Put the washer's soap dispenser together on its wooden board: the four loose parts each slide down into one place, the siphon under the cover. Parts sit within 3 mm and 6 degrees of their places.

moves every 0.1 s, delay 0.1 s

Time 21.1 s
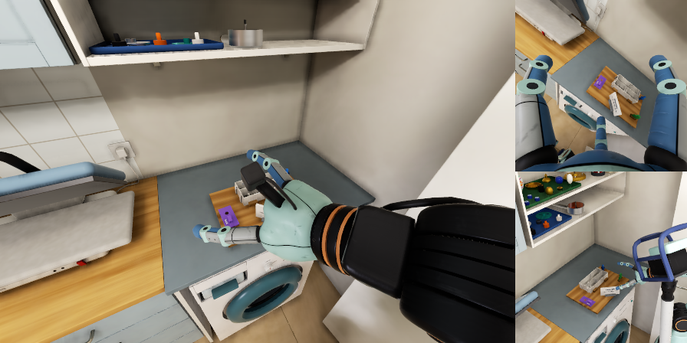C538 R498551301441545567576503565142t500418647i571541647m429541647e607526211

hold
B505499504
B518496514
B533494526
B543492535
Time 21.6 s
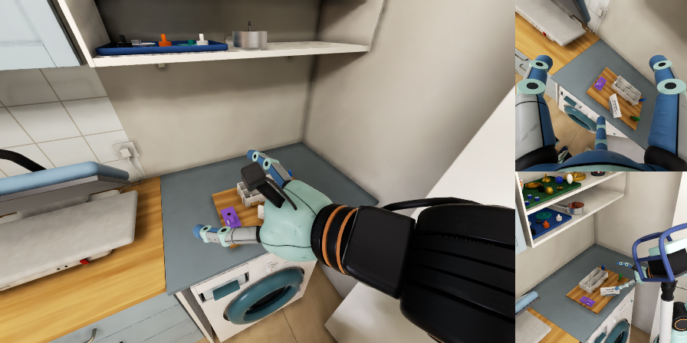C538 R498551301441545567576503565142t500418647i571541647m429541647e607526211

B545491536
B538492531
B523496519
hold
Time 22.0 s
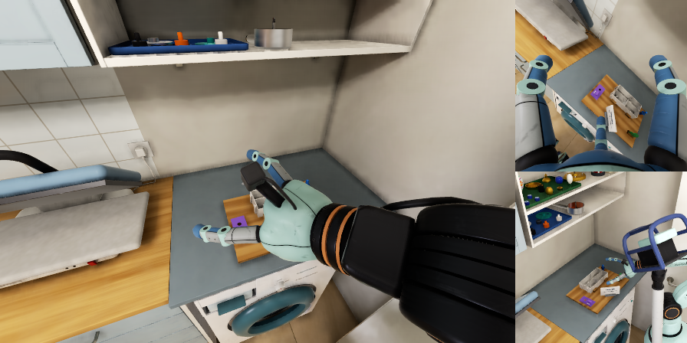C538 R498551300441546567576504565142t500418647i571541647m429541647e607526208

hold
hold
hold
hold
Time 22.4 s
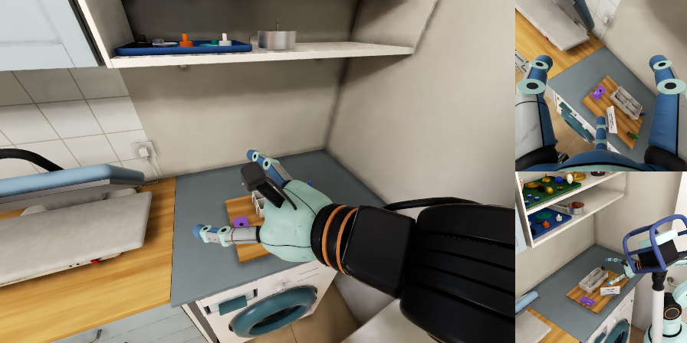C538 R498551301441545567576503565142t500418647i571541647m429541647e607526212

hold
hold
hold
hold
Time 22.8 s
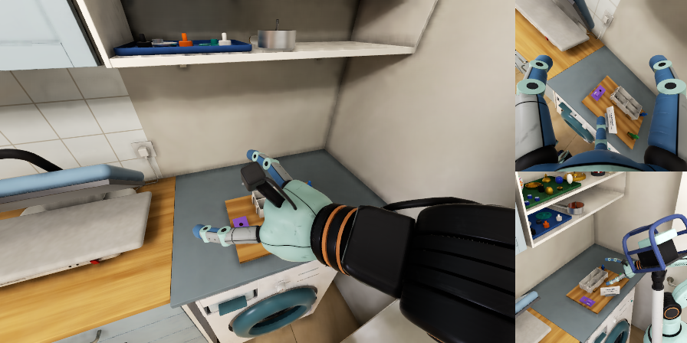C538 R498551301441545567576503565142t500418647i571541647m429541647e607526211

R506505507499501498500t500503500i497498500m503498500
R513511513499502495500t500512500i490494500m510494500
R519515519499503493500i490494500m510494500
R524518524498504492500t500510500i491495500m509495500
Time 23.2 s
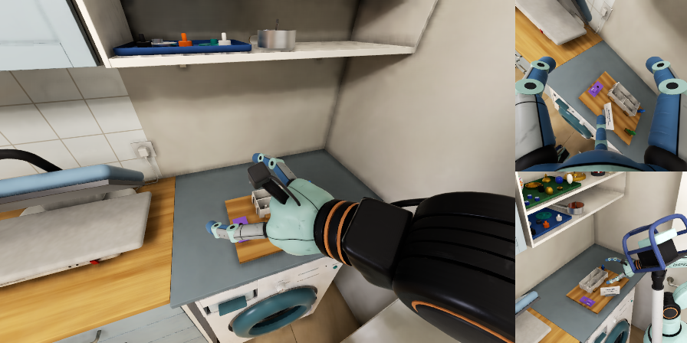C538 R502554304445549567577500563133t500425647i564537647m436537647e601525204

R530520530498504491500t500507499i491495499m509495499
R536524535498505489500t500506500i491495500m509495500
R540525538498505488500t500505500i491495500m510495500
R545526539498506487500t500506500i490494500m510494500
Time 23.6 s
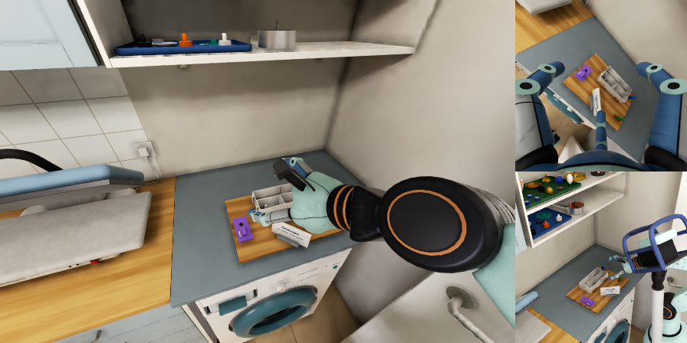C538 R514563316456557569581492558112t500434647i555532647m445532647e572518192

R547525539498507486500t500507500i490494500m510494500
R548524538497507485500t500508500i490494500m510494500
R548523537497506485500t500508500i490494500m510494500
R549522537498507486500t500508500i490494500m510494500
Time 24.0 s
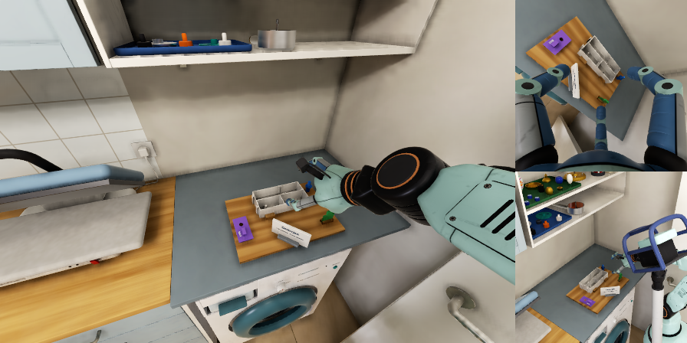C538 R537575335477568569583476551087t500443647i543524647m458524647e551510205

R551521537498507485500t500508500i491495500m509495500
R551519536498507484500t500508500i495498500m505498500
R546518533496503484500t500511500i496498500m503498500
R537519527493495484500t500508500i499500500m501499500
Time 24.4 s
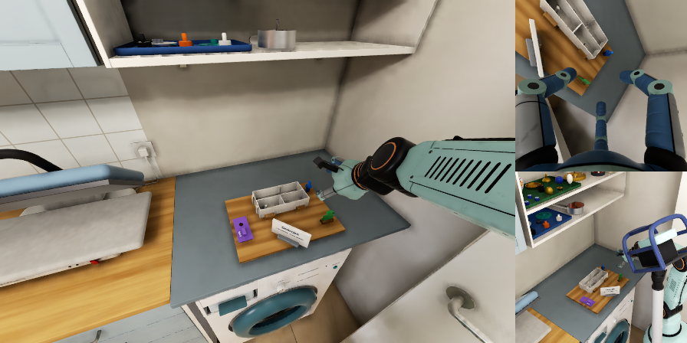C538 R560584350499574567580461545067t500453647i534520647m467519647e547505226

R524520520490486483500t500508499i488493497m512493497
R511521513487477483500t500504500i499499500m501500500
R503521509485472484500t500509498i490494497m510495497
R500521508484471486500t500502500i505503501m495503501
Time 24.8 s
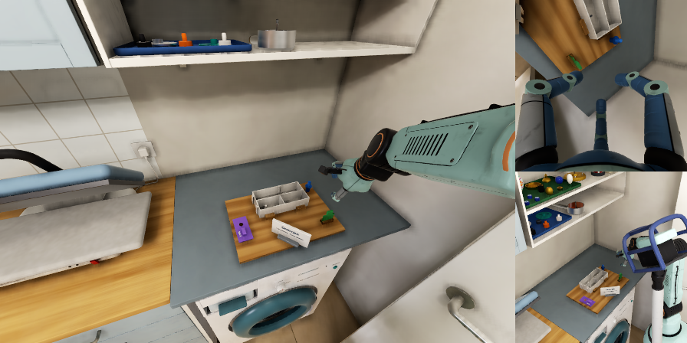C538 R569593357503584554555454570052t500462646i528516646m472516646e549504245

R500522508484470486500
R500522508485470487500t500497501
R500521506486469489500
R501521506486467491500
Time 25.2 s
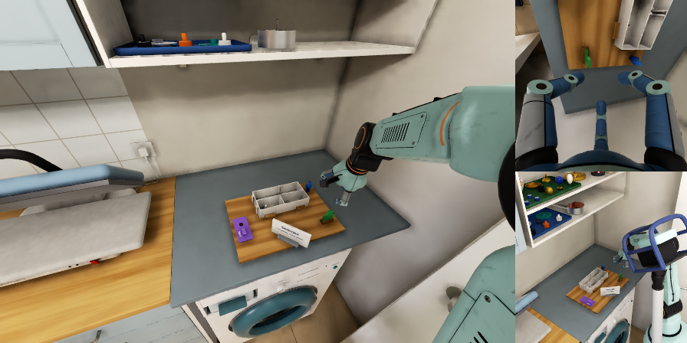C538 R569603360501595532507468594057t500463646i531518646m469518646e552507261

R501520505488467494500
R500520505488467496500
R500519505489467496500
R500519505490468496500
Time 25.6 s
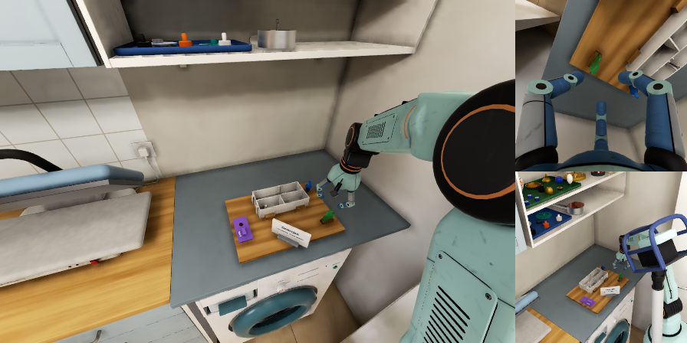C538 R569612362499599513457487589058t500463646i532519647m468519647e555512275

R500516503491473497500
R500512502493481498500
R500507501496489499500
hold
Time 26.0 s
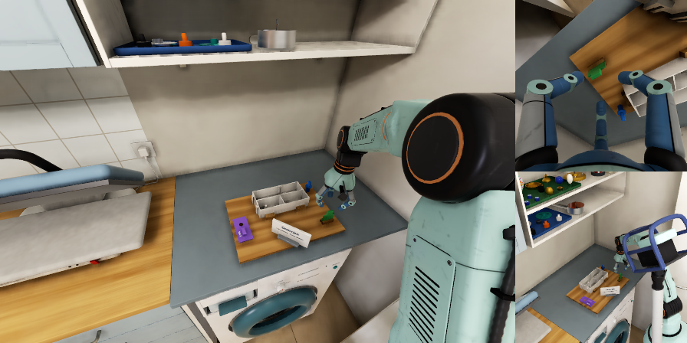C538 R569619363500600501428500569058t500463646i532519647m468519647e556517285

R500500500500499500500
hold
hold
R501507500t500505500i496497500m504497500
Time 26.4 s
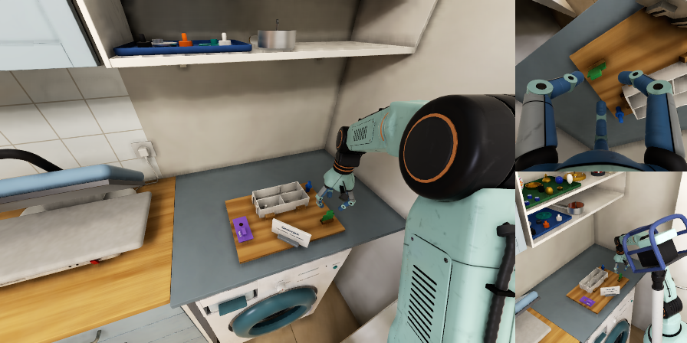C538 R569619363500600500426500567058t500463646i532519647m468519647e556518287

R502515500
R502520501
R502522501t500505500i496498500m504498500
R502520500501500500500t500505500i496498500m504498500
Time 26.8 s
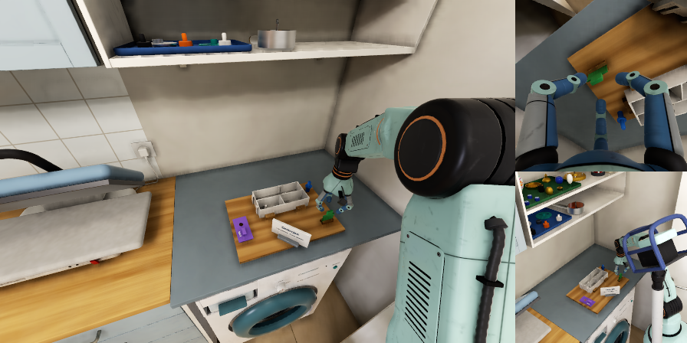C538 R570624363500600500426500568049t500468646i528516647m472516647e556519289

R501516500i496498500m504498500
R500512500t500505500i496498500m504498500
R500510500t500505500i496498500m504498500
R500506499i496498500m504498500
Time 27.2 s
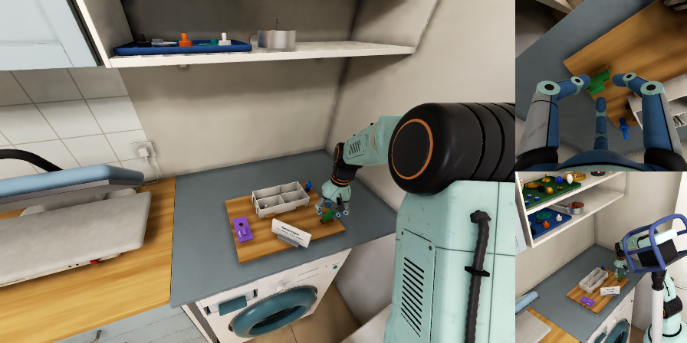C538 R570632363500600501426499568038t500474646i524514647m476514647e557521292

Rt500505500i496498500m504498500
R500500500t500505500i496498500m504498500
Ri496498500m504498500
Rt500505500i496497500m504497500
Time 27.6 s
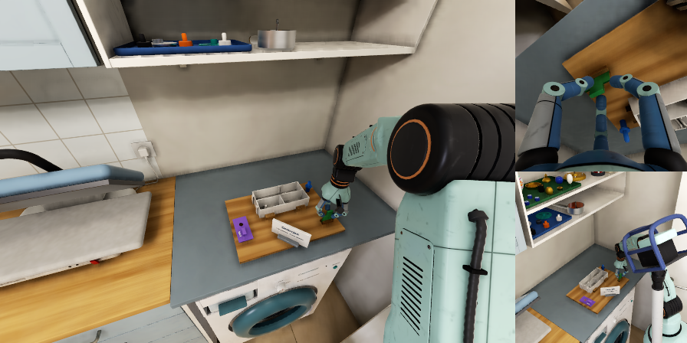C538 R570633363500600501426499568028t500480646i519511647m481511647e557522292

Rt500505500i496497500m504497500
Ri496497500m504497500
Rt500505500i496498500m504498500
Rt500505500i495498500m505498500
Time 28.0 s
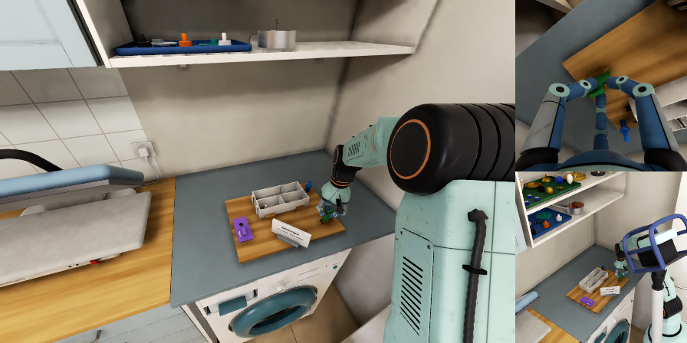C538 R571633363500600501426499568017t500485646i515508647m485508647e557522292

Ri495498500m505498500
Rt500505500i495497500m505497500
Rt500499500i495497500m500499500
Rt500501499i499499499m502498499
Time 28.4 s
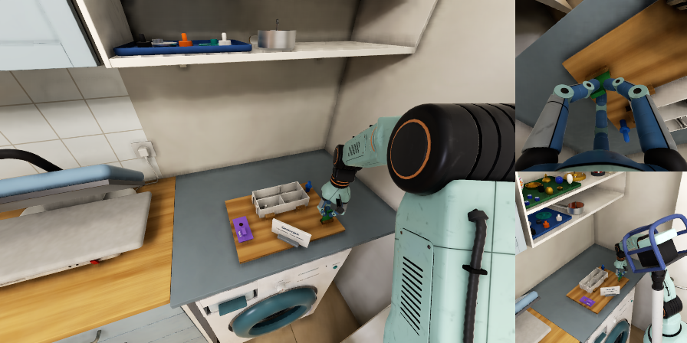C538 R570633363500600501426499568009t500489647i511506647m489507648e557522292

Rt500504497i495497496m506496496
Rt500507497m508496496
Rt500505498i496498498m506497497
Ri497498499
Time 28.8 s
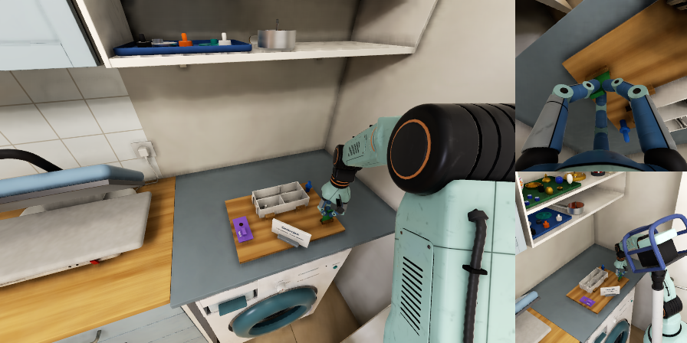C538 R570633363500600501426499568007t500489646i509505646m489506647e557522292

R500492500500502500500
R500482500500504500500m505496497
R498473502500508500500
R494466505500513500500
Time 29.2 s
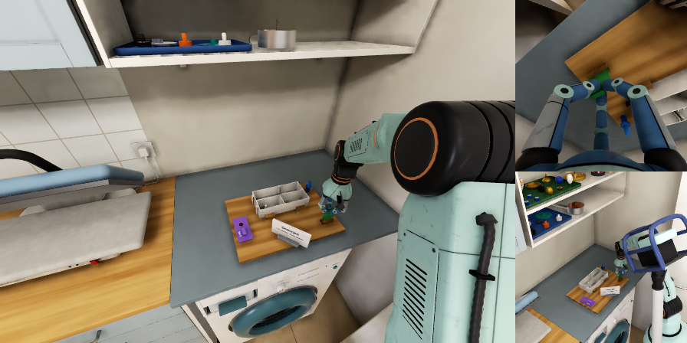C538 R570628363500600501429499571007t500490646i509506646m489507647e557520291

R484469514499520500500
R474477523499528500500
R467488529499534500500i495498498m506495497
R463496532499536500500t500505498i494497497m507494496
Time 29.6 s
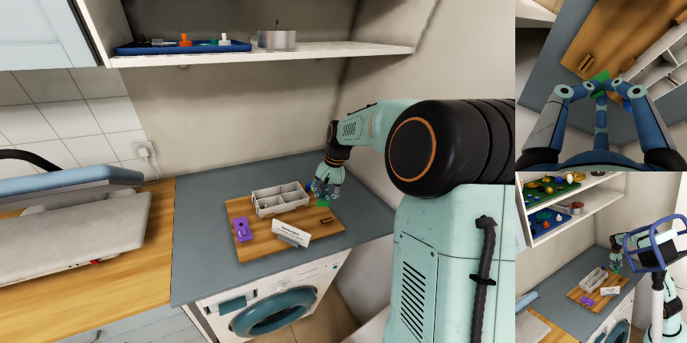C538 R562616371500600500458500591007t500490646i509505646m489507647e554520290

R461500534499537500500
R461501534500537500500
R460501533500538500500i495497497
R461501533500537500500
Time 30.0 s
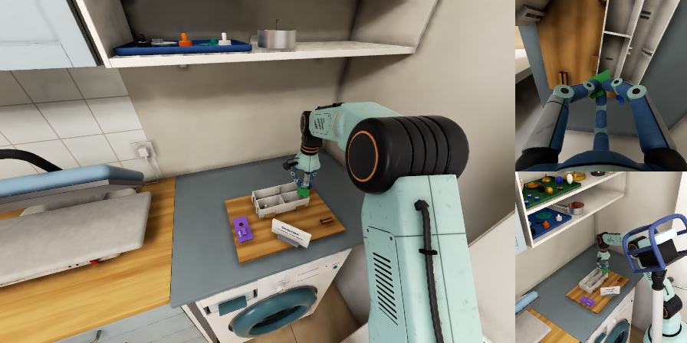C538 R545615385500600499514501599006t500490646i509505646m489506647e549528301

R465501530501534500500
R469503526501531500500
R480506517500524501500
R491510509500516501500
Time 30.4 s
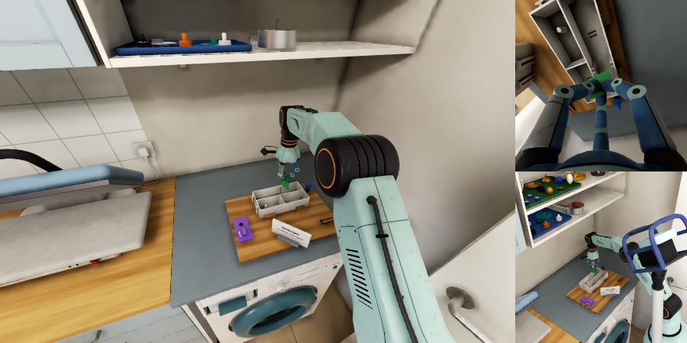C538 R531616398500600499559501581006t500490647i509505646m489506647e542541312

R498508503501508500500i497498498m506495496
R500502500501503500500t500504498i498499499m505496497
hold
R500500500
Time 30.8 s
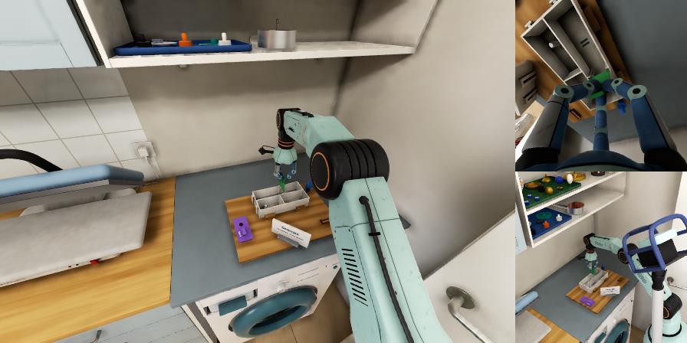C538 R529619399499600499568501574007t500489647i509505646m489506647e541545315

hold
R500501499503499500500
R501501497507499500500t500505498i497498498
R501502495507499501500
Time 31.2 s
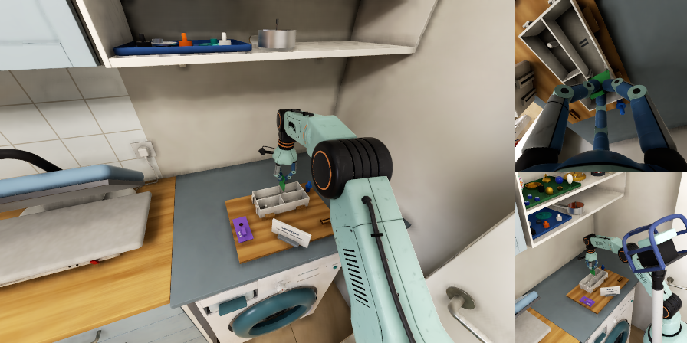C538 R529619399499600502567499574007t500489646i509506646m489506647e541543313

R501504496504500501500i496497498m506495497
R501504498t500505497
R501504498
R500504499499500499500m507494496
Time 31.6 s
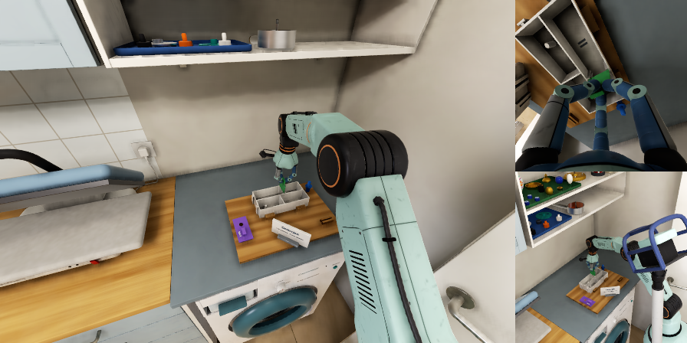C538 R530621398498600508567496574006t500490646i509505646m489506647e542538309

R500505502497500499500
R499509504495500498500
R498513505494500498500
R498516504495500499500
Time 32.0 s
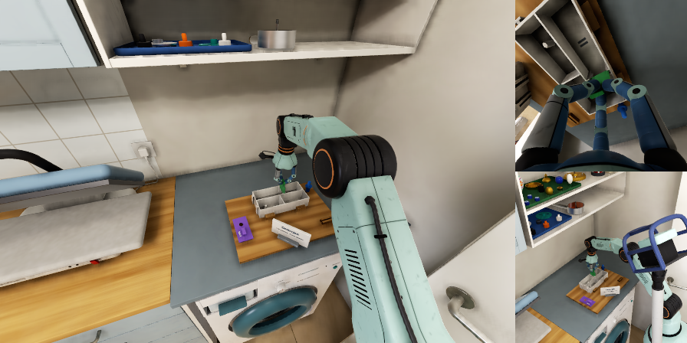C538 R530624398500600502567498574006t500489646i509505646m489506647e541541312

R500516501t500506497
R500514500
R500511499
R500508500
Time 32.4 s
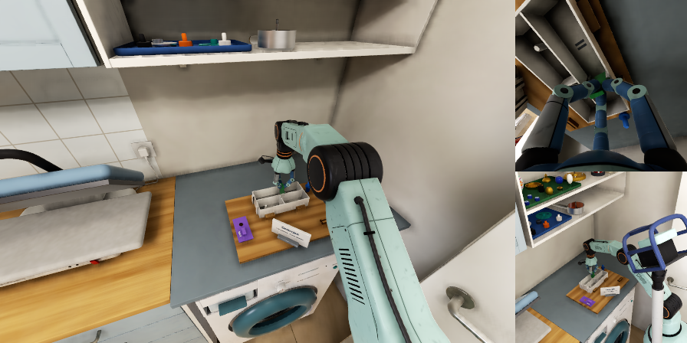C538 R529630399501600499567500574006t500489646i509505646m489506647e540547316

R500506500
hold
hold
hold
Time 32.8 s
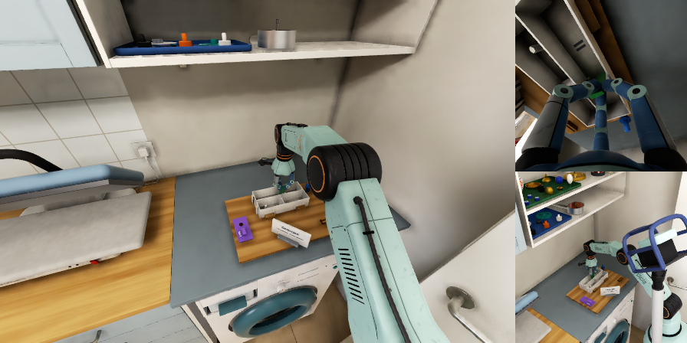C538 R529632399501600499567500574006t500489646i509505646m489506647e540547316

Rt500504499i498499499m504497498
R500499500t500501500i499500500m501499500
Rt500498500i502501500m498501500
Rt500496500i503502500m497502500
Rt500492499i507504500m493504499
Rt500487499i512507500m489506499
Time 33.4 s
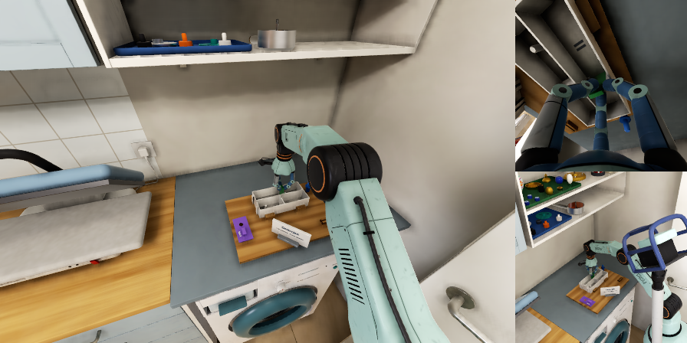C538 R529632399501600499567500574010t500487647i510506646m488507647e541547316

Rt500494500i507504501m497502500
R501494501t500490500i514508501m492505500
R502485501t500491500i516509500m492505500
R512480503t500491500i511506500
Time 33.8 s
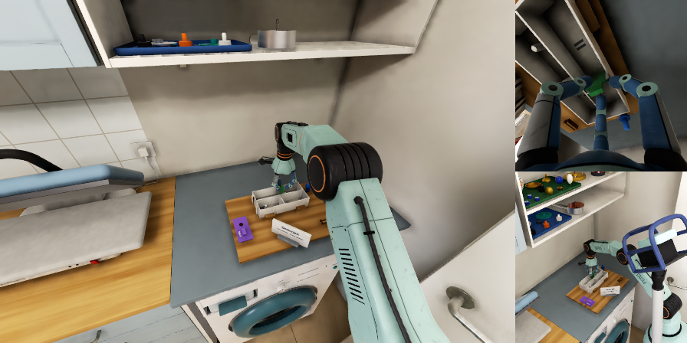C538 R530630399501600499567500574033t500475646i521512646m479512647e541547316

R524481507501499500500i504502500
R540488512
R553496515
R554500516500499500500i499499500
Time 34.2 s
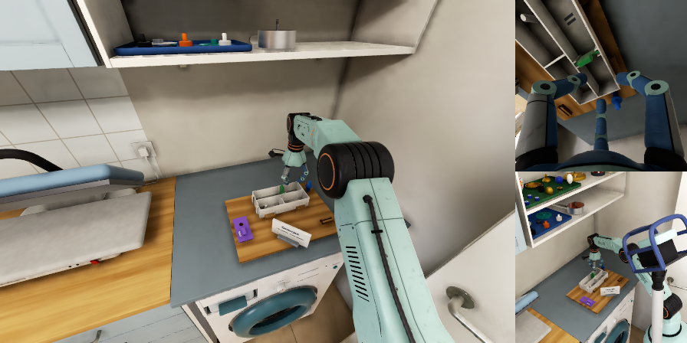C538 R543623403501600500566499575049t500468646i529516646m473516646e546547317

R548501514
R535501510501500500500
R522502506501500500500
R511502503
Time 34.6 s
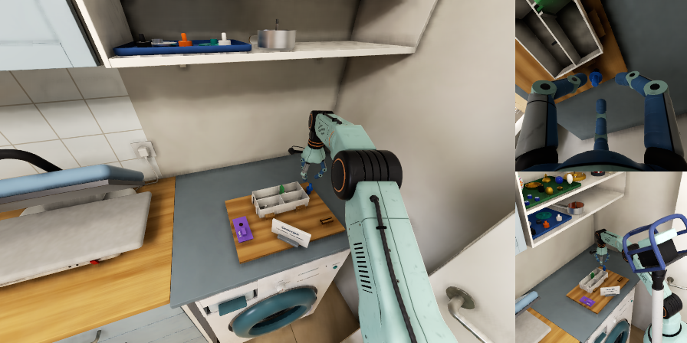C538 R561624408500600501566499575048t500468646i528516646m472516646e555554321

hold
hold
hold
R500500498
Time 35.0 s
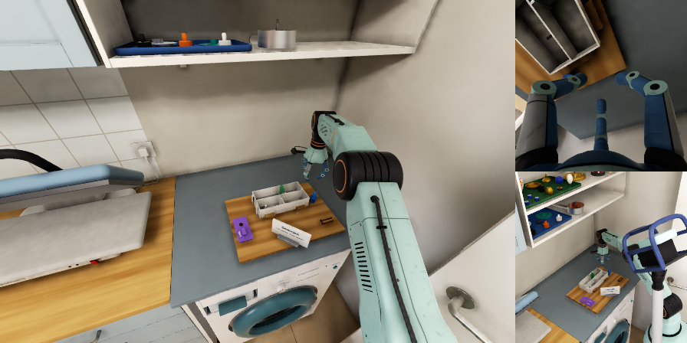C538 R563624408500600501566499576048t500468646i528516646m472516646e556555321

R501500490
R503500481
R504499471
R504499466
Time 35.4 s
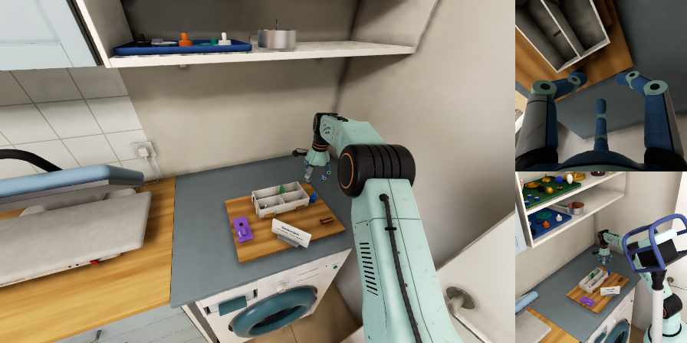C538 R564624404501600501566499575048t500468646i528516646m472516646e556549318

R503499471
R502500481
R501500491
R501500497
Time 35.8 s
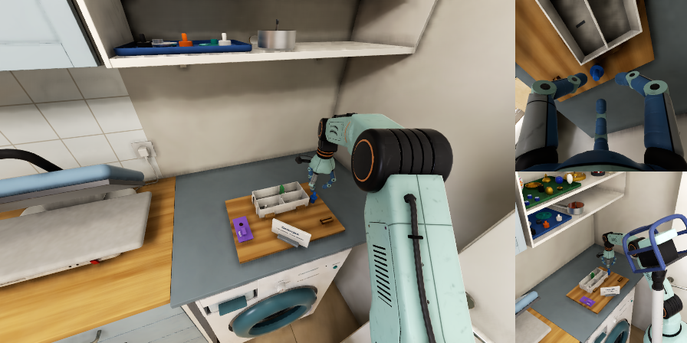C538 R565624392501600501566499576048t500468646i528516646m472516646e556536309

hold
hold
R499508498t500504500i496498500m504498500
R499515497499501501500
R499517497t500504500m504498500
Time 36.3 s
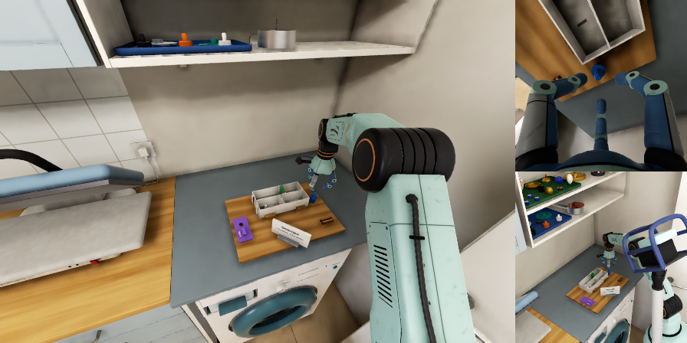C538 R565624391501600501566499576048t500468646i528516646m472516646e556536308

R500516498t500504500i496498500m504498500
R500514499t500504500i496498500m504498500
R500511499t500504500m504498500
R500506500t500504500i496498500m504498500
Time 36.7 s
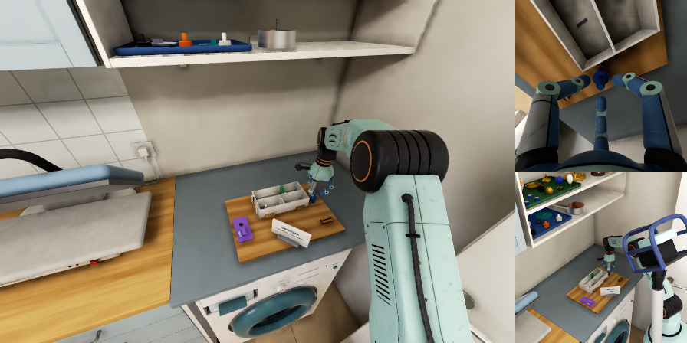C538 R565632390500600500566500575036t500474646i523513646m478513646e556538310

R500502500t500504500i496498500m504497500
Rt500504500m504497500
R500500500t500504500i496498500m504497500
Rt500504500i496498500m504498500
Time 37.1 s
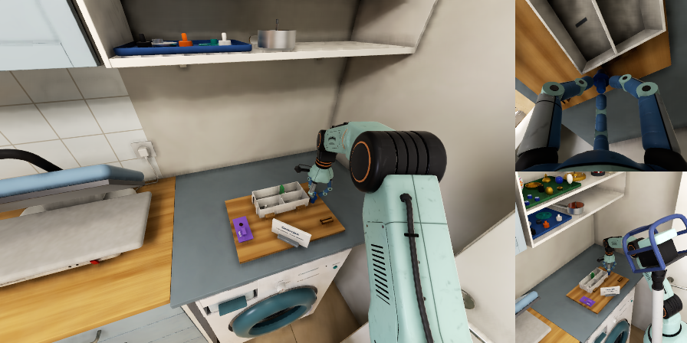C538 R565634390500600500566500575026t500479646i519511646m482510646e556538310

Rt500504500i496498500m504498500
Rt500504500i496498500m504498500
Rt500504500i496498500m504498500
Rt500504500i496498500m504497500
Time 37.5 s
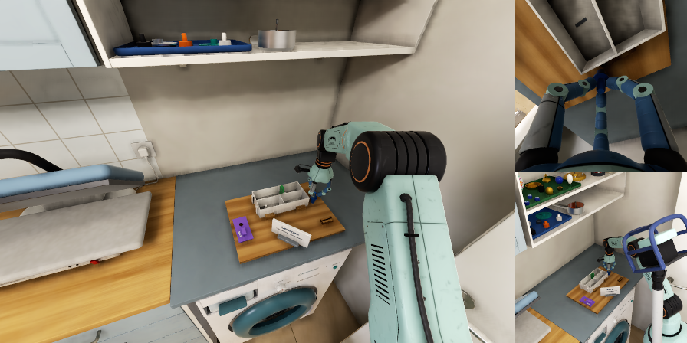C538 R565634390500600500566500575018t500483646i515509646m486508647e556538310

Rt500504500i496497500m504497500
Rt500499500i500499500m502499500
Rt500503498i496497497m504498497
Rt500505497i493496496m507496496
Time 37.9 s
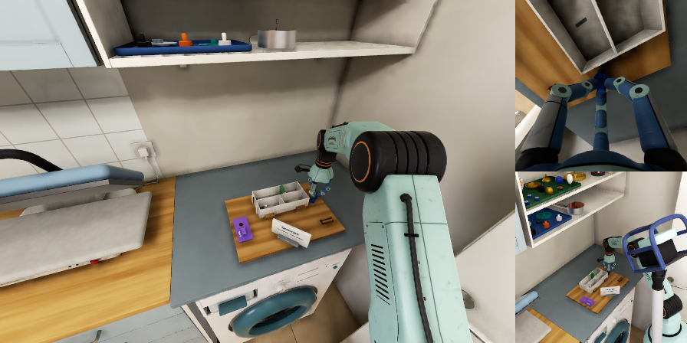C538 R565634390500600500566500575011t500486647i513507647m489506647e556538310

hold
Rm506497497
R500492500
R500482500
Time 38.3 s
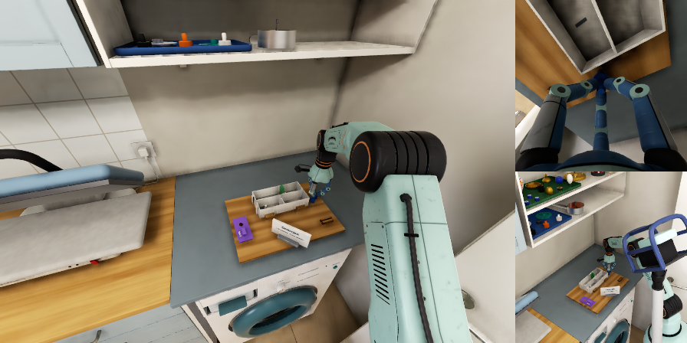C538 R565634390500600500566500575010t500487646i512507646m490506646e556538310

R497472499
R493466498
R481468495
R467474492
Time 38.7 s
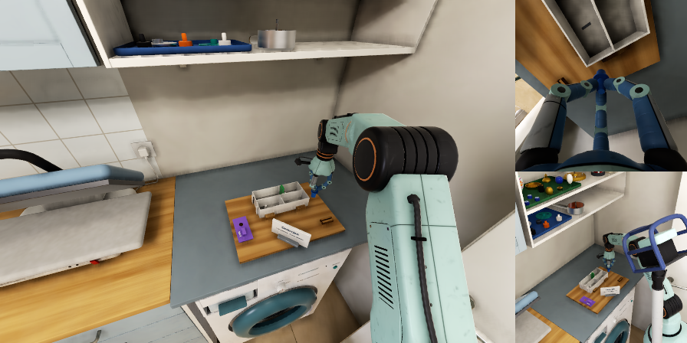C538 R563623389500600500566500575010t500487646i512507646m490506646e556534307

R454485488
R445494486499499500500
R442499485
R443500485500500500500
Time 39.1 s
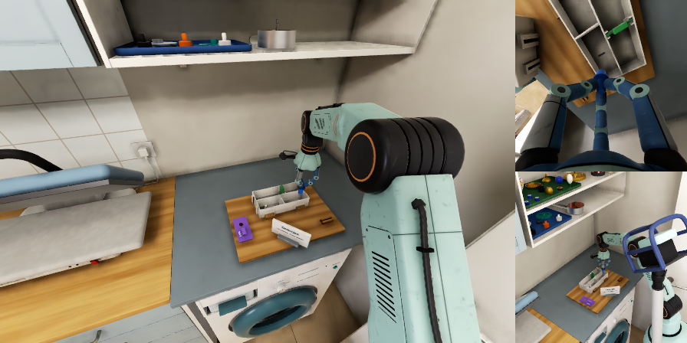C538 R548616386500600500566500575010t500487646i512507646m490506646e548529302

R444500485
R446502486
R457508489
R473516493
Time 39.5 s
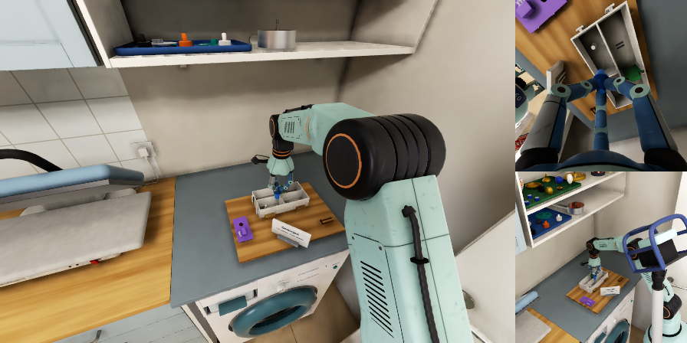C538 R520616379500600500566500575010t500487646i512507646m490506646e539527298

R487519497
R496516499
R499510500
hold
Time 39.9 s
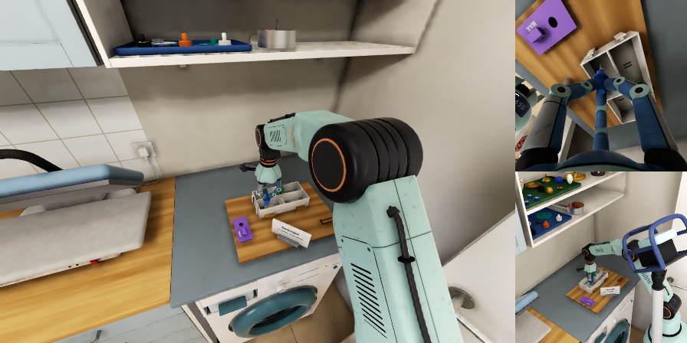C538 R512623377500600500566500575010t500487646i512507646m490506646e535529299

hold
hold
R500501500501500500500
R500503500502500500500
R500505500
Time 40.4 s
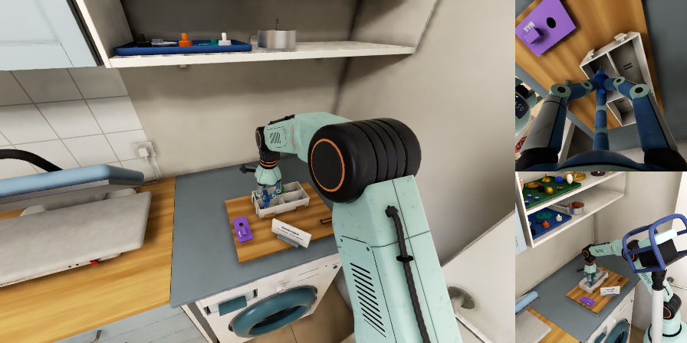C538 R512624377500600500566500575010t500487646i512507646m490506646e535529299

R500506500
R500508501
R500510500
R500511500
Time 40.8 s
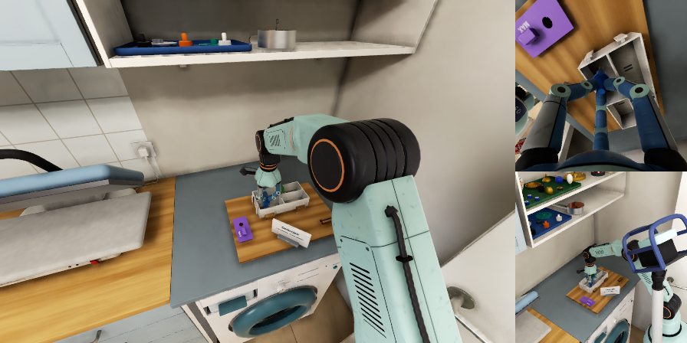C538 R512627377500600502566499575010t500487646i512507646m490506646e535530300

R500510500
R500509500m505496497
R500506500
R500504500
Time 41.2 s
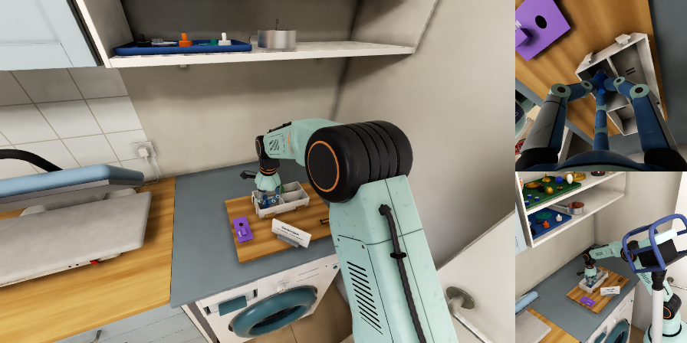C538 R512631377500600502566499575010t500487646i512507646m490506646e535531301

R500503500
hold
hold
R500500500t500502499i497498499m503498499
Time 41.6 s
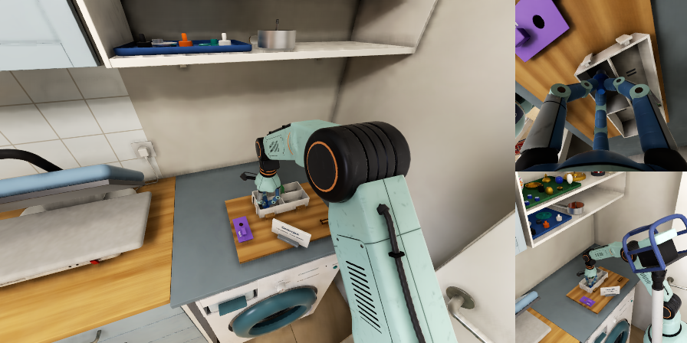C538 R512632377500600502566499575010t500487646i512507646m490505646e534531302

Rt500499500i499500500m500500501
R500500500t500498500i502501500m498501500
Rt500496500i504502500m496502500
Rt500489500i510506500m489506499
Rt500491500m490506500
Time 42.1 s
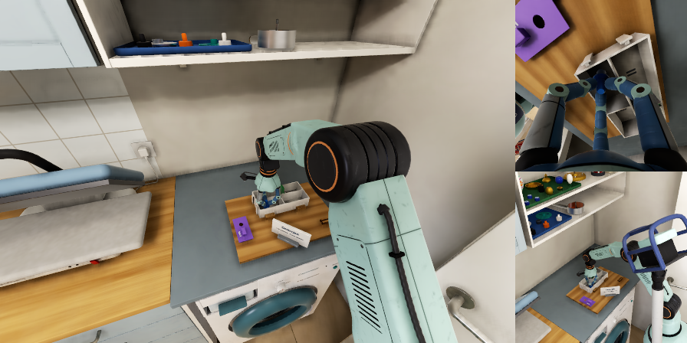C538 R512632377500600502566499575016t500483646i514508646m487507647e534531302

R500499500t500497500i503502500m496503500
R500493500500499500500t500490500i509505500m490507500
R501485499t500490500i509505500m491506500
R504479494500498500500
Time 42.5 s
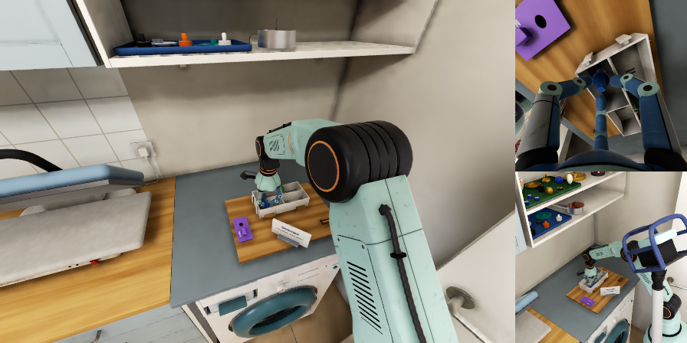C538 R512630377500600502565499576037t500473646i523513647m478513646e535531301

R508476489500497500500
R515480477500496500500
R524488465499494500500
R529495458499493500500
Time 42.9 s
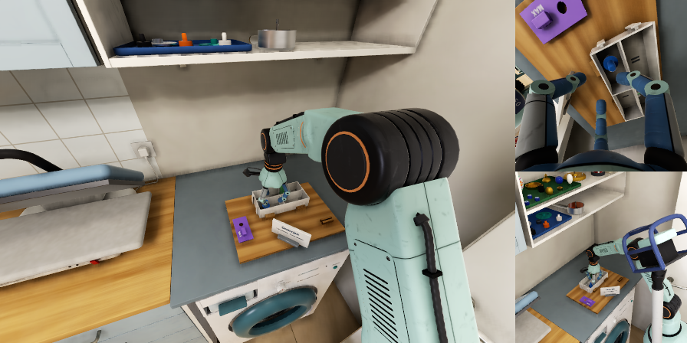C538 R517622369500600502561499579052t500466646i529517647m471517646e538524294

R530498456499493500500
R527499460499493499500
R522500467499494499500
R516502477499496500500
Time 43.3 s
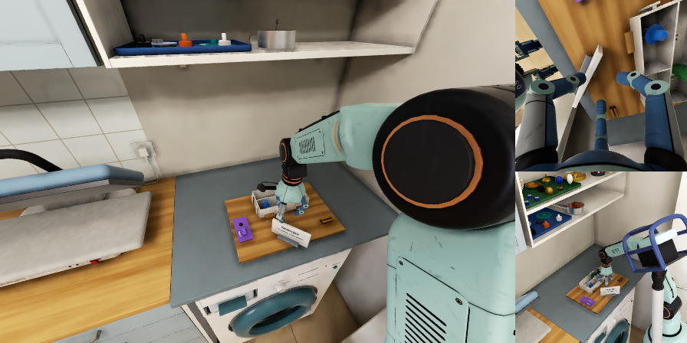C538 R528621353500600502553499585052t500466646i530517647m471517646e544514279

R510503486499498500500
R505502494
R501501498
hold
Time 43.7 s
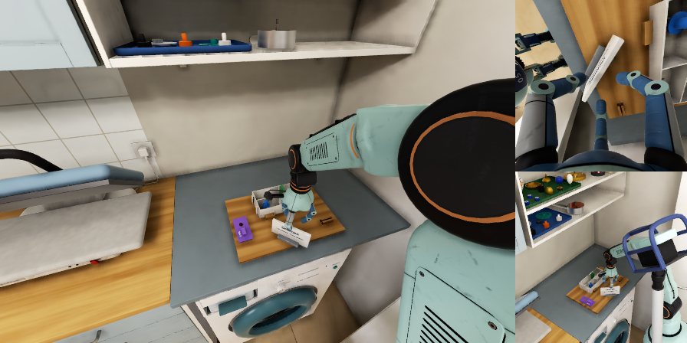C538 R533621346500600501550499587052t500466646i530517647m471517646e546511274

hold
R500507500500499500500t500503500i497498500m503498500
R500515500t500504500i496498500m504498500
R499517500500499499500t500504500i496498500m504498500
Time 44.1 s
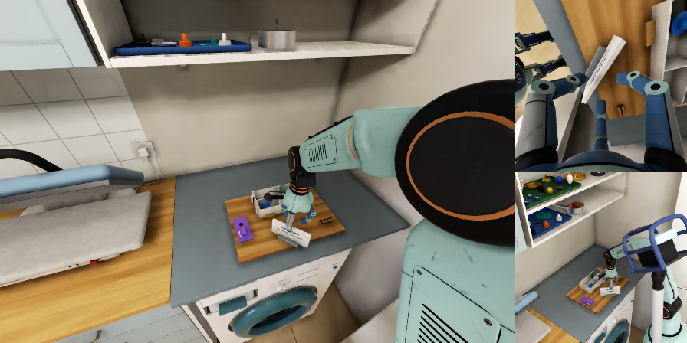C538 R533624346500600501549499587049t500468646i529516647m472516646e546512275

R499516500t500504500i496498500m504498500
R500514500500500500500t500504500i496498500m504498500
R500511499t500504500i496498500m504498500
R500506500t500504500i496498500m504497500
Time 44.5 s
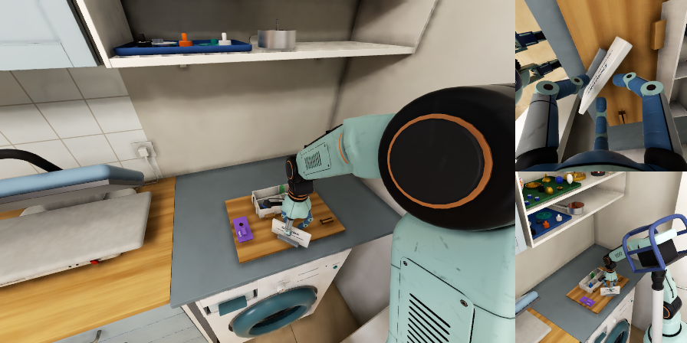C538 R533630346500600501549499587039t500473646i524514647m477514646e545514278

R500502500t500504500i496497500m504497500
Rt500504500i496497500m504497500
Rt500504500i496497500m504498500
Rt500504500i496498500m504498500
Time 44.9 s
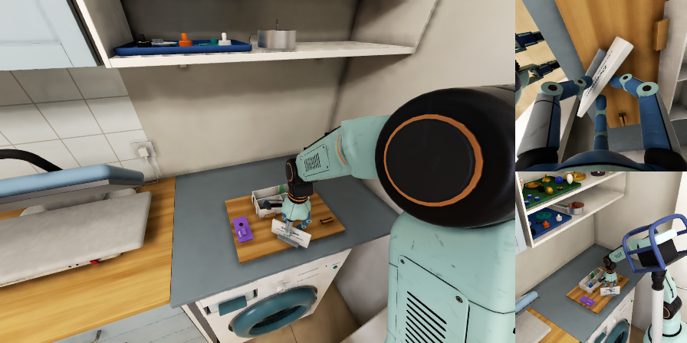C538 R533631346500600501549499587029t500477646i520511647m481511647e545514279

Rt500504500i495498500m504498500
Rt500504500i495498500m504497500
Rt500504500i495497500m504497500
Rt500499500i495497500m500499500
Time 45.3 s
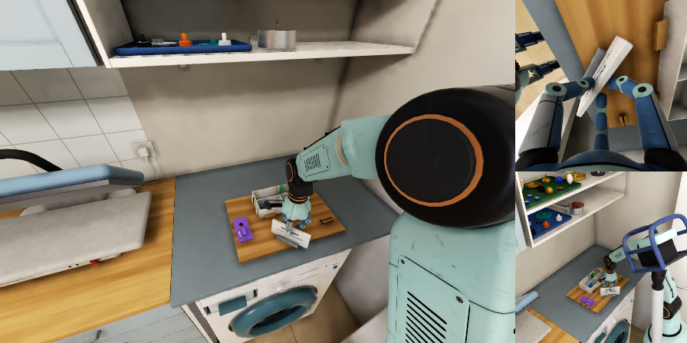C538 R533631346500600501549499587020t500481647i515509647m485510647e545514279

Ri495497500
Ri495497500
Ri495496499
Ri495496499
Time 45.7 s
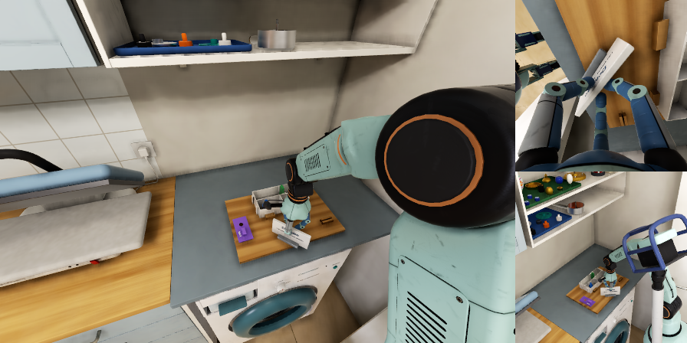C538 R533631346500600501549499587017t500480647i510506647m485509647e545514279

Ri495496499
Rt500502499i497498498m503498498
Rt500506498i494497496m508496497
R500499500i494497496m508496497
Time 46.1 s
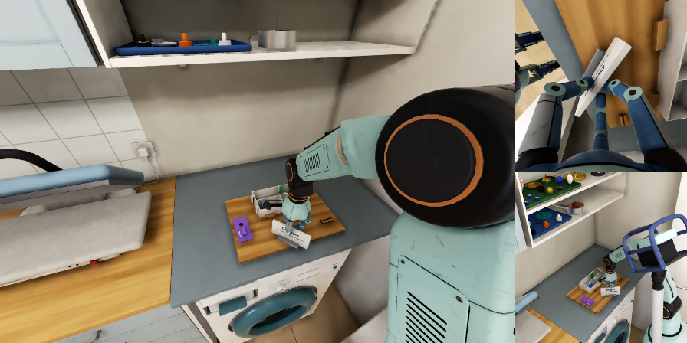C538 R533631346500600501549499587014t500480647i506504647m485509647e545514279

R500491500500501500500
R500481500500502500500t500505498i496495497m503498498
R498469502500503500500
R495462505500506500500i495495497
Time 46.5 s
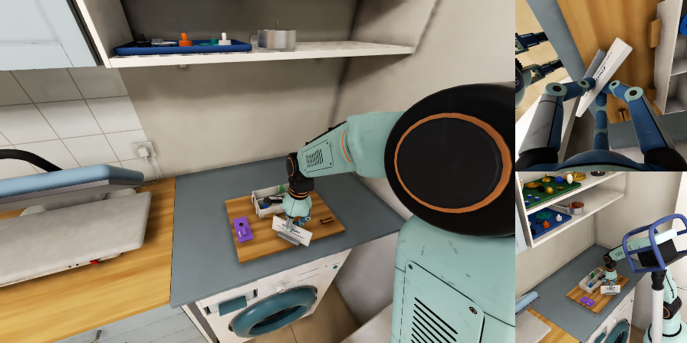C538 R533626346500600501550499586008t500482646i504504646m491505644e545513277

R484464515500511500500
R472473527500516500500
R462485537499521500500
R456495542500523500500
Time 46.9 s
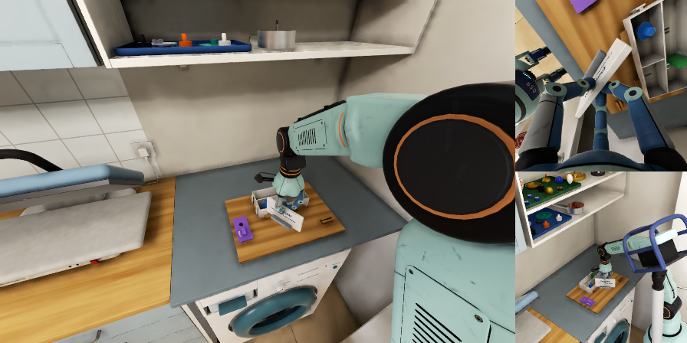C538 R526613353500600501563499578007t500482646i504504646m491505644e544512276

R455500543500523500500
R454501543501523500500
R461505537501521500500
R471509527501518500500
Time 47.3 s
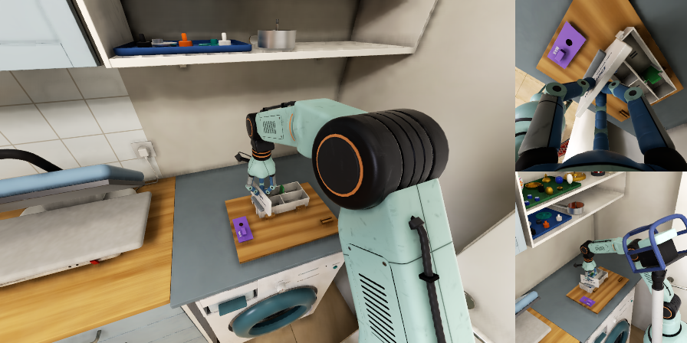C538 R507611371501600500586499551007t500482646i504504646m491505644e534524293

R483512516501513500500
R493514507501509501500
R498510502501505501500
hold
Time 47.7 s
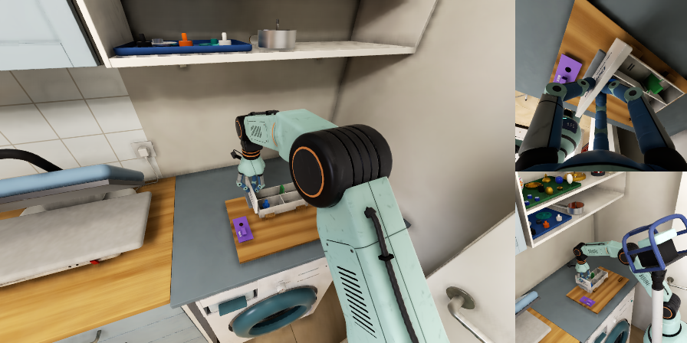C538 R498617379501600500595499531007t500482646i504504646m491505644e529532301

hold
hold
R502502503500498501500
R504504505499497501500
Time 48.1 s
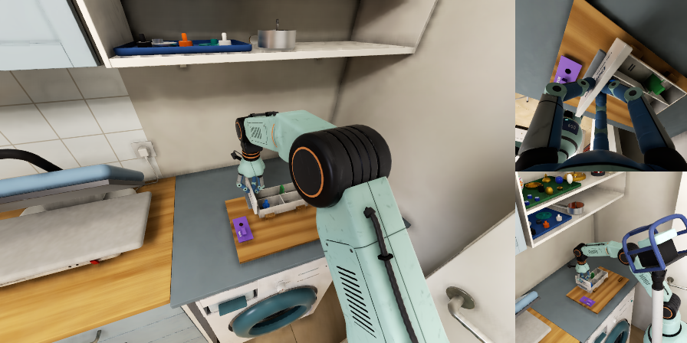C538 R498617379501600501595499531007t500482646i504504646m491505644e529532301

R503505503499498501500
R502505501
R503504501
R504502501
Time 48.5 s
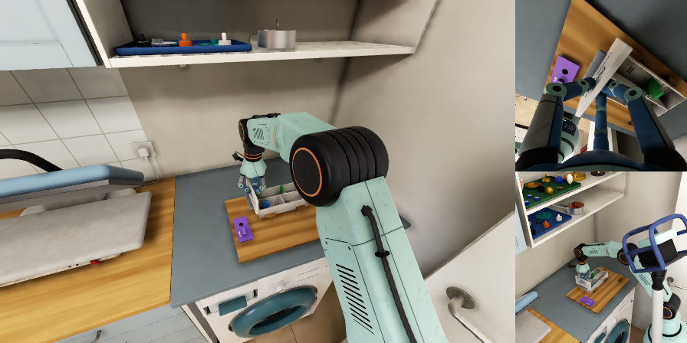C538 R499619381500600500594500533007t500482646i504504646m491505644e529534302

R503502501
R501502501
R500502501
R500502502
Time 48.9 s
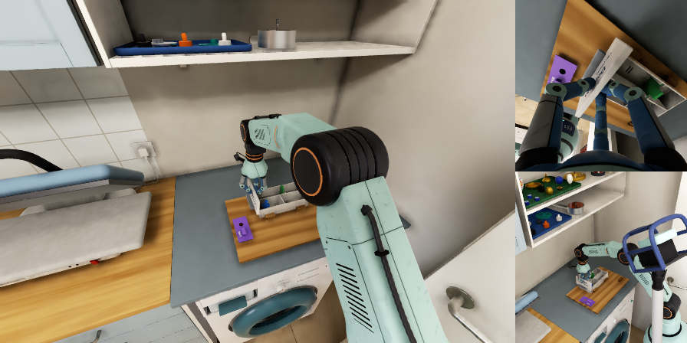C538 R500620381499600500594500533007t500482646i504504646m491505644e530534303

R499502503
R499501503
R499500501
hold
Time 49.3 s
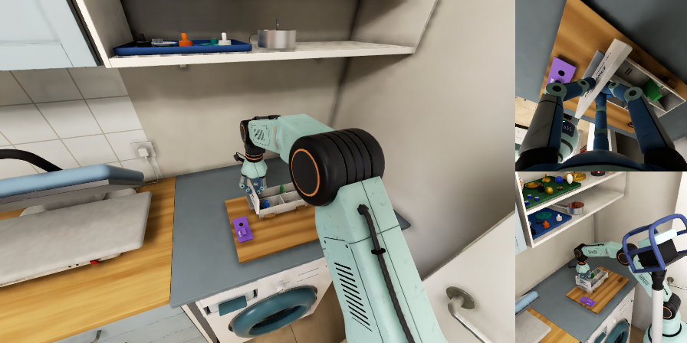C538 R500621382500600500594500533007t500482646i504504646m491505644e530535304

R499502498
R499503497
R500502498
hold
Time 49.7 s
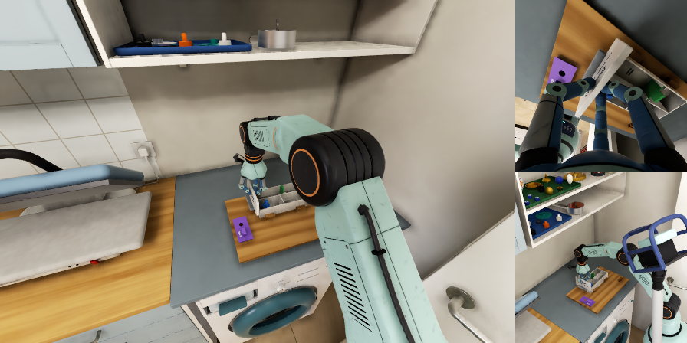C538 R500622381500600500594500533007t500482646i504504646m491505644e529535303

hold
hold
R499503500
R499507500501500499500
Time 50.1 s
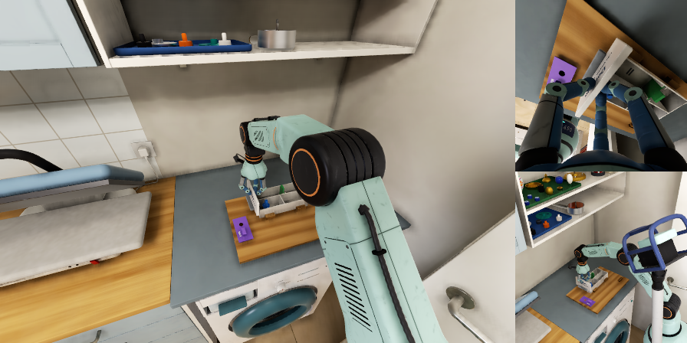C538 R500622381500600500594500533007t500482646i504504646m491505644e529535303

R500511499
R500513499
R500513500
R500512500
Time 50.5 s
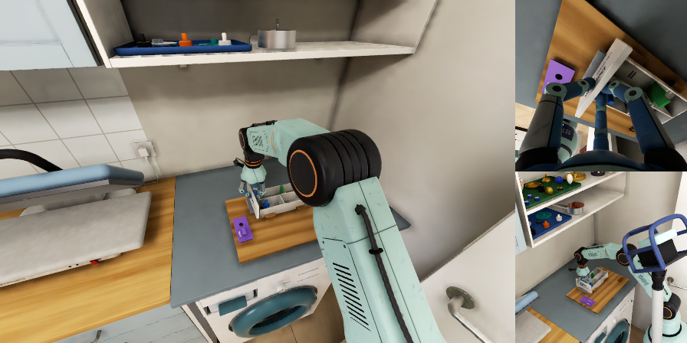C538 R500627381501600501594499533007t500482646i504504646m491505644e529536304

R500510500
R500508500
R500505500
R500503500
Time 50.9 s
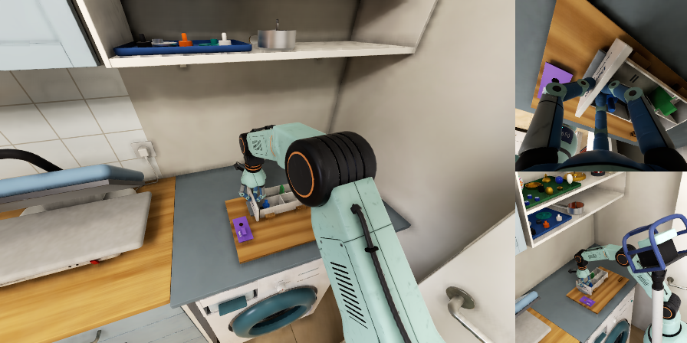C538 R500631381501600501594499533007t500482646i504504646m491505644e528537305

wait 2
Rt500503499i497496498
R500499500t500501500i499499499m501500500
Rt500499500i501501500m499501500
Rt500497500i503502500m497502500
Rt500495500i504502500m495503500
Rt500491500i518508500m491505501
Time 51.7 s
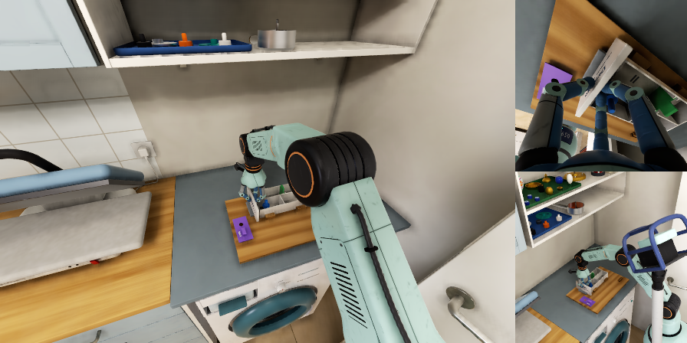C538 R499631381500600501594499533010t500480646i505506646m490506644e528537305

Rt500498500i513505501m495503502
R500493499500501500500t500488500i519510501m486508502
R500484498500502500500t500491500i514507500m487508501
R498479490500506500500i511506500m488507501
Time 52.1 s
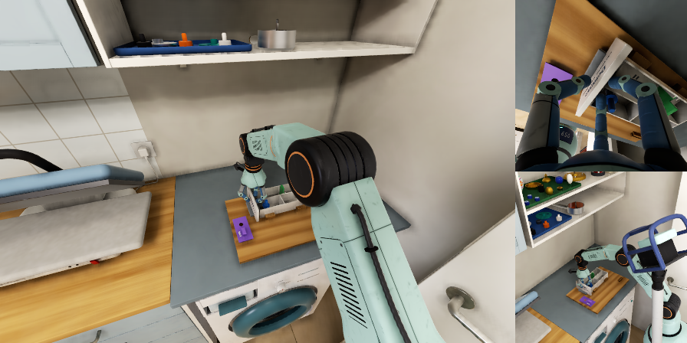C538 R500630381500600501595499532031t500474646i520512647m482511646e528537305

R495478481500510500500
R491484466500514500500
R488493452499517500500
R487499446499519500500
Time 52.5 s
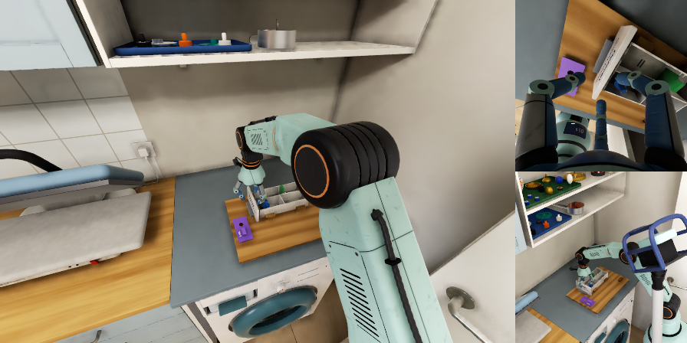C538 R497622372500600501598500519053t500465646i530518646m470517647e529529297

R487502445499520500500
R491510459499517500500
R494518474499514500500
R497520487499510500500
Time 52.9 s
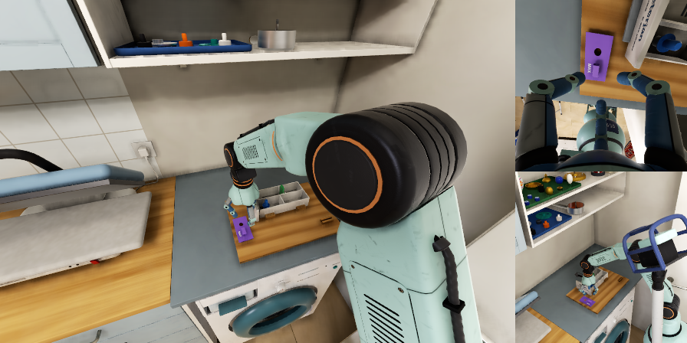C538 R492623351500600501600500491054t500465646i530518646m470517647e530520285

R499517496500506500500
R500510500
R500504500
hold
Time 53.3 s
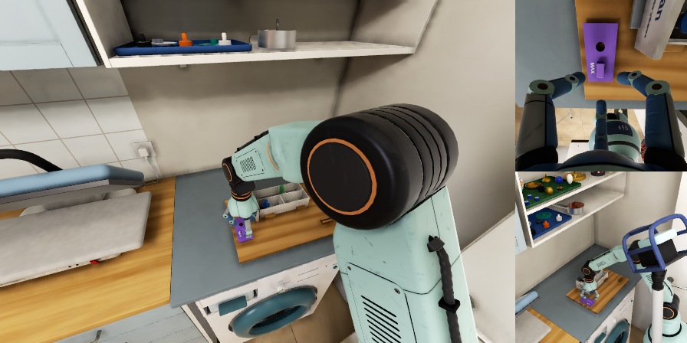C538 R491630347500600501598500480054t500465646i530518646m470517647e529520285

hold
R500508500t500504500i496497500m504497500
R499517501
R499520501t500504500m504497500
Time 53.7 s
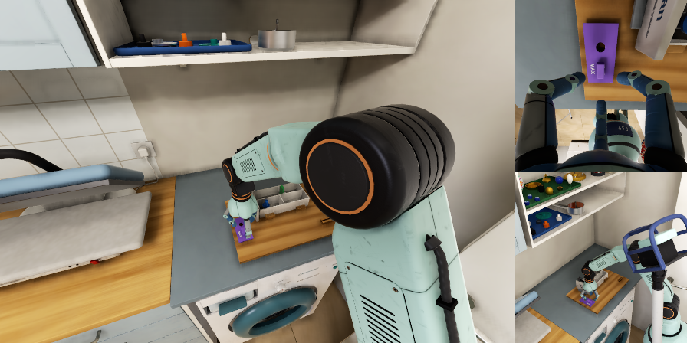C538 R491632347500600501598500481053t500466646i530517646m470517647e529521286

R499518501t500504500i496498500m504498500
R500515500t500504500i496498500m504498500
R500511500t500504500i496498500m504498500
R500507500t500504500i496498500m504498500
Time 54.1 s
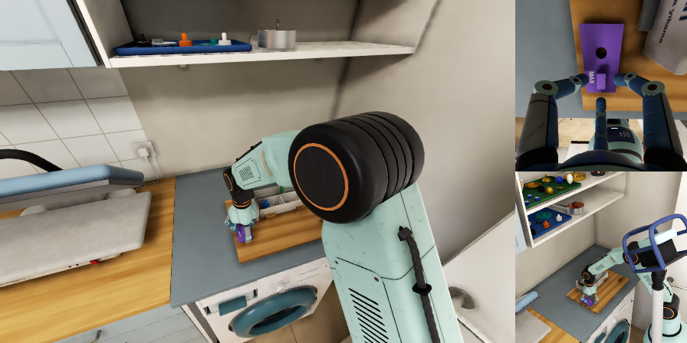C538 R490640348500600500598500481041t500471646i525514646m475514647e527524289

Rt500504500i496498500m504498500
Rt500504500i496498500m504498500
Rt500504500i496498500m504498500
Rt500504500i496498500m504498500
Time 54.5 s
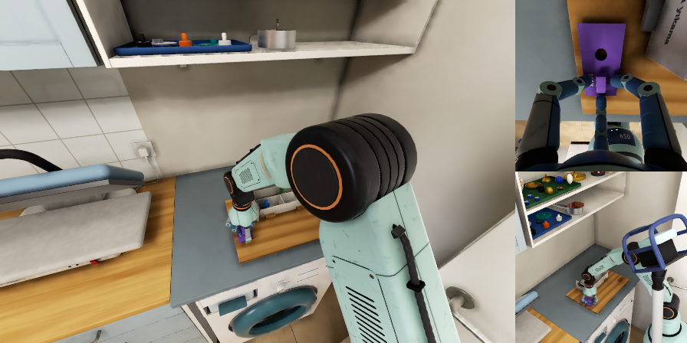C538 R490642348500600501598500481032t500476646i521512646m480512647e526525290

Rt500504500i496498500m504497500
Rt500504500i496497500m504497500
Rt500504500i496497500m504497500
Rt500504500i496497500m505498500
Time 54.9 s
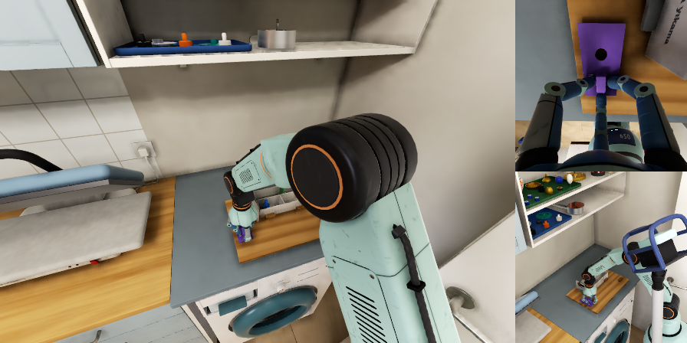C538 R490642348500600501598500481022t500481646i516510647m484509647e526524290

Rt500504500i496498500m505498500
Rt500502500i498499500m505498500
Rt500501500i498499499m502499499
Rt500504498i494496497m506497497
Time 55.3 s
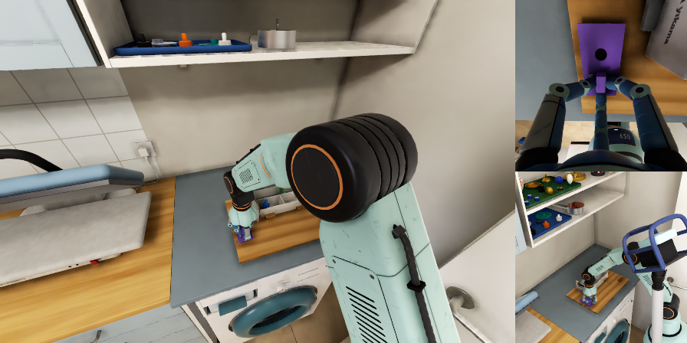C538 R490642348500600501598500481015t500484647i514508647m488507648e526524290

Ri493496496m506496496
R500500500i495497497m504497497
R500492500499499500500
R500482500500497500500
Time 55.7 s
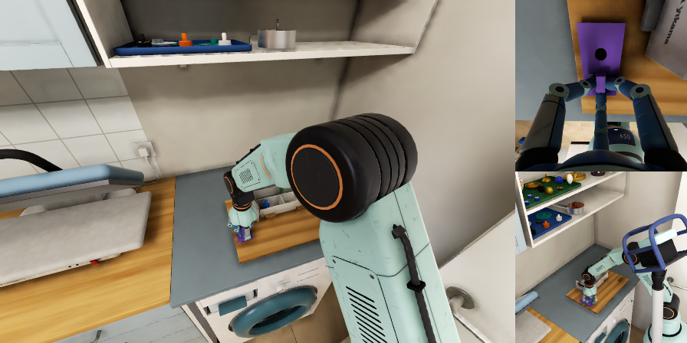C538 R490641348500600500598500481013t500484646i513507646m489506646e526524290

R501470501500494500500m504498498
R502462503500491500500
R509462510500483500500
R518467519500473500500i495496498
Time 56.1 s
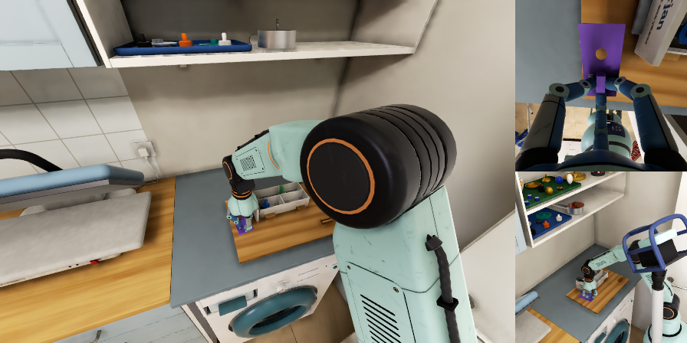C538 R491630348500600500599500489013t500484646i513508646m489506646e529520286

R524481526499467500500t500504498i494496497m505497497
R528492531499464500500t500505498i494495497m506497497
R529499532500463500500
R531500533500462500500
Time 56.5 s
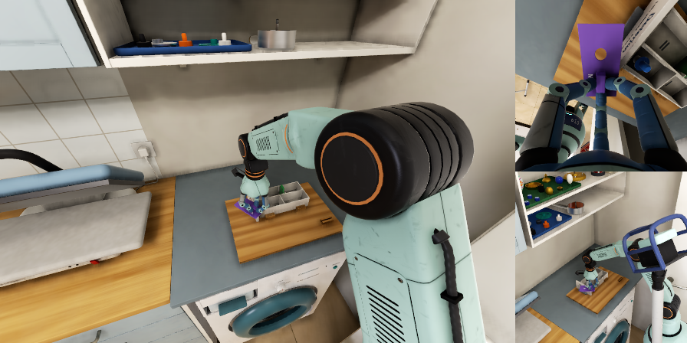C538 R501620359500600500594500535013t500484646i513507646m489506646e533520287

R531500533500462500500
R530501532501462500500
R528501530501464500500
R525502527500467500500
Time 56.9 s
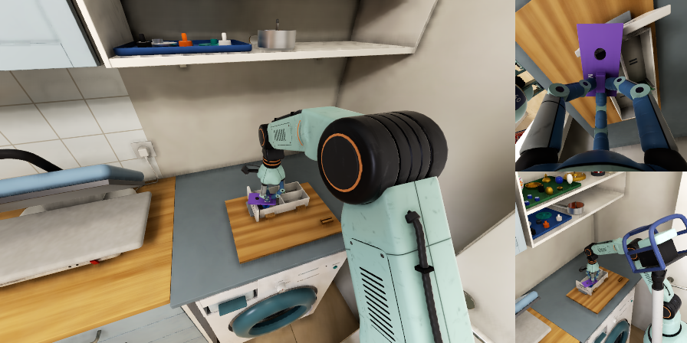C538 R516620374500600500554500584013t500484646i513507646m489506646e537525295

R517506518500475500500
R507510508501484500500
R502508502501491500500
hold
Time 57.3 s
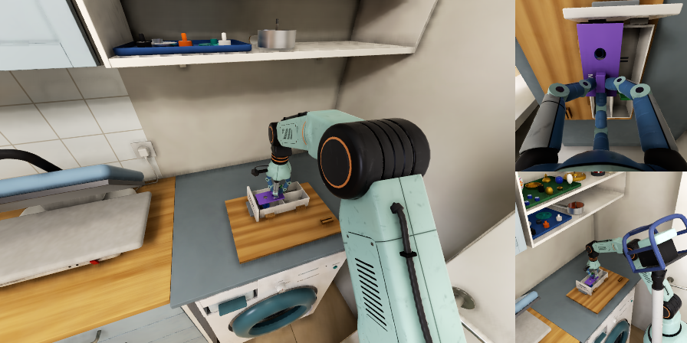C538 R522622381500600500525500597013t500484646i513507646m489506646e539530301

hold
R500500500500500500500m504496498
hold
hold
R501501500498501502500
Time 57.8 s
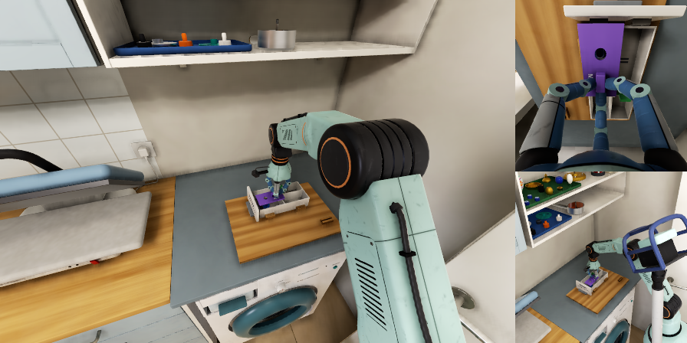C538 R522623381500600500522500598013t500484646i513507646m489506646e539530301

R503503501496502505500
R503505501499501504500
R501506500503500501500
R500506499505500499500
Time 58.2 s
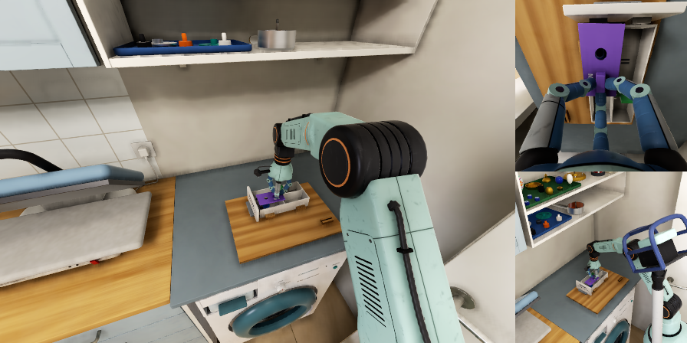C538 R523624381496600497523504597013t500484646i513507646m489506646e540531303

R500505499504500499500
R500504500504500499500
R500503501504500499500
R500502500505500499500
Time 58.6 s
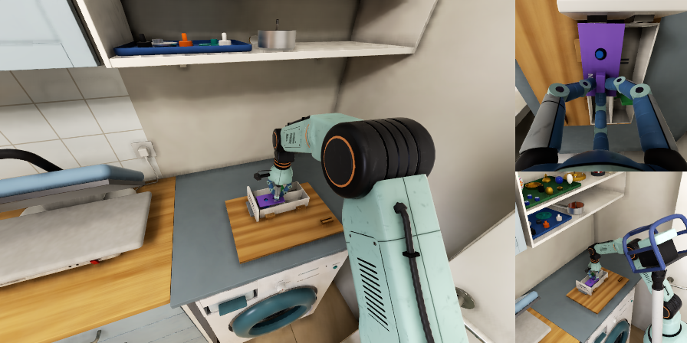C538 R523627381497600504523497597013t500484646i513507646m489506646e540529301

R500502499505500499500
R499502498503500499500
R499502497
R499501497t500506497m505498498
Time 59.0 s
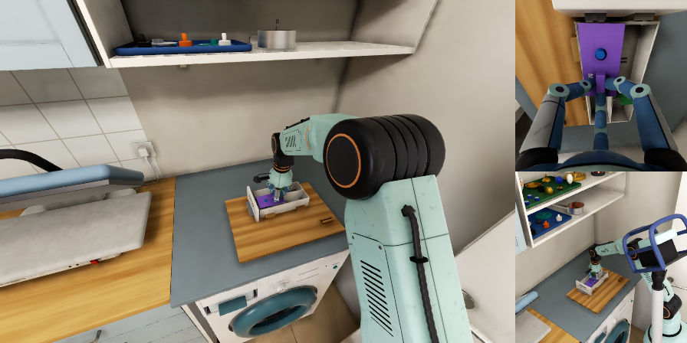C538 R523628381498599510523491597013t500484646i513507646m489506646e540527299

R499501497
R499502499497500500500
R500504501494500501500
R501505503492500502500
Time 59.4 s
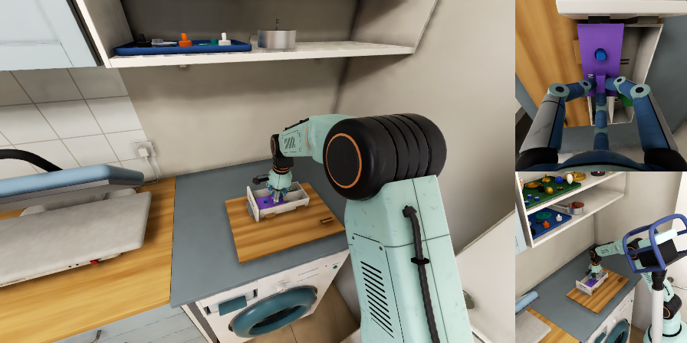C538 R523629380498600509523492597013t500485646i513507646m489507646e540528299

R502505503492500503500
R501504503494500502500
R501503502497500501500
R500502501498500501500
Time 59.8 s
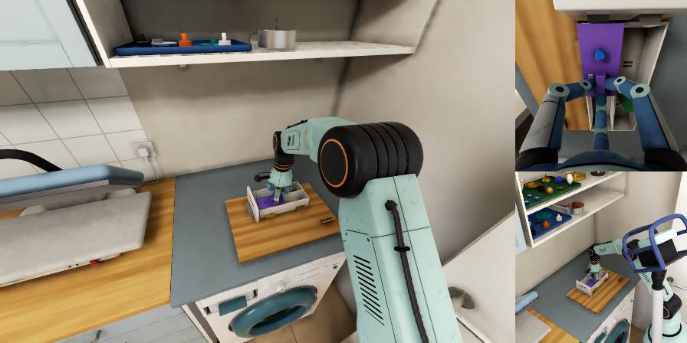C538 R523631381495600499523502597013t500485646i513507646m489507646e540533304

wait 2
Rt500505498i495496497m503497499
R500500500t500502499i498498499m501499499
Rt500499500i501500500m499500500
Rt500497500i502501500m497502500
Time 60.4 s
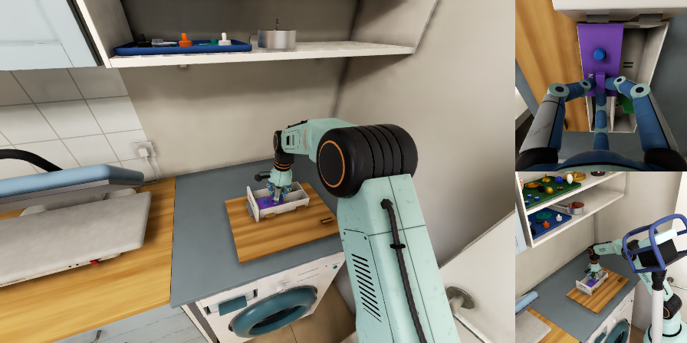C538 R523631381494600496523505597013t500484646i513507647m489506646e540534305

Rt500495500i504502500m496503500
Rt500491500i509505500m489507500
R500499500t500497500i504503500m494504500
R500492500t500488500i512507500m483509500
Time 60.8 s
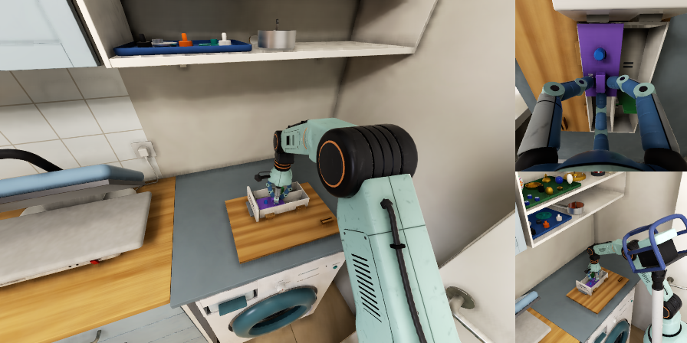C538 R523631381494600496523505597026t500477646i519510647m483510646e540534305

R500482500t500478500i519512500m477513500
R499472496504500500500t500467500i528517500m471517500
R496463492508500501500t500474500i524514500m477513500
R491459481516500503500
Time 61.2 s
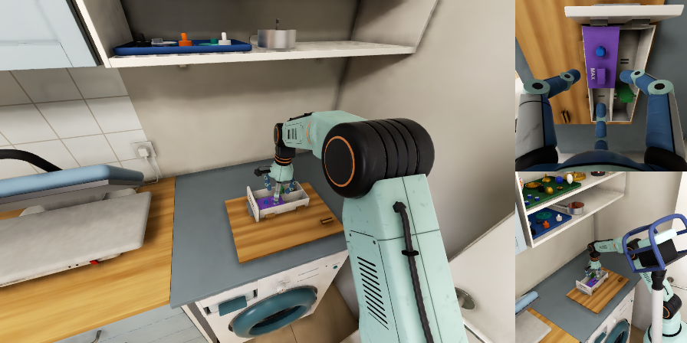C538 R523622380494600500523501597078t500452647i539523647m459524647e541530301

R486458471524501506500
R484458465529500507500m498501500
R484458464530500506500
R485463468527500506500
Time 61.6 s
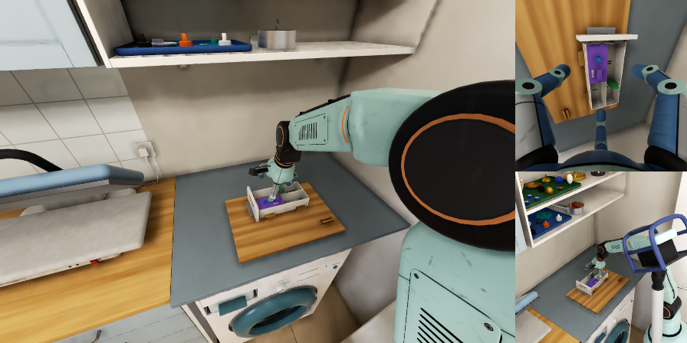C538 R516603369487592537525467591099t500442647i550529647m450529646e544512274

R487469474523500505500
R490477482517500504500
R493485487512500503500
R496492493506500502500
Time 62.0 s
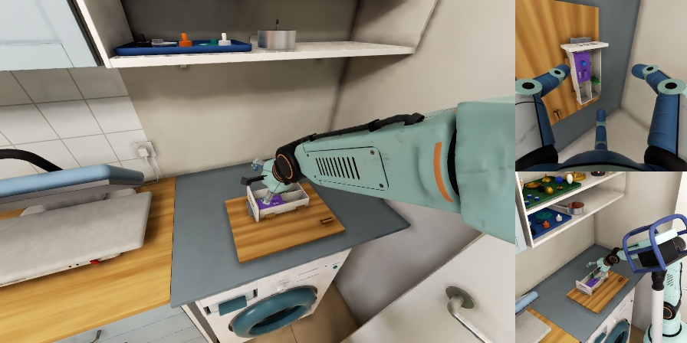C538 R511590359481575564528442576100t500442647i550529647m450529646e551505249

hold
R499500501500500500500
hold
hold
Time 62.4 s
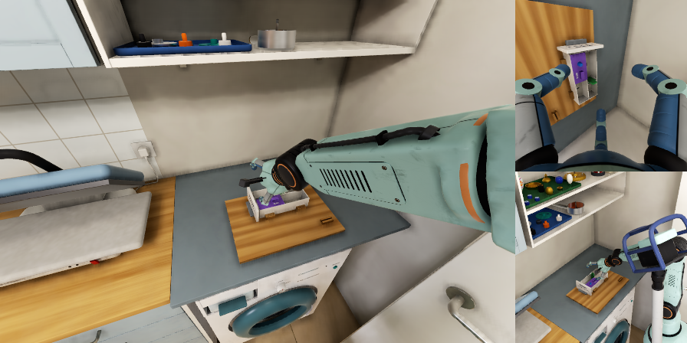C538 R510589358480572566528440574100t500442647i550529647m450529646e552504245

hold
hold
hold
hold
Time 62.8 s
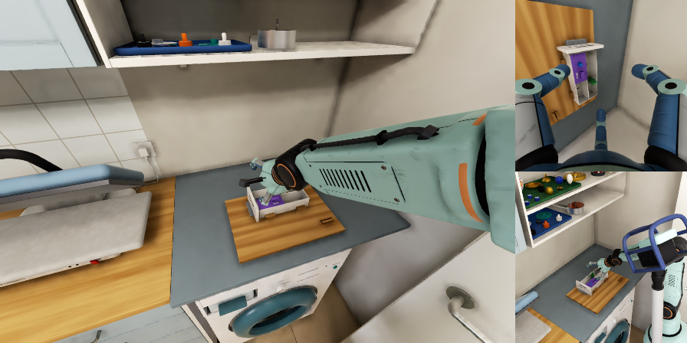C538 R510589358480572566529440574100t500442647i550529647m450529646e552504245

hold
hold
hold
hold
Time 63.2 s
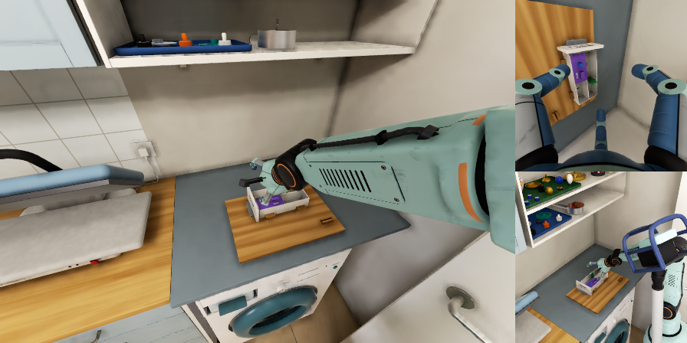C538 R510589358480572566529440574100t500442647i550529647m450529646e552504245

done
